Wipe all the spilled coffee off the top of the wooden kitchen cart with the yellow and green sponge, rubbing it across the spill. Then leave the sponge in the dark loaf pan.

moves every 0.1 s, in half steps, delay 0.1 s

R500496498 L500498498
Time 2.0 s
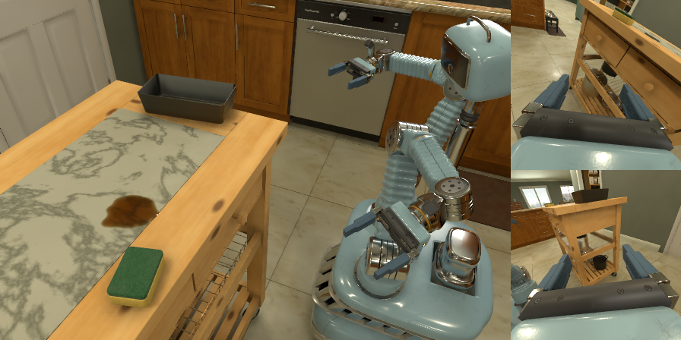C540 R576662571417507445444493583094e670652538 L553660376412529461455481587094e608660476

R500492498 L500494498
R500482498e500484500 L500482498e500484500
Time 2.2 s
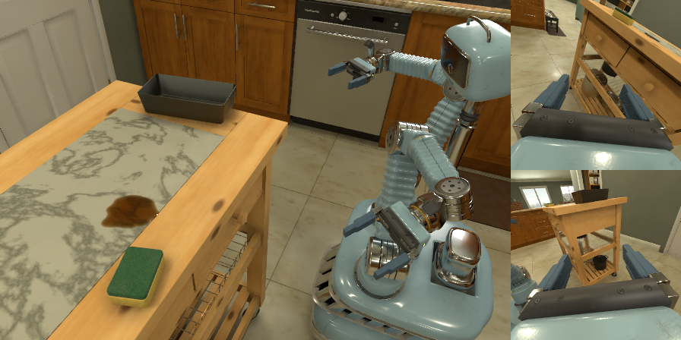C540 R575662571417507445444493583094e670652538 L553660376413529461455481587094e608660476

R500466498e500466500 L500468498e500468500
R500452498e500454500 L500454498e500454500
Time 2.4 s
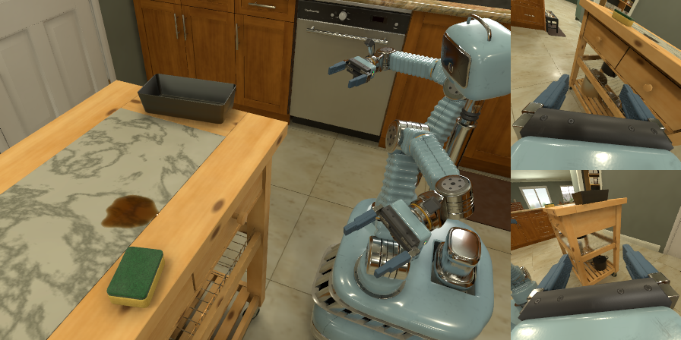C540 R575658571417507445444493583094e670649538 L553657376413529461455481587094e608657476

R500442498e500454500 L500444498e500452498
R500442498e500456500 L500444498e500454498
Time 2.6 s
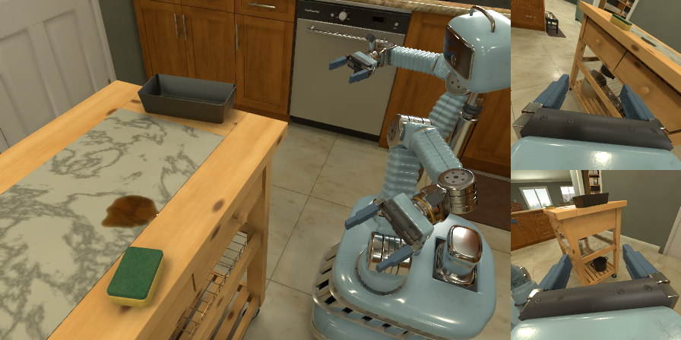C540 R575653571417507445445493583094e670644538 L553651376413529461455481587094e608652476

R500448498e500456500 L500450498e500456500
R500454498e500456500 L500454498e500456500
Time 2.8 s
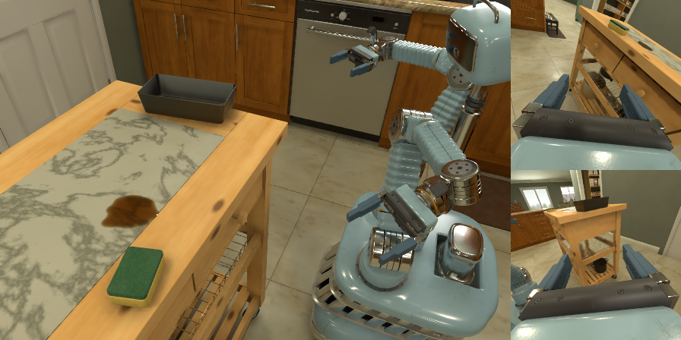C540 R575648571417507445444493583094e670640538 L553646376413529461455481587094e608647476

R500456498e500456500 L500456498e500456500
R500456498e500456500 L500458498e500456500
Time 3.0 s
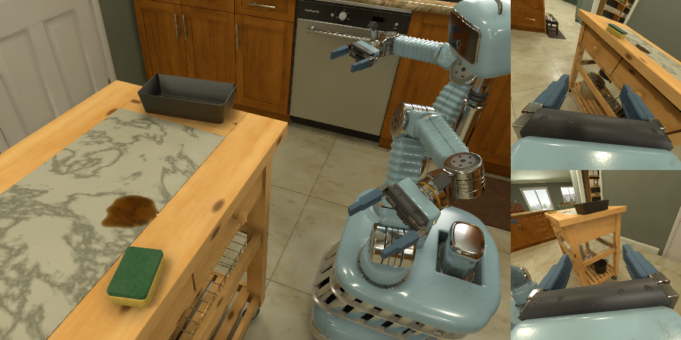C540 R575643571417507445444493583094e670635538 L553641376413529461455481587094e608643476

R500454498e500456500 L500456498e500456500
R500452498e500456500 L502454498e500456500
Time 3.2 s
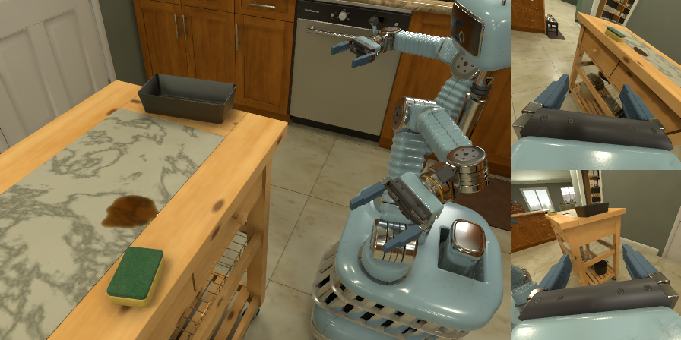C540 R575639571417507445445493583094e670631538 L553637376412529461455481587094e608638476

R500462498e500456500 L502464498e502458502
R500476498e500466500 L500480498e502470502
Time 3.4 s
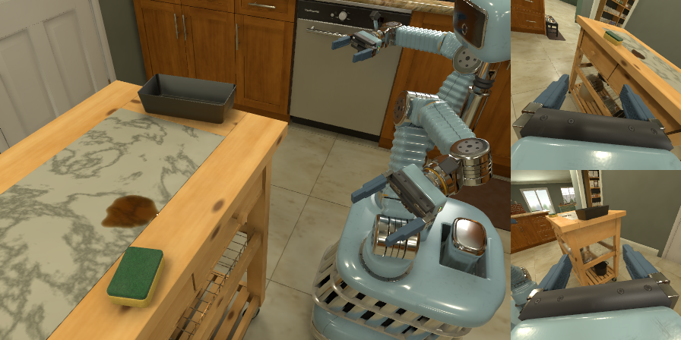C540 R575635571417507445445493583094e670627538 L554633376413529461455481587094e608634476

hold
hold
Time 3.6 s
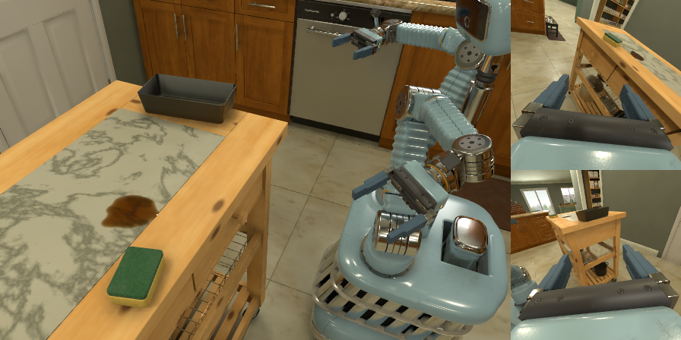C540 R575634571417507445445493583094e670624538 L553633376412529461455481587094e608632476

hold
R502496498
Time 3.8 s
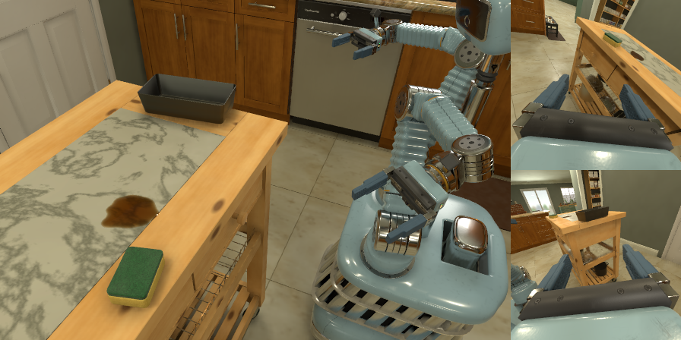C540 R575634571417507445445493583094e670625538 L553633376412529461455481587094e608632476

hold
hold
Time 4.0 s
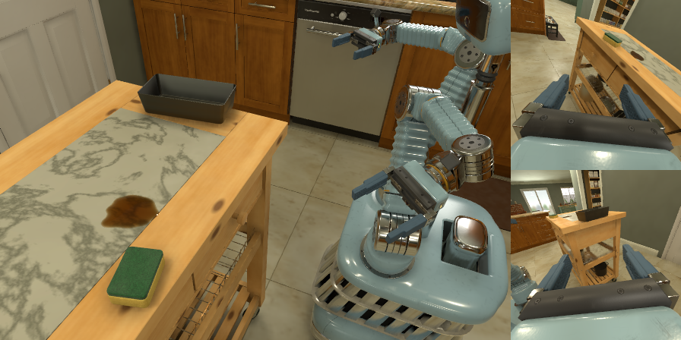C540 R576634571417507445445493583094e670625538 L553633376412529461455481587094e608632476

L498496494
L494490482496498498500
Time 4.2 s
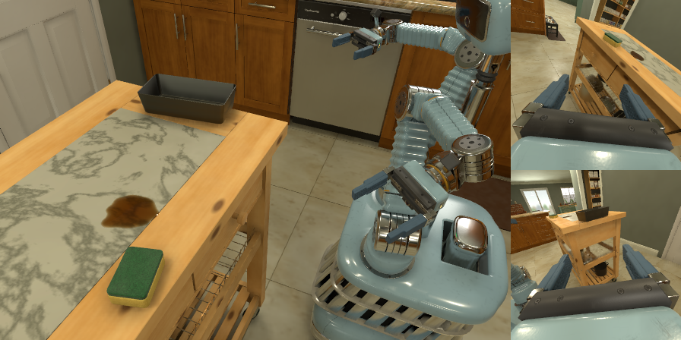C540 R576634571417507445445493583094e670625538 L553633376413529461455481587094e608632476

L488484466492496496500e504486478
L479480450488494496500e510480466
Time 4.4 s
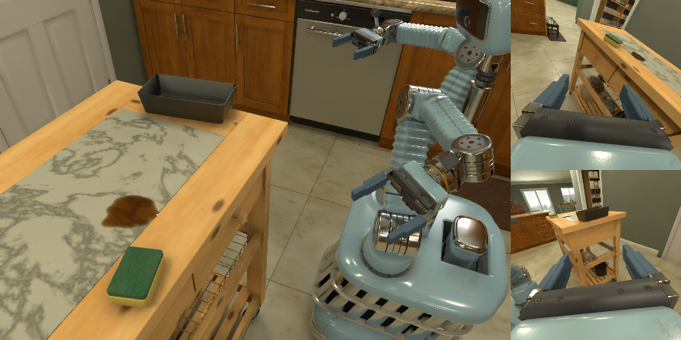C540 R576634571417507445444493583094e670625538 L552631373413529459454484587094e608631474

L469474436484494496500e513474454
L457466423480492494500e509470444
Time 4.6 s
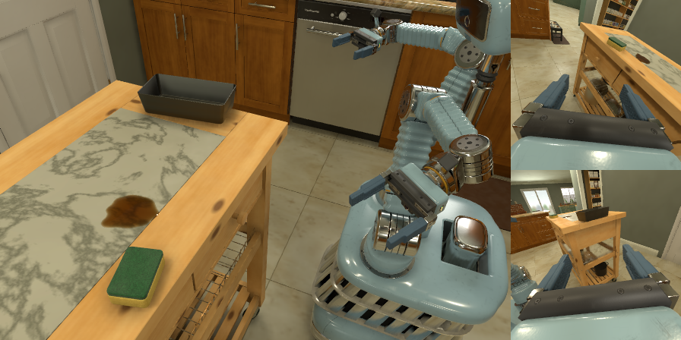C540 R576634571417507445444493583094e670624538 L549629367415528456452489587094e609628470

L445458415474492494500e507468432
L431450409470492496500e505466422
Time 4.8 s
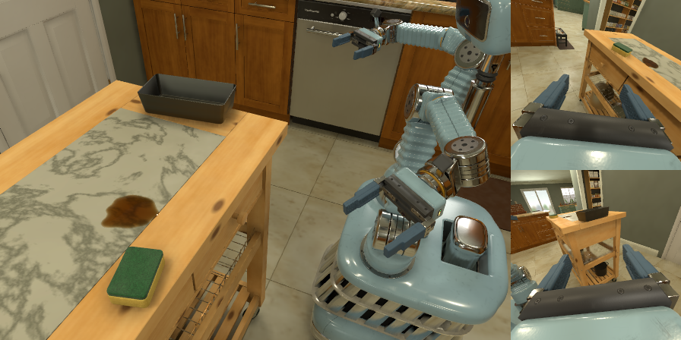C540 R576634571417507445444493583094e670625538 L544625359417527452449498586094e610625463

L413442405466492498500e501466410
L397434409464490499500e495468402
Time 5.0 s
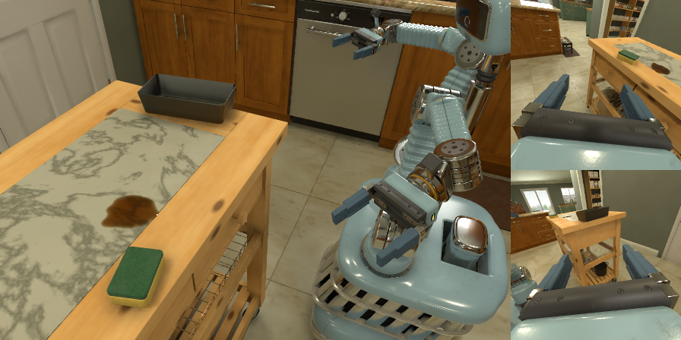C540 R576634571417507445444493583094e670624538 L536620349418523447447508585094e610621454

L383428418462490503500e487474396
L369422432462492509500e480478390
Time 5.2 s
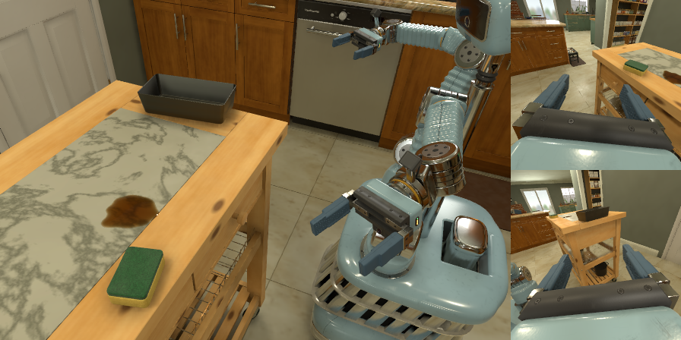C540 R576634571417507445444493583094e670624538 L524613340420516442445519581094e608618443

L359420446464490515500e470484386
L352418464466490520500
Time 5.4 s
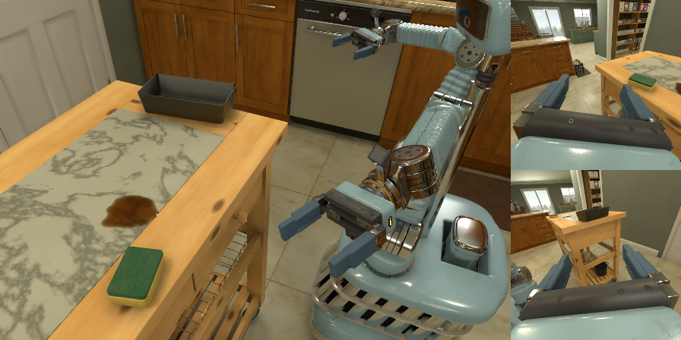C540 R576634571417507445444493583094e670624538 L510605334421505438442526577094e604616432

L356418482470488524500
L362422498476486528500
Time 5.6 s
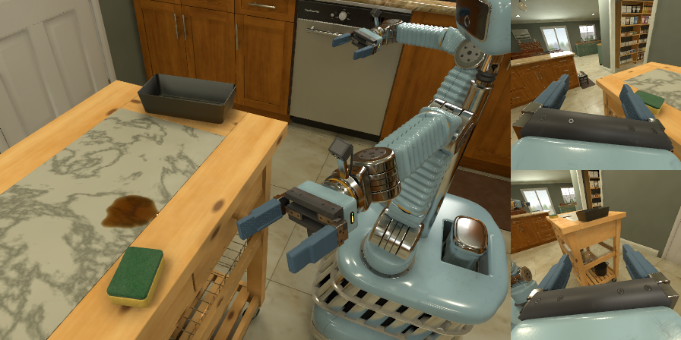C540 R576634571417507445444493583094e670624538 L495598332424494436437530572094e599616421

L372430512484482530500
L388444522494480530500e413526411
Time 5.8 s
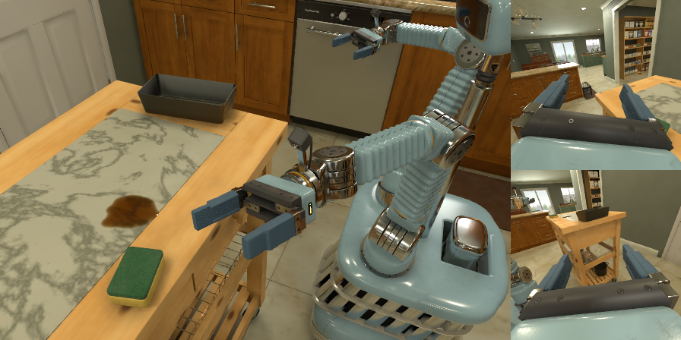C540 R576634571417507445445493583094e670624538 L482591332429483432430528566094e592617411

L406464525504478530500
L420488527512476526500
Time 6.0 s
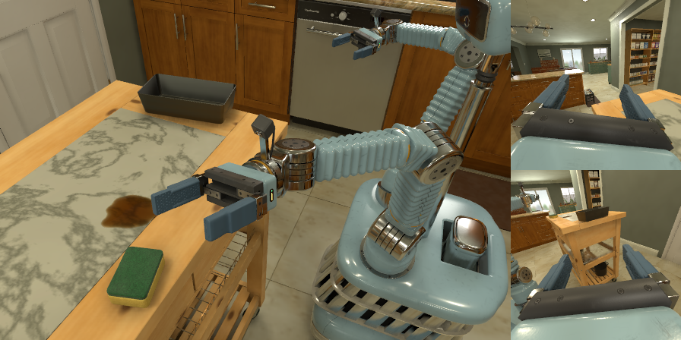C540 R575634571417507445445493583094e670625538 L472588335436477427423520561094e583621403

L434510527518474520500
L448532529526474514500
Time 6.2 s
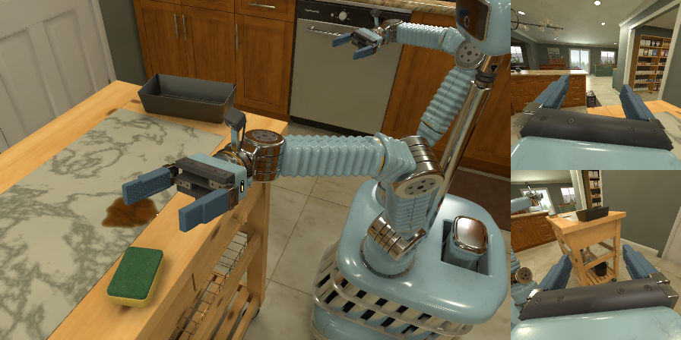C540 R575634571417507445445493583094e670625538 L466588336443476422418513556094e578623400

L460550531530474510500
L468566534532474502500
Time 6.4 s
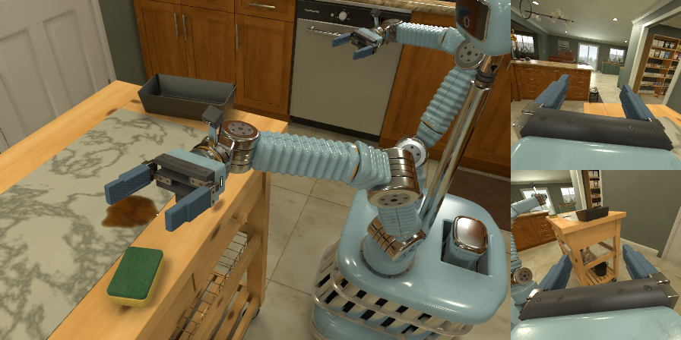C540 R575634571417507445445493583094e670625538 L460593340453484413412502547094e563629396

L474578534534476496500
L479582536536478493500e426542509
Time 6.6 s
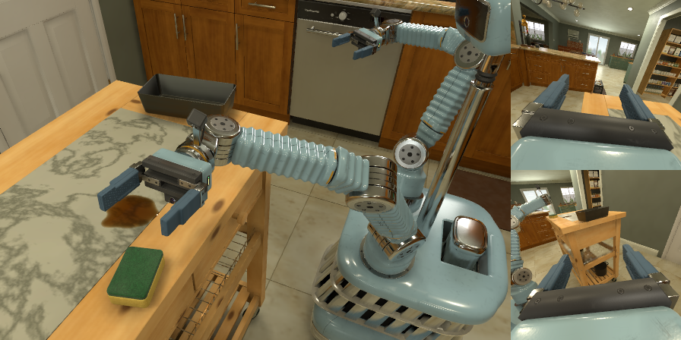C540 R575634571417507445445493583094e670625538 L458599343459492409409499541094e559631396

L485582538534482490500e434540511
L491578536530484488500e444536513
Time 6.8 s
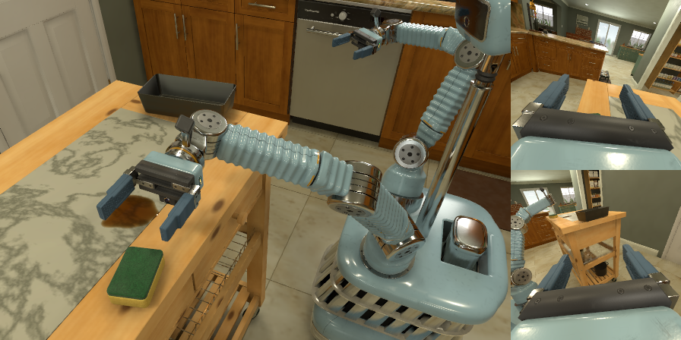C540 R575634571417507445445493583094e670624538 L455610348467508406406497533094e548637398

L496566534524486488500e454530517
L498554530520490488500e464524515
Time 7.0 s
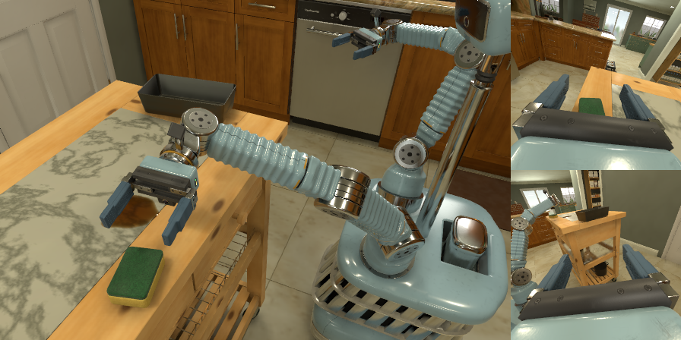C540 R575634571417507445445493583094e670624538 L455617351472518406404498528094e544640399

L500538522514492490500
L502520514510496494500
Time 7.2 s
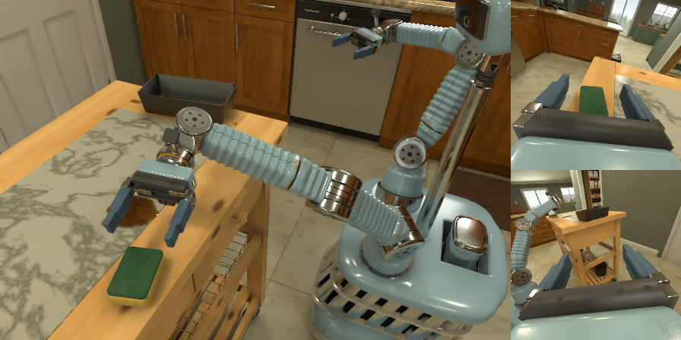C540 R575634571417507445445493583094e670625538 L454622354475524406403500526094e541642401

L502508506504498498500
hold
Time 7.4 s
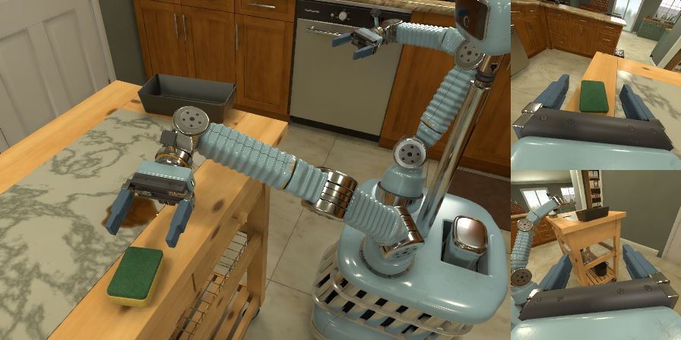C540 R575634571417507445445493583094e670625538 L454623354476526407403500525094e540642401

hold
hold
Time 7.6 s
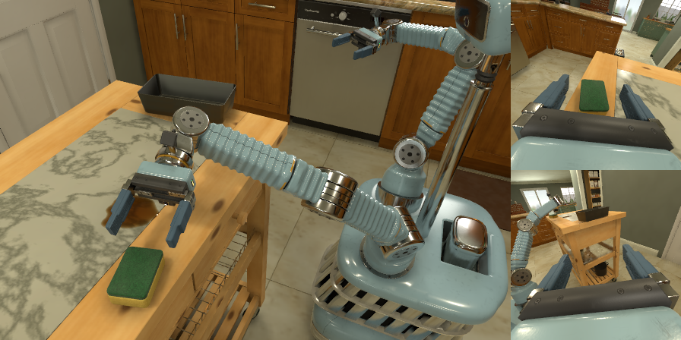C540 R575634571417507445445493583094e670625538 L454623354476526406403500525094e540642401

hold
hold
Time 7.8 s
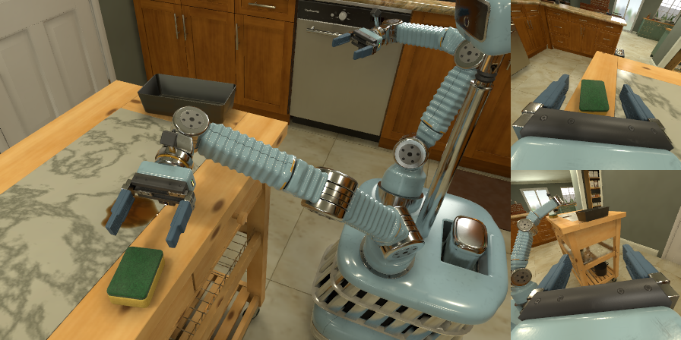C540 R575634571417507445445493583094e670625538 L454623354476526406403500525094e540642401

L504494500
hold
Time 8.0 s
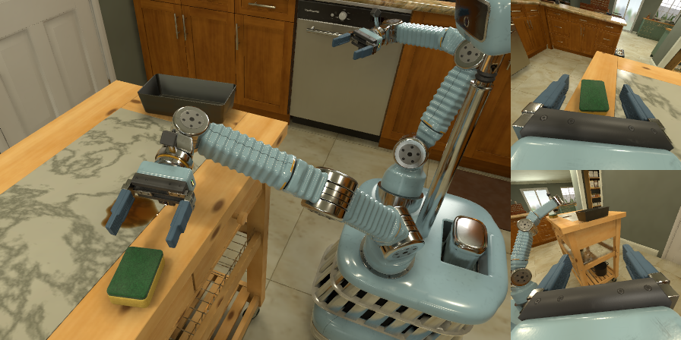C540 R575634571417507445445493583094e670625538 L454623354476526406403500525094e540642401

L504494500
hold
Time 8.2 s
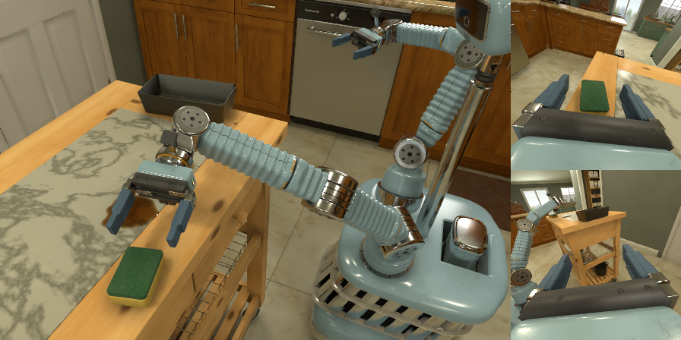C540 R575634571417507445444493583094e670625538 L454623354476526406403500525094e540642401

hold
L500508492510500498500
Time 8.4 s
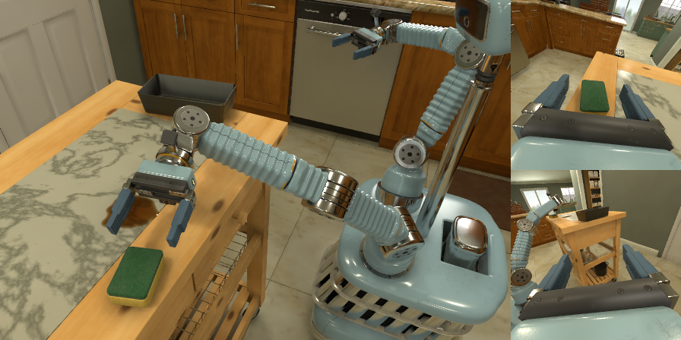C540 R575634571417507445444493583094e670625538 L454623354476526406403500525094e540642401

L498522486518500496500
L496534480522502494500
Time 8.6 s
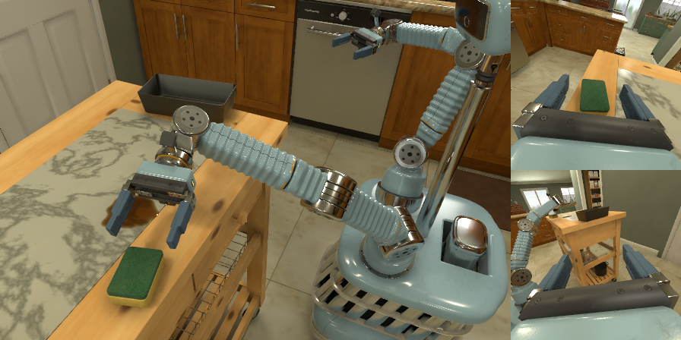C540 R575634571417507445445493583094e670625538 L454625353476532408403500525094e539643402

L494540478520502494500
L496540474514500496500
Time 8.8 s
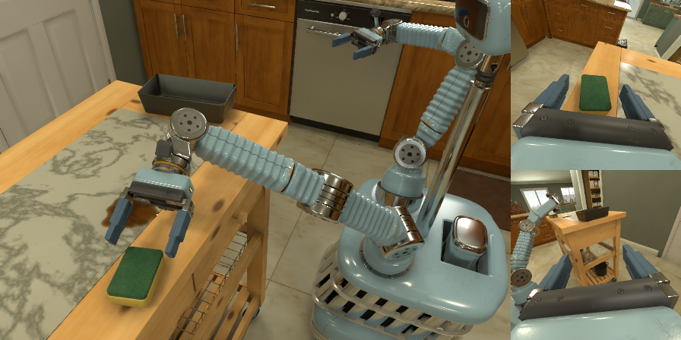C540 R575634571417507445444493583094e670625538 L454628351476537410403500526094e538644402

L494538476508500498500
L496534476
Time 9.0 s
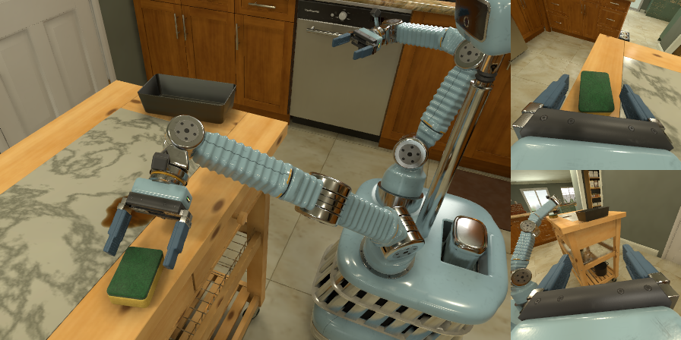C540 R575634571417507445444493583094e670625538 L453634348477542412403500526094e537646400

L496530480
L498518486
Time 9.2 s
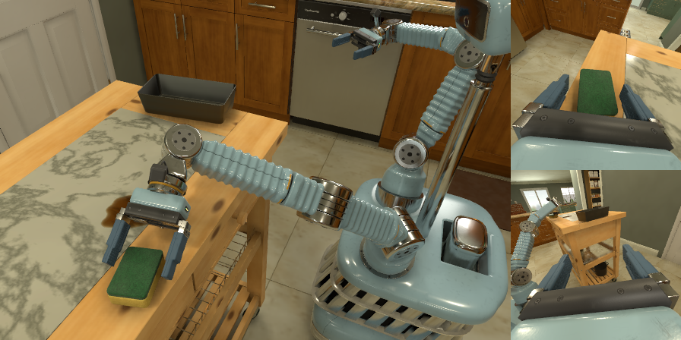C540 R575634571417507445444493583094e670625538 L452637346477542412403500526094e538646397

L500506494
hold
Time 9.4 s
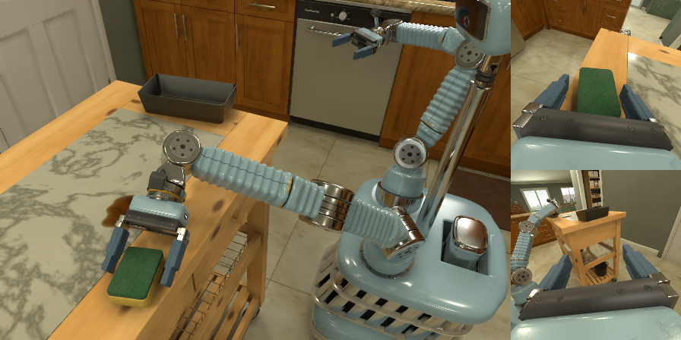C540 R575634571417507445444493583094e670625538 L452638345477542412403500526094e538646396

hold
hold
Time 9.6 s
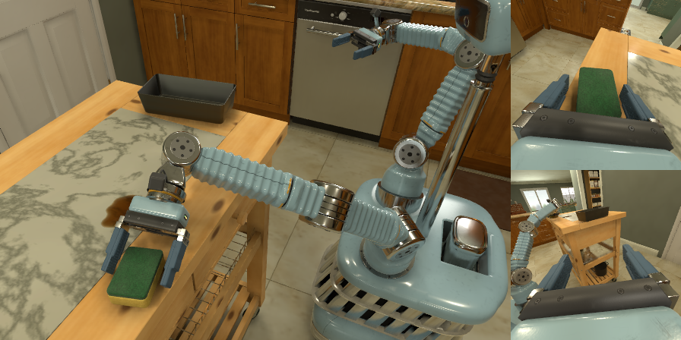C540 R575634571417507445444493583094e670625538 L452638345477542412403500526094e538646396

L502496500500500500460
L502496500500500500460
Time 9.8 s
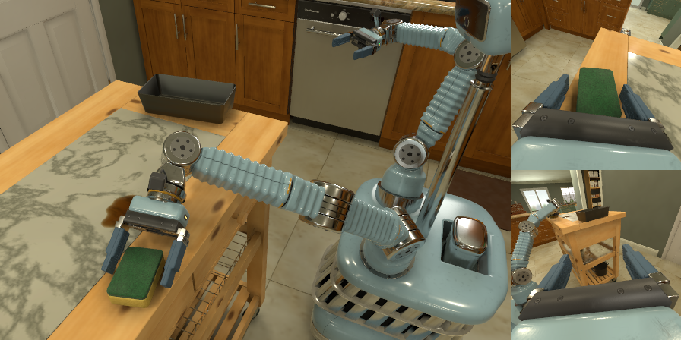C540 R575634571417507445444493583094e670625538 L452638345477542412403500526087e538646396

L502496500500500500460
L502496500500500500471
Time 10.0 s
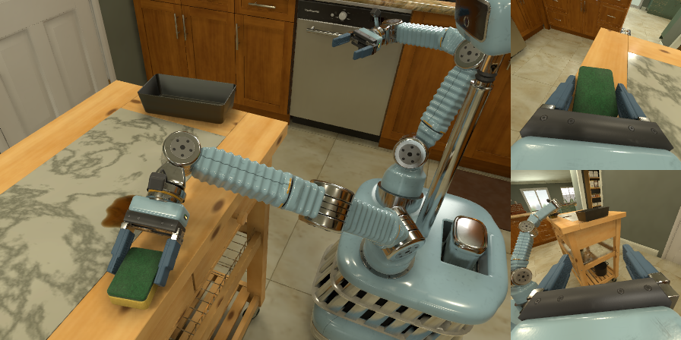C540 R575634571417507445444493583094e670625538 L452638345477542412403500526060e538646396

hold
L502500500
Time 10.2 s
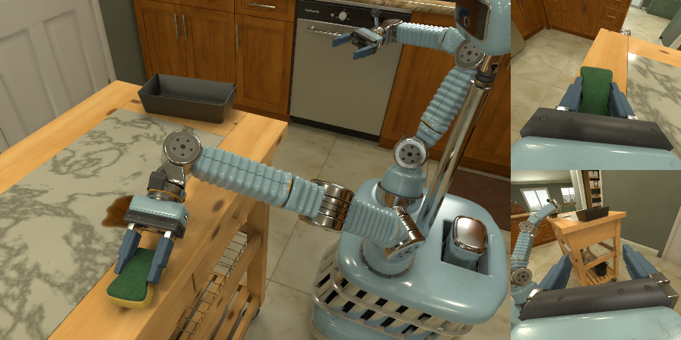C540 R575634571417507445445493583094e670625538 L452638345477542412403500526047e538646396

L502500500
hold
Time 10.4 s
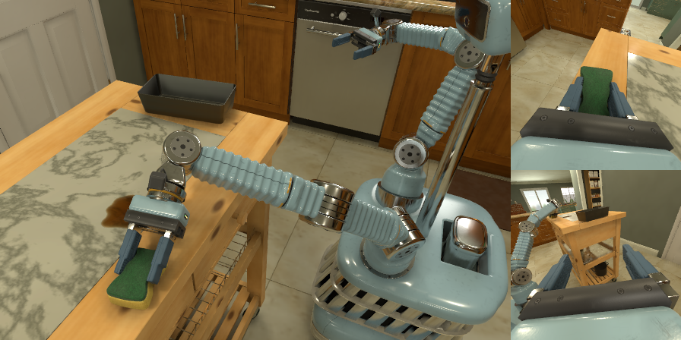C540 R575634571417507445445493583094e670625538 L452638345477542412403500526047e538646396

hold
hold
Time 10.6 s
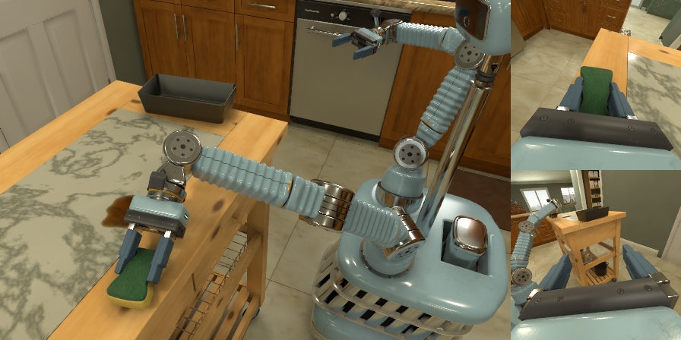C540 R575634571417507445445493583094e670625538 L452638345477542412403500526047e538646396

L498490508500506500500
L492474520500516500500
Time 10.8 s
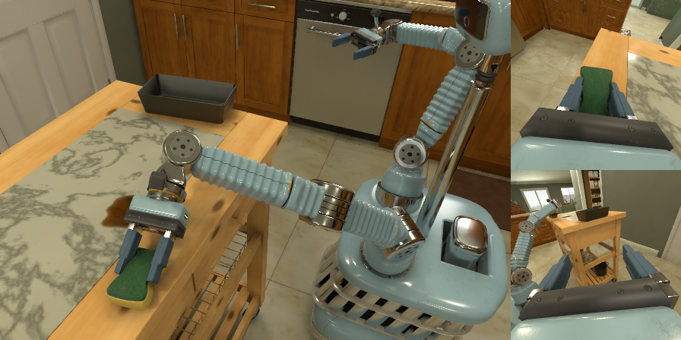C540 R575634571417507445445493583094e670625538 L452638346476542413404500527046e539646396

L488462534500526500500
L485460544500532500500
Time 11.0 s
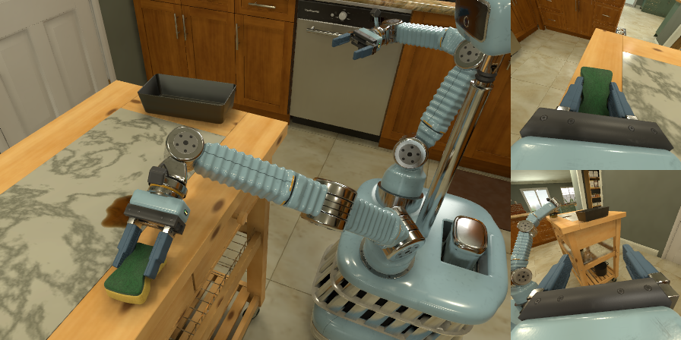C540 R575634571417507445444493583094e670625538 L450634349468542415406500535046e541644396

L481470550500536500500
L479482552502540502500
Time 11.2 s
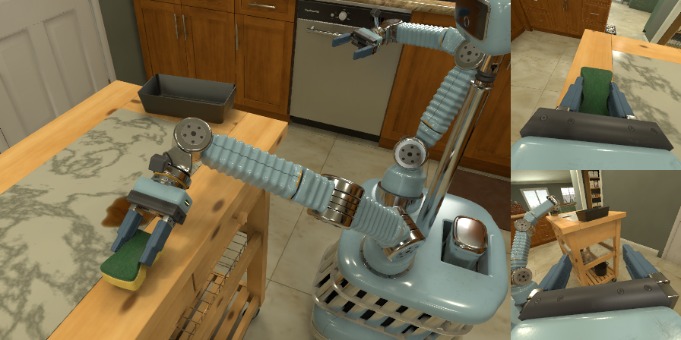C540 R575634571417507445444493583094e670625538 L448631354458542419411501546046e544641395

L481492552502540502500
L483496552500540500500
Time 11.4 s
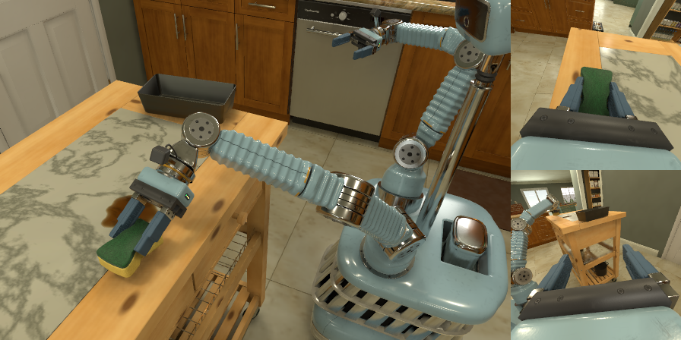C540 R575634571417507445444493583094e670625538 L446631359447542426419500558046e549638393

L481502554500538500500
L481508554500540500500
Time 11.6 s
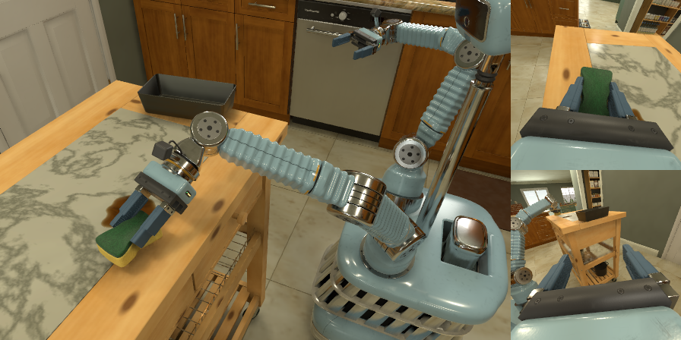C540 R575634571417507445444493583094e670625538 L444631364438542433427500568046e554636392

L483512552502536500500e534488482
L487512544502532500500e528492484
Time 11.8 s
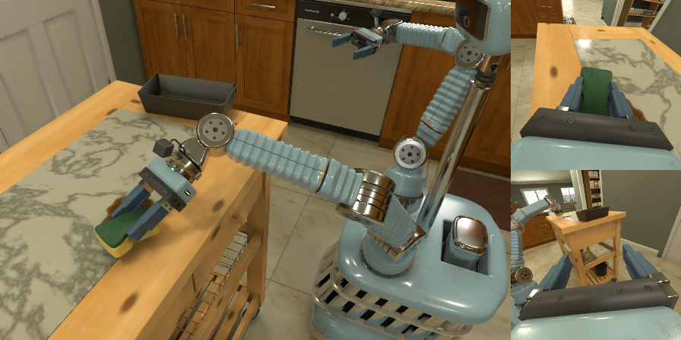C540 R575634571417507445444493583094e670624538 L442633370430542442436500577046e557634390

L492510532502524500500
hold
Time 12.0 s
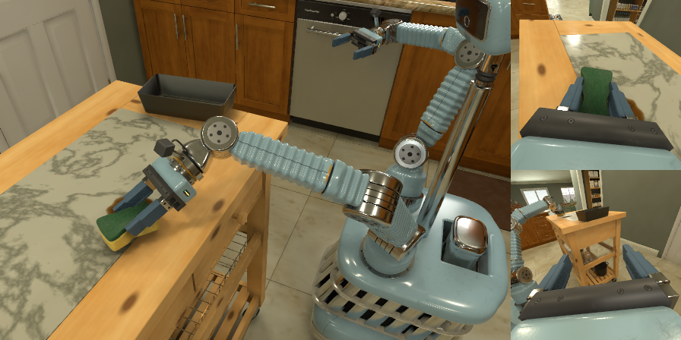C540 R575634571417507445444493583094e670624538 L441634373425542449444500583046e560634389

L500498504
hold
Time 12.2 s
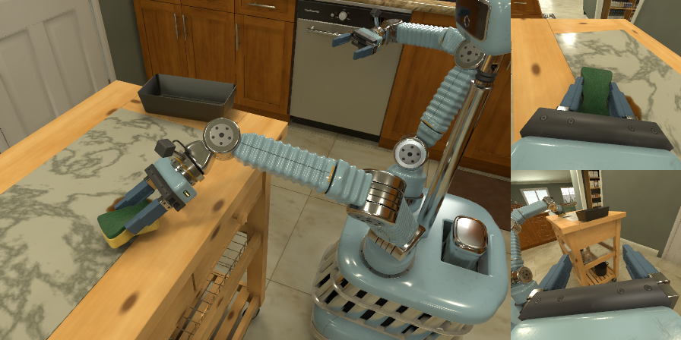C540 R575634571417507445444493583094e670624538 L441634374424542450445500583046e560634389

hold
L496508494
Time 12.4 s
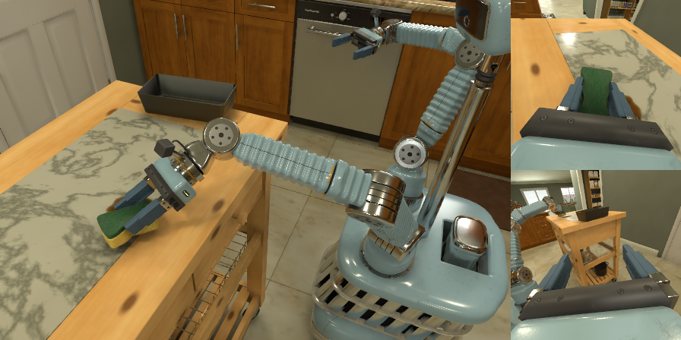C540 R575634571417507445444493583094e670624538 L440634374424542450445500583046e560634389

L488520494
L476522510
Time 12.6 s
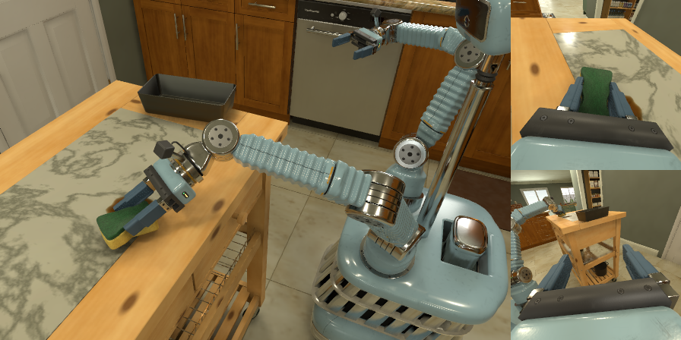C540 R575634571417507445445493583094e670624538 L439637373424543450445500583046e559635389

L466514534
L457506557
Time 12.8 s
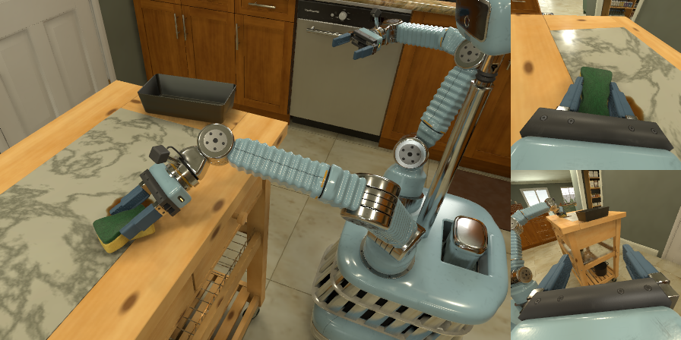C540 R576634571417507445445493583094e670624538 L437638375424542450445500583046e557635389

R500498500 L451504571
L449502579
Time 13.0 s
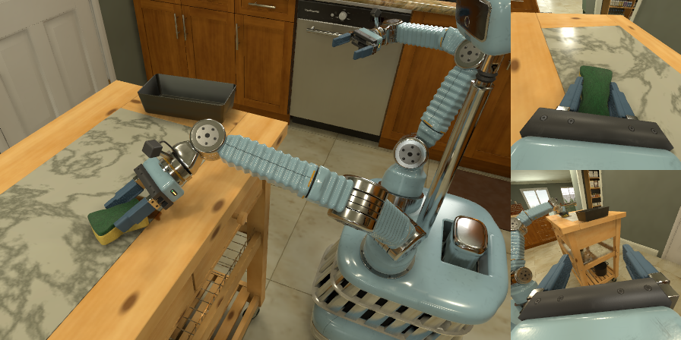C540 R575634571417507445445493583094e670624538 L431638382425542450445500583047e548640392

L455500579
L489500576
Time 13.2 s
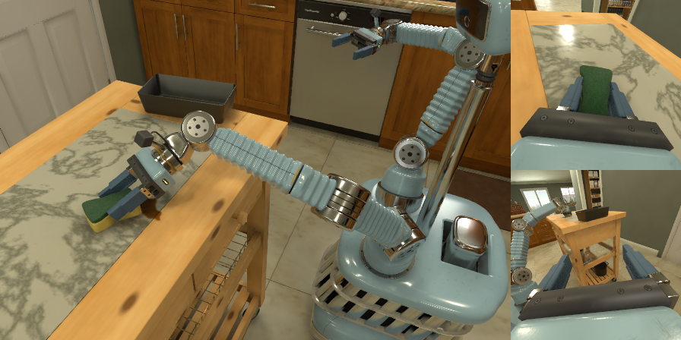C540 R575634571417507445445493583094e670624538 L426638390425543450445500583047e541643397

L527500568
L559498557
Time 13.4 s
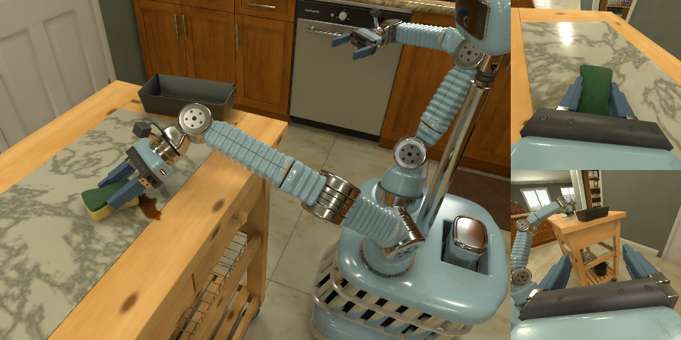C540 R575634571417507445445493583094e670624538 L428639397424542450445500583047e542641399

L574498535
L572498493
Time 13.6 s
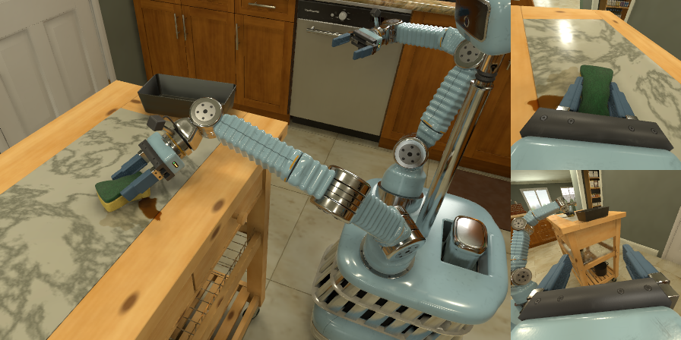C540 R575634571417507445445493583094e670624538 L433638401424542450445500584047e545639398

L563498451e578462473
L555500427
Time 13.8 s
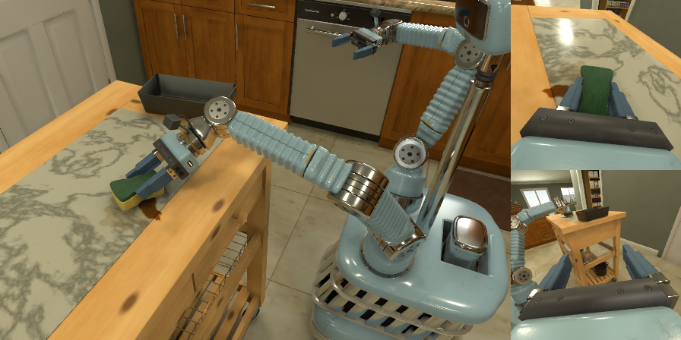C540 R575634571417507445444493583094e670624538 L441638398424542450445500584047e557633395

L553498421
L551488425
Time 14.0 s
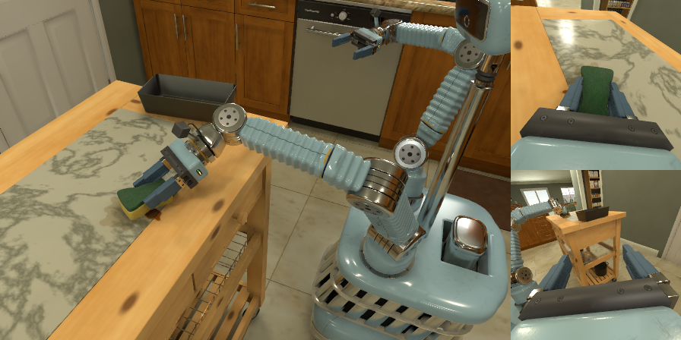C540 R575634571417507445444493583094e670624538 L445639392424542450445500584047e561631394

L549472439
L538440469
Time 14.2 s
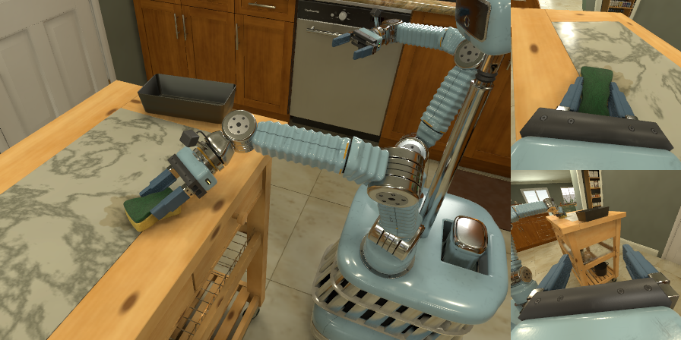C540 R575634571417507445444493583094e670624538 L450638385424542450445500583046e570626396

L528410496
L522404510
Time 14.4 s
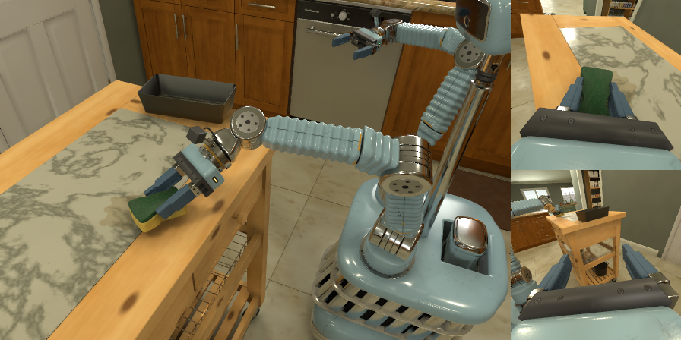C540 R575634571417507445444493583094e670624538 L454628383424542450445500584046e575623401

L518418508
L512450504
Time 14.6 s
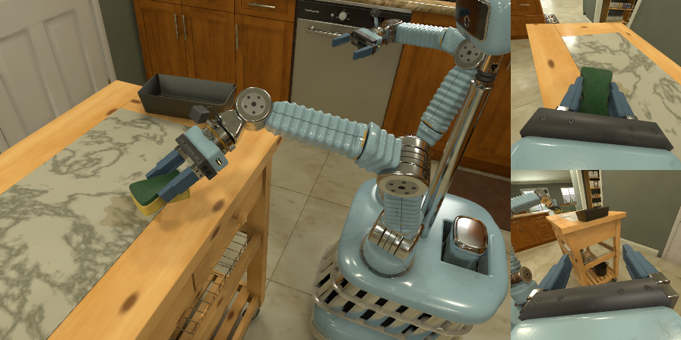C540 R575634571417507445444493583094e670624538 L456620384424543450445500584046e573623400

L504480500
L502494498
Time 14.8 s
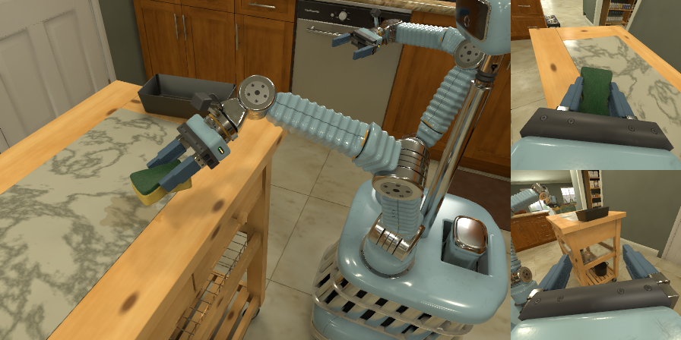C540 R575634571417507445444493583094e670624538 L456618384424543450445500584046e573624399

hold
hold
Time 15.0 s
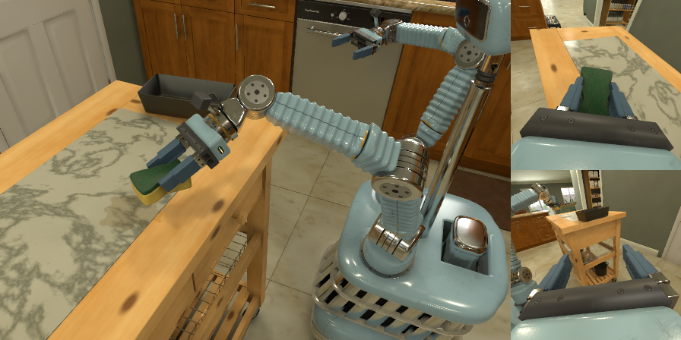C540 R575634571417507445444493583094e670624538 L456618384424543450445500583046e572624399

L506498532500508500500
L509498570500516498500
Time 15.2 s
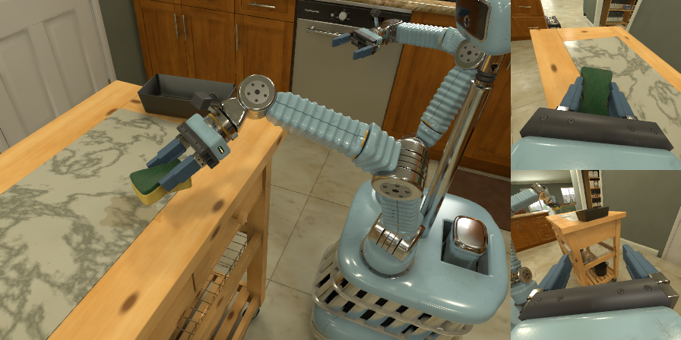C540 R575634571417507445445493583094e670624538 L456618386424543452446500584046e573623400

L513496600500524498500
L512498612500528498500
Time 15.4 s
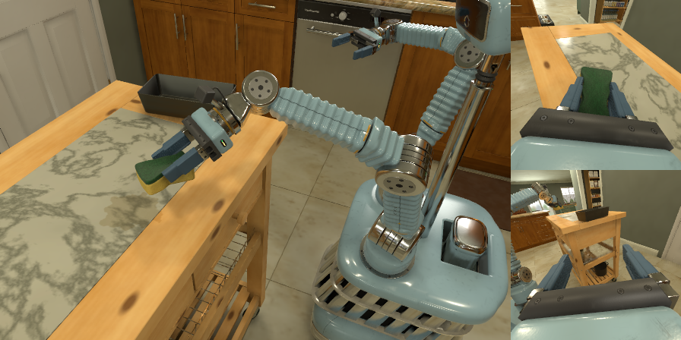C540 R575634571417507445445493583094e670624538 L457618396420543458453500588046e576622403

L514500618500530498500
L514500622502530496500
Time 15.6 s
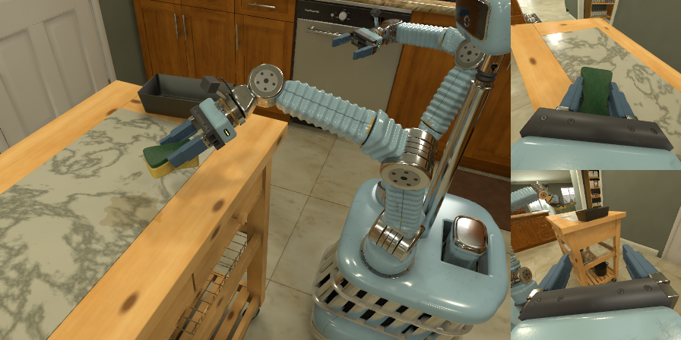C540 R575634571417507445445493583094e670624538 L458618408417544466463501593046e579620406

L514498620502528496500
L512500618502530496500e472512480
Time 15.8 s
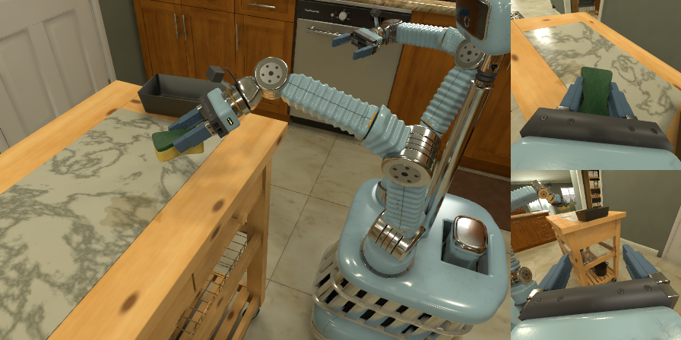C540 R575634571417507445445493583094e670624538 L460618421414545475472501596046e578621405

L512500618502530498500e456520473
L514500616502530498500e444524477
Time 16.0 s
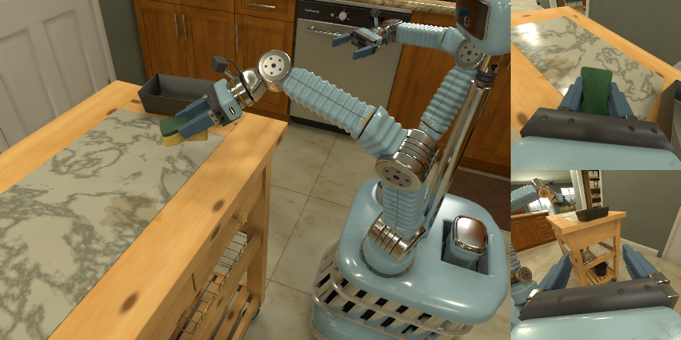C540 R575634571417507445445493583094e670624538 L461618430413546482480501598046e576621404

L514498622500530498500e438524491
L514498620500528496500
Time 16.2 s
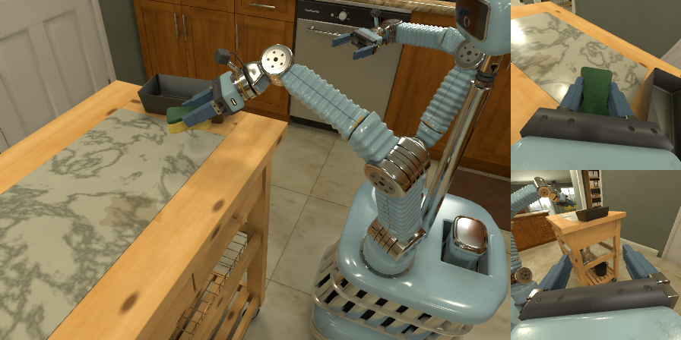C540 R575634571417507445445493583094e670625538 L462619445412547493492501600046e568625401

L514500622502530496500
L516500620502530496500
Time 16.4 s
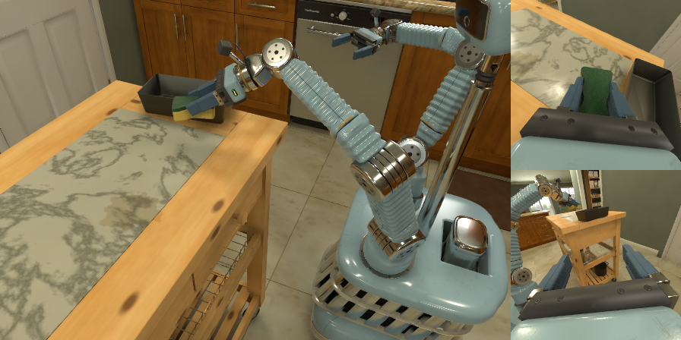C540 R575634571417507445445493583094e670625538 L463619454412548499499501600046e565626402

L516498620500530498500
L516500616500528498500
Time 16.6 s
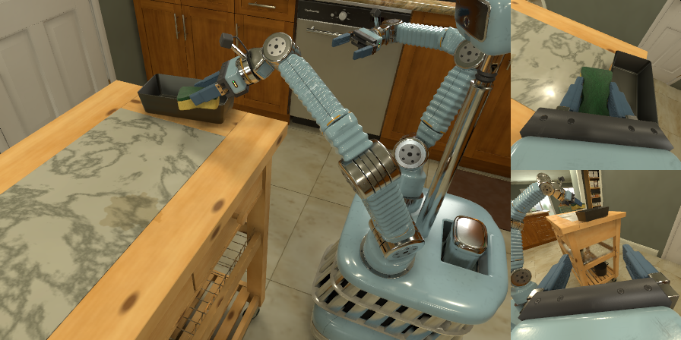C540 R575634571417507445445493583094e670625538 L465619467413549509510500599046e559628404

L513512594500522498500
L507524566502516500500
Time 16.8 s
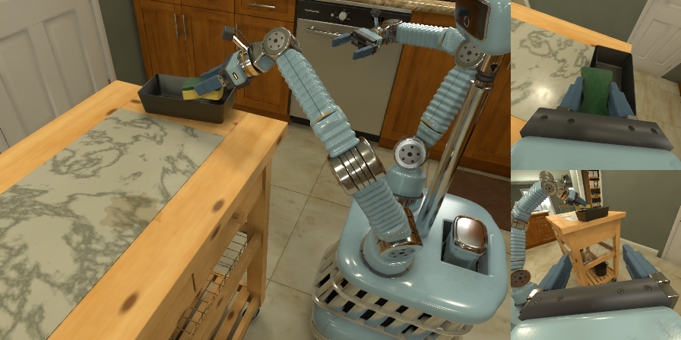C540 R575634571417507445445493583094e670625538 L466620481415550518521501598046e552630411

L502534534502510500500
L498538512
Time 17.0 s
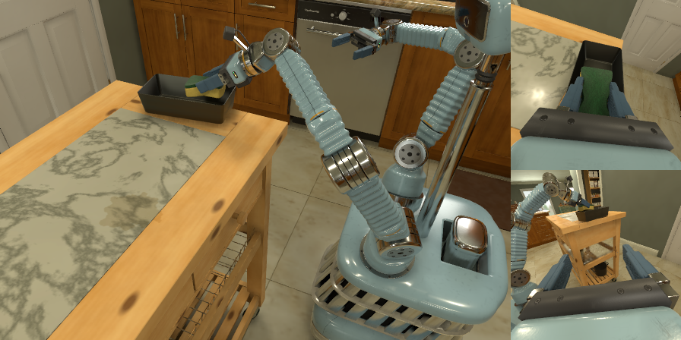C540 R575634571417507445445493583094e670625538 L466624485416550521524500597046e551631411

L496538500e496506482
L496540498e496506482
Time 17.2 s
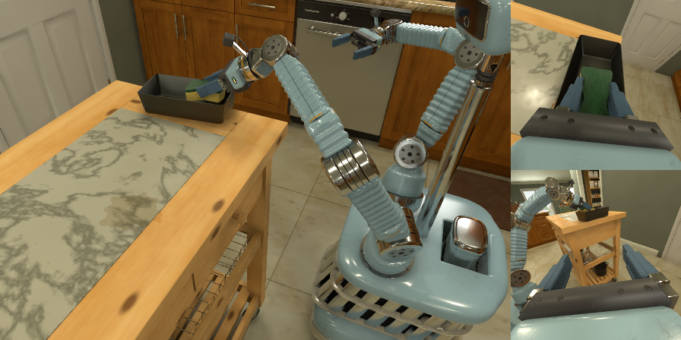C540 R575634571417507445445493583094e670625538 L466628485416550522525500597046e550631409

L496540498
L498536500
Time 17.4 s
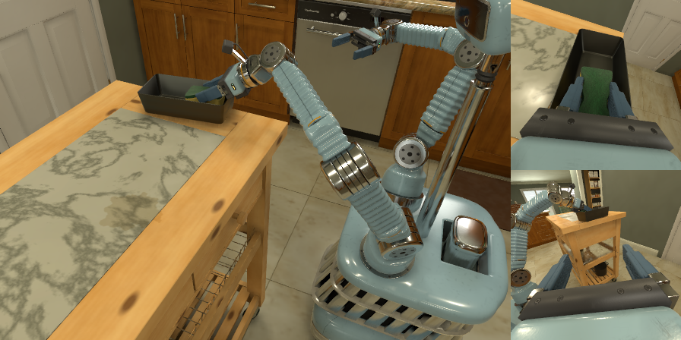C540 R575634571417507445445493583094e670624538 L465632485416550522525500597046e550632407

L500524498
hold
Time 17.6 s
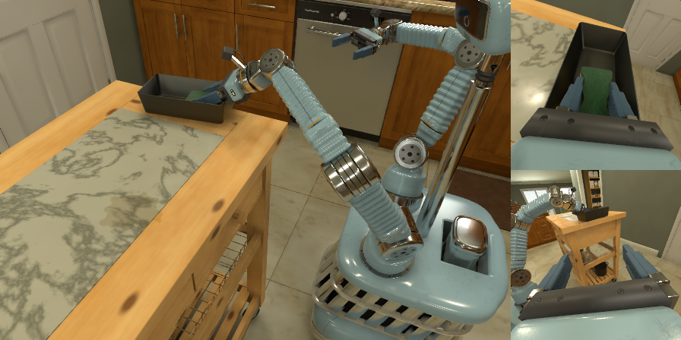C540 R575634571417507445444493583094e670624538 L465635485416550522525500597046e551632406

hold
L500502498
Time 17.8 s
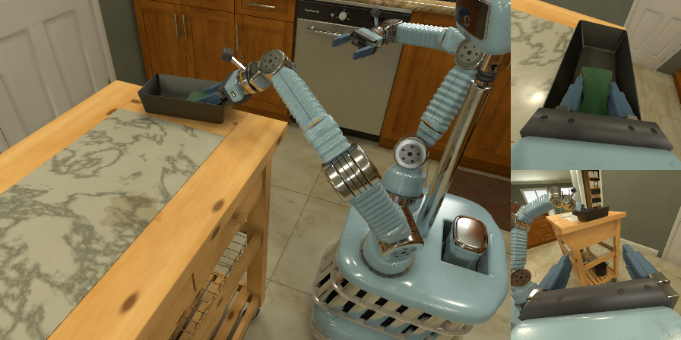C540 R575634571417507445444493583094e670624538 L465635485417551522525500597046e550632407

hold
L500498498500500502526
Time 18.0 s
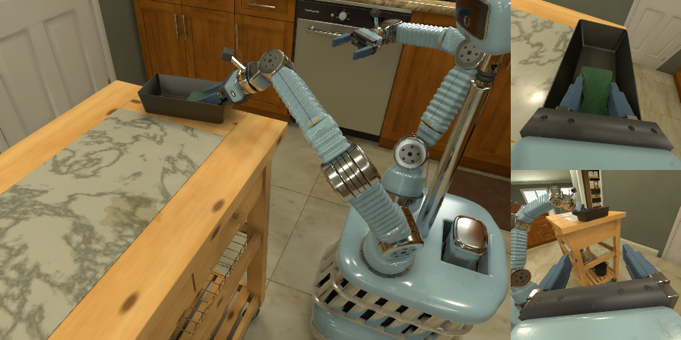C540 R575634571417507445444493583094e670624538 L465635485417551522525500597046e550632407

L500494498
L500480498
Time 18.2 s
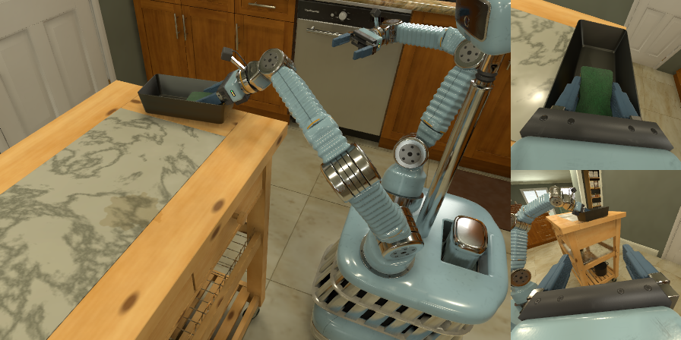C540 R575634571417507445444493583094e670624538 L465635485417551522525500597069e550632407

L504458498
L508442498
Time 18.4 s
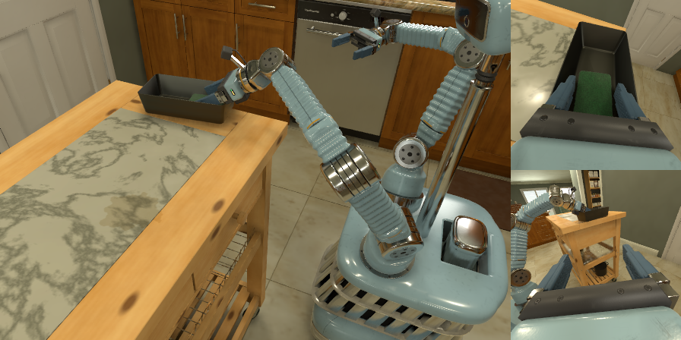C540 R575634571417507445445493583094e670624538 L465632485417551522525500597072e550632408

L508438496
L516438490500500500503
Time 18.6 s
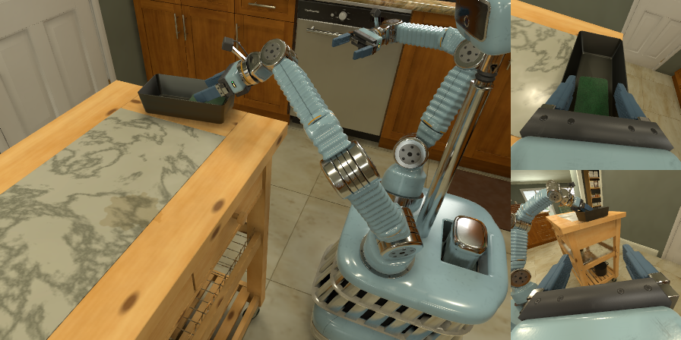C540 R575634571417507445445493583094e670624538 L466626485416550522525500597072e550631410

L530440480
L553448463502500502507
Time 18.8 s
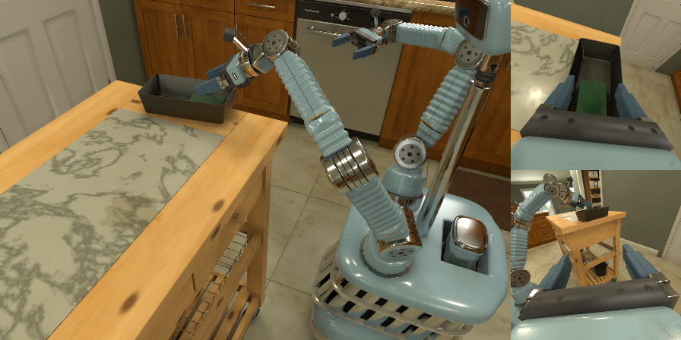C540 R575634571417507445445493583094e670624538 L468621484417551522525500597075e550631411

L569462445e575472453
L577474441500500500507e583476447
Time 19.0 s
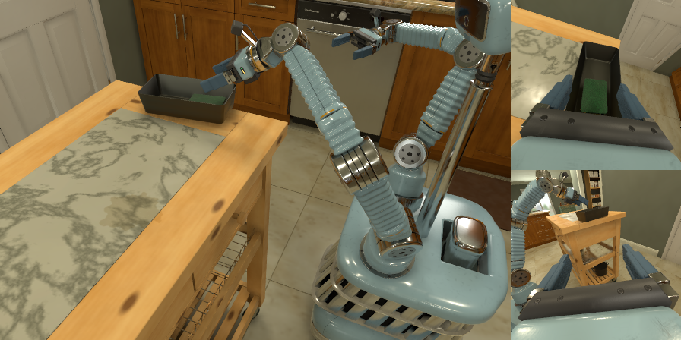C540 R575634571417507445444493583094e670624538 L475616478416550522525500597082e559627406

L575482445e557492447
L569486451498500500505e521510446
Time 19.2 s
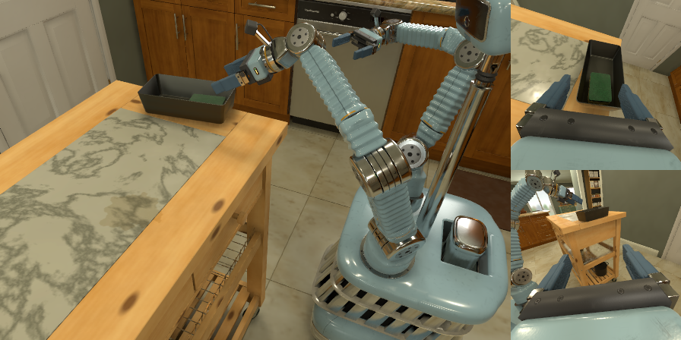C540 R576634571417507445444493583094e670625538 L483614473416550522525500597089e566626401

L563486451
L557484453
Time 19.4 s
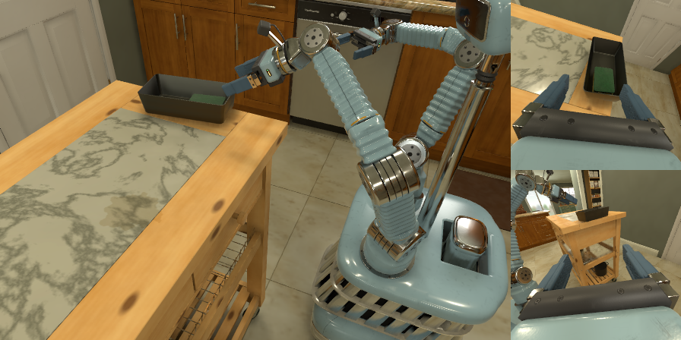C540 R575634571417507445444493583094e670624538 L489613469416550522526501597094e566628395

L536488469
hold
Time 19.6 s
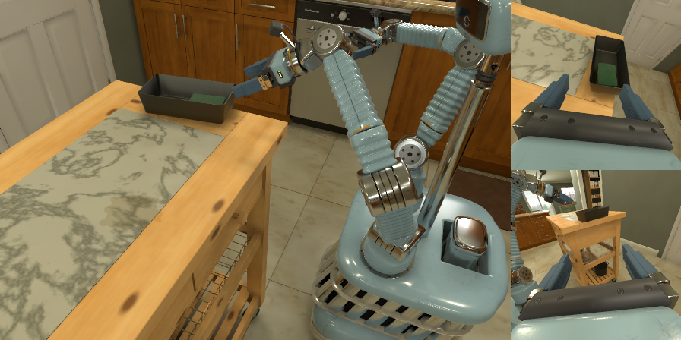C540 R575634571417507445444493583094e670624538 L494612465416549522526500597094e565630392

hold
hold
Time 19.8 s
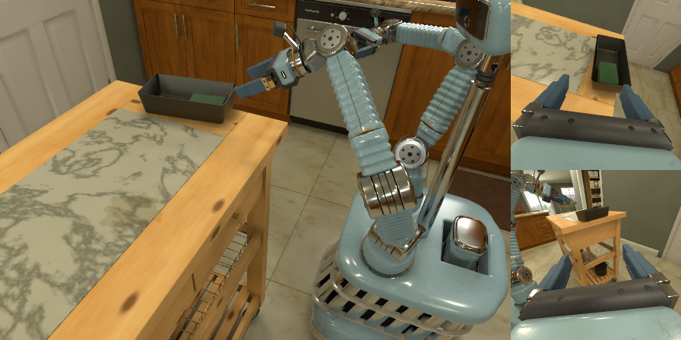C540 R575634571417507445444493583094e670624538 L494612465416550522525501597094e565630392

hold
L502496498
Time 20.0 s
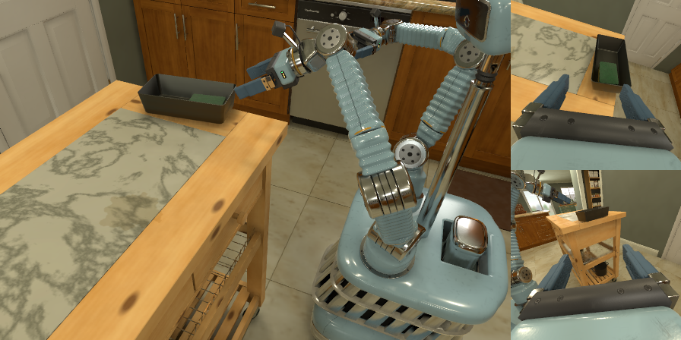C540 R575634571417507445444493583094e670624538 L494612465416550522525501597094e565630392

L502498496
hold
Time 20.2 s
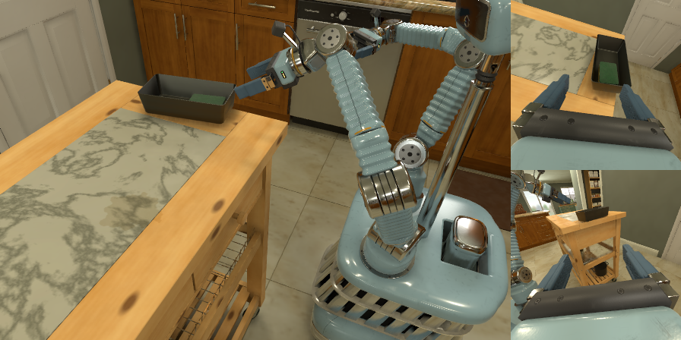C540 R575634571417507445444493583094e670624538 L494612465416550522525501597094e565630392

hold
hold
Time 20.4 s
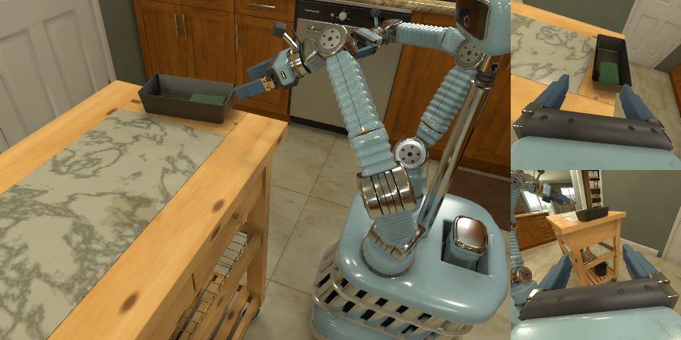C540 R575634571417507445445493583094e670624538 L494612465416550522525501597094e565630391

hold
hold
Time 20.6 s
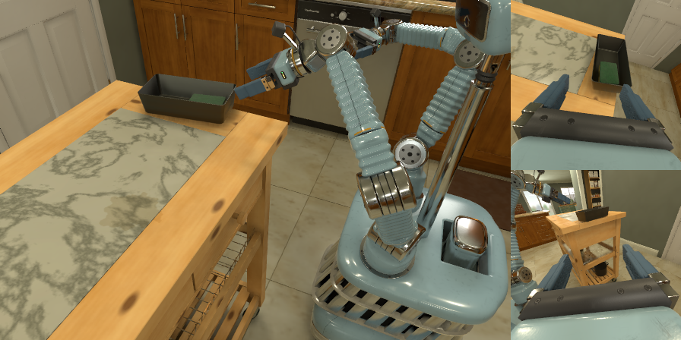C540 R575634571417507445445493583094e670624538 L494612465416550522525501597094e564630391

hold
hold
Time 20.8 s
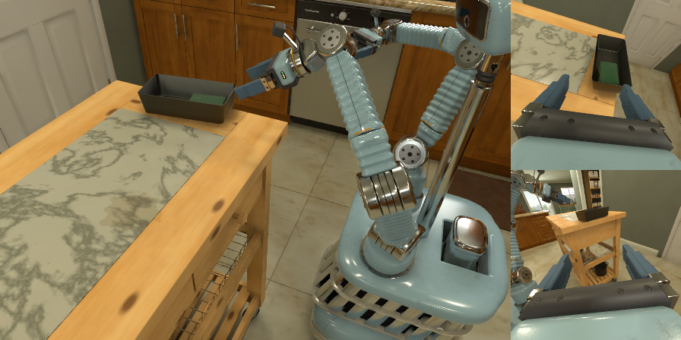C540 R575634571417507445445493583094e670624538 L494612465416550522525501597094e564630391

hold
hold
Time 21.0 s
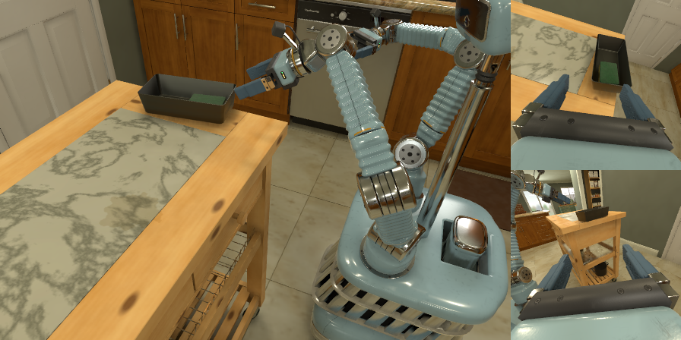C540 R575634571417507445445493583094e670624538 L494612465416550522525501597094e564630391

hold
hold
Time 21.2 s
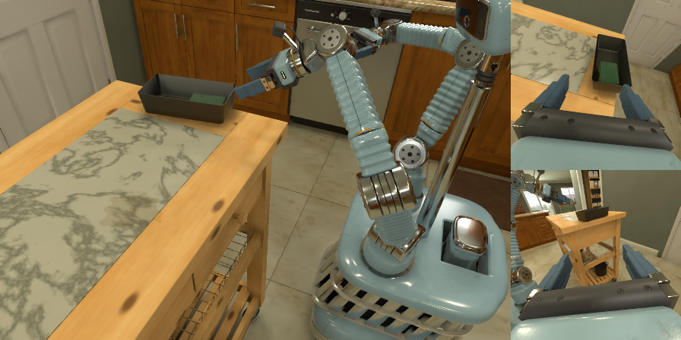C540 R575634571417507445445493583094e670624538 L494612465416550522525501597094e564630391

hold
hold
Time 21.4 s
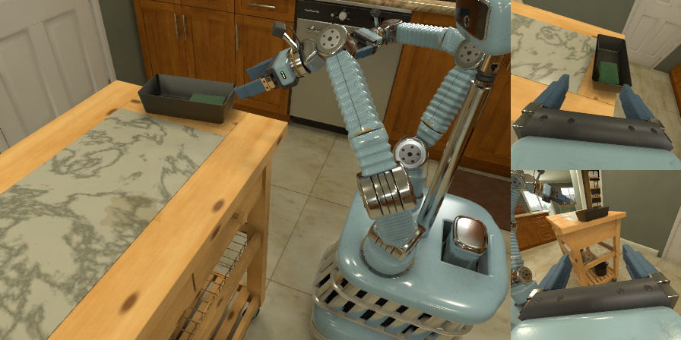C540 R575634571417507445445493583094e670624538 L494612465416550522525501597094e564630391

hold
hold
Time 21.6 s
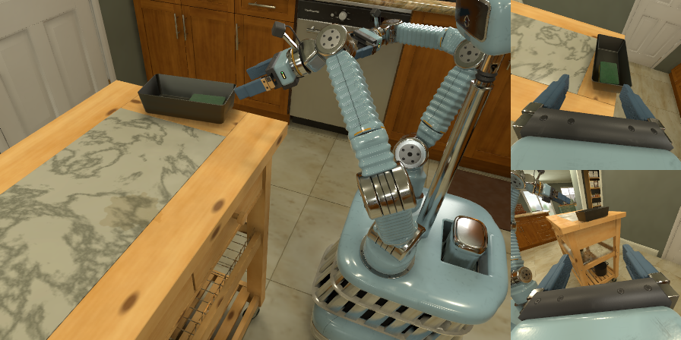C540 R575634571417507445445493583094e670624538 L494612465416550522525501597094e564630391

done
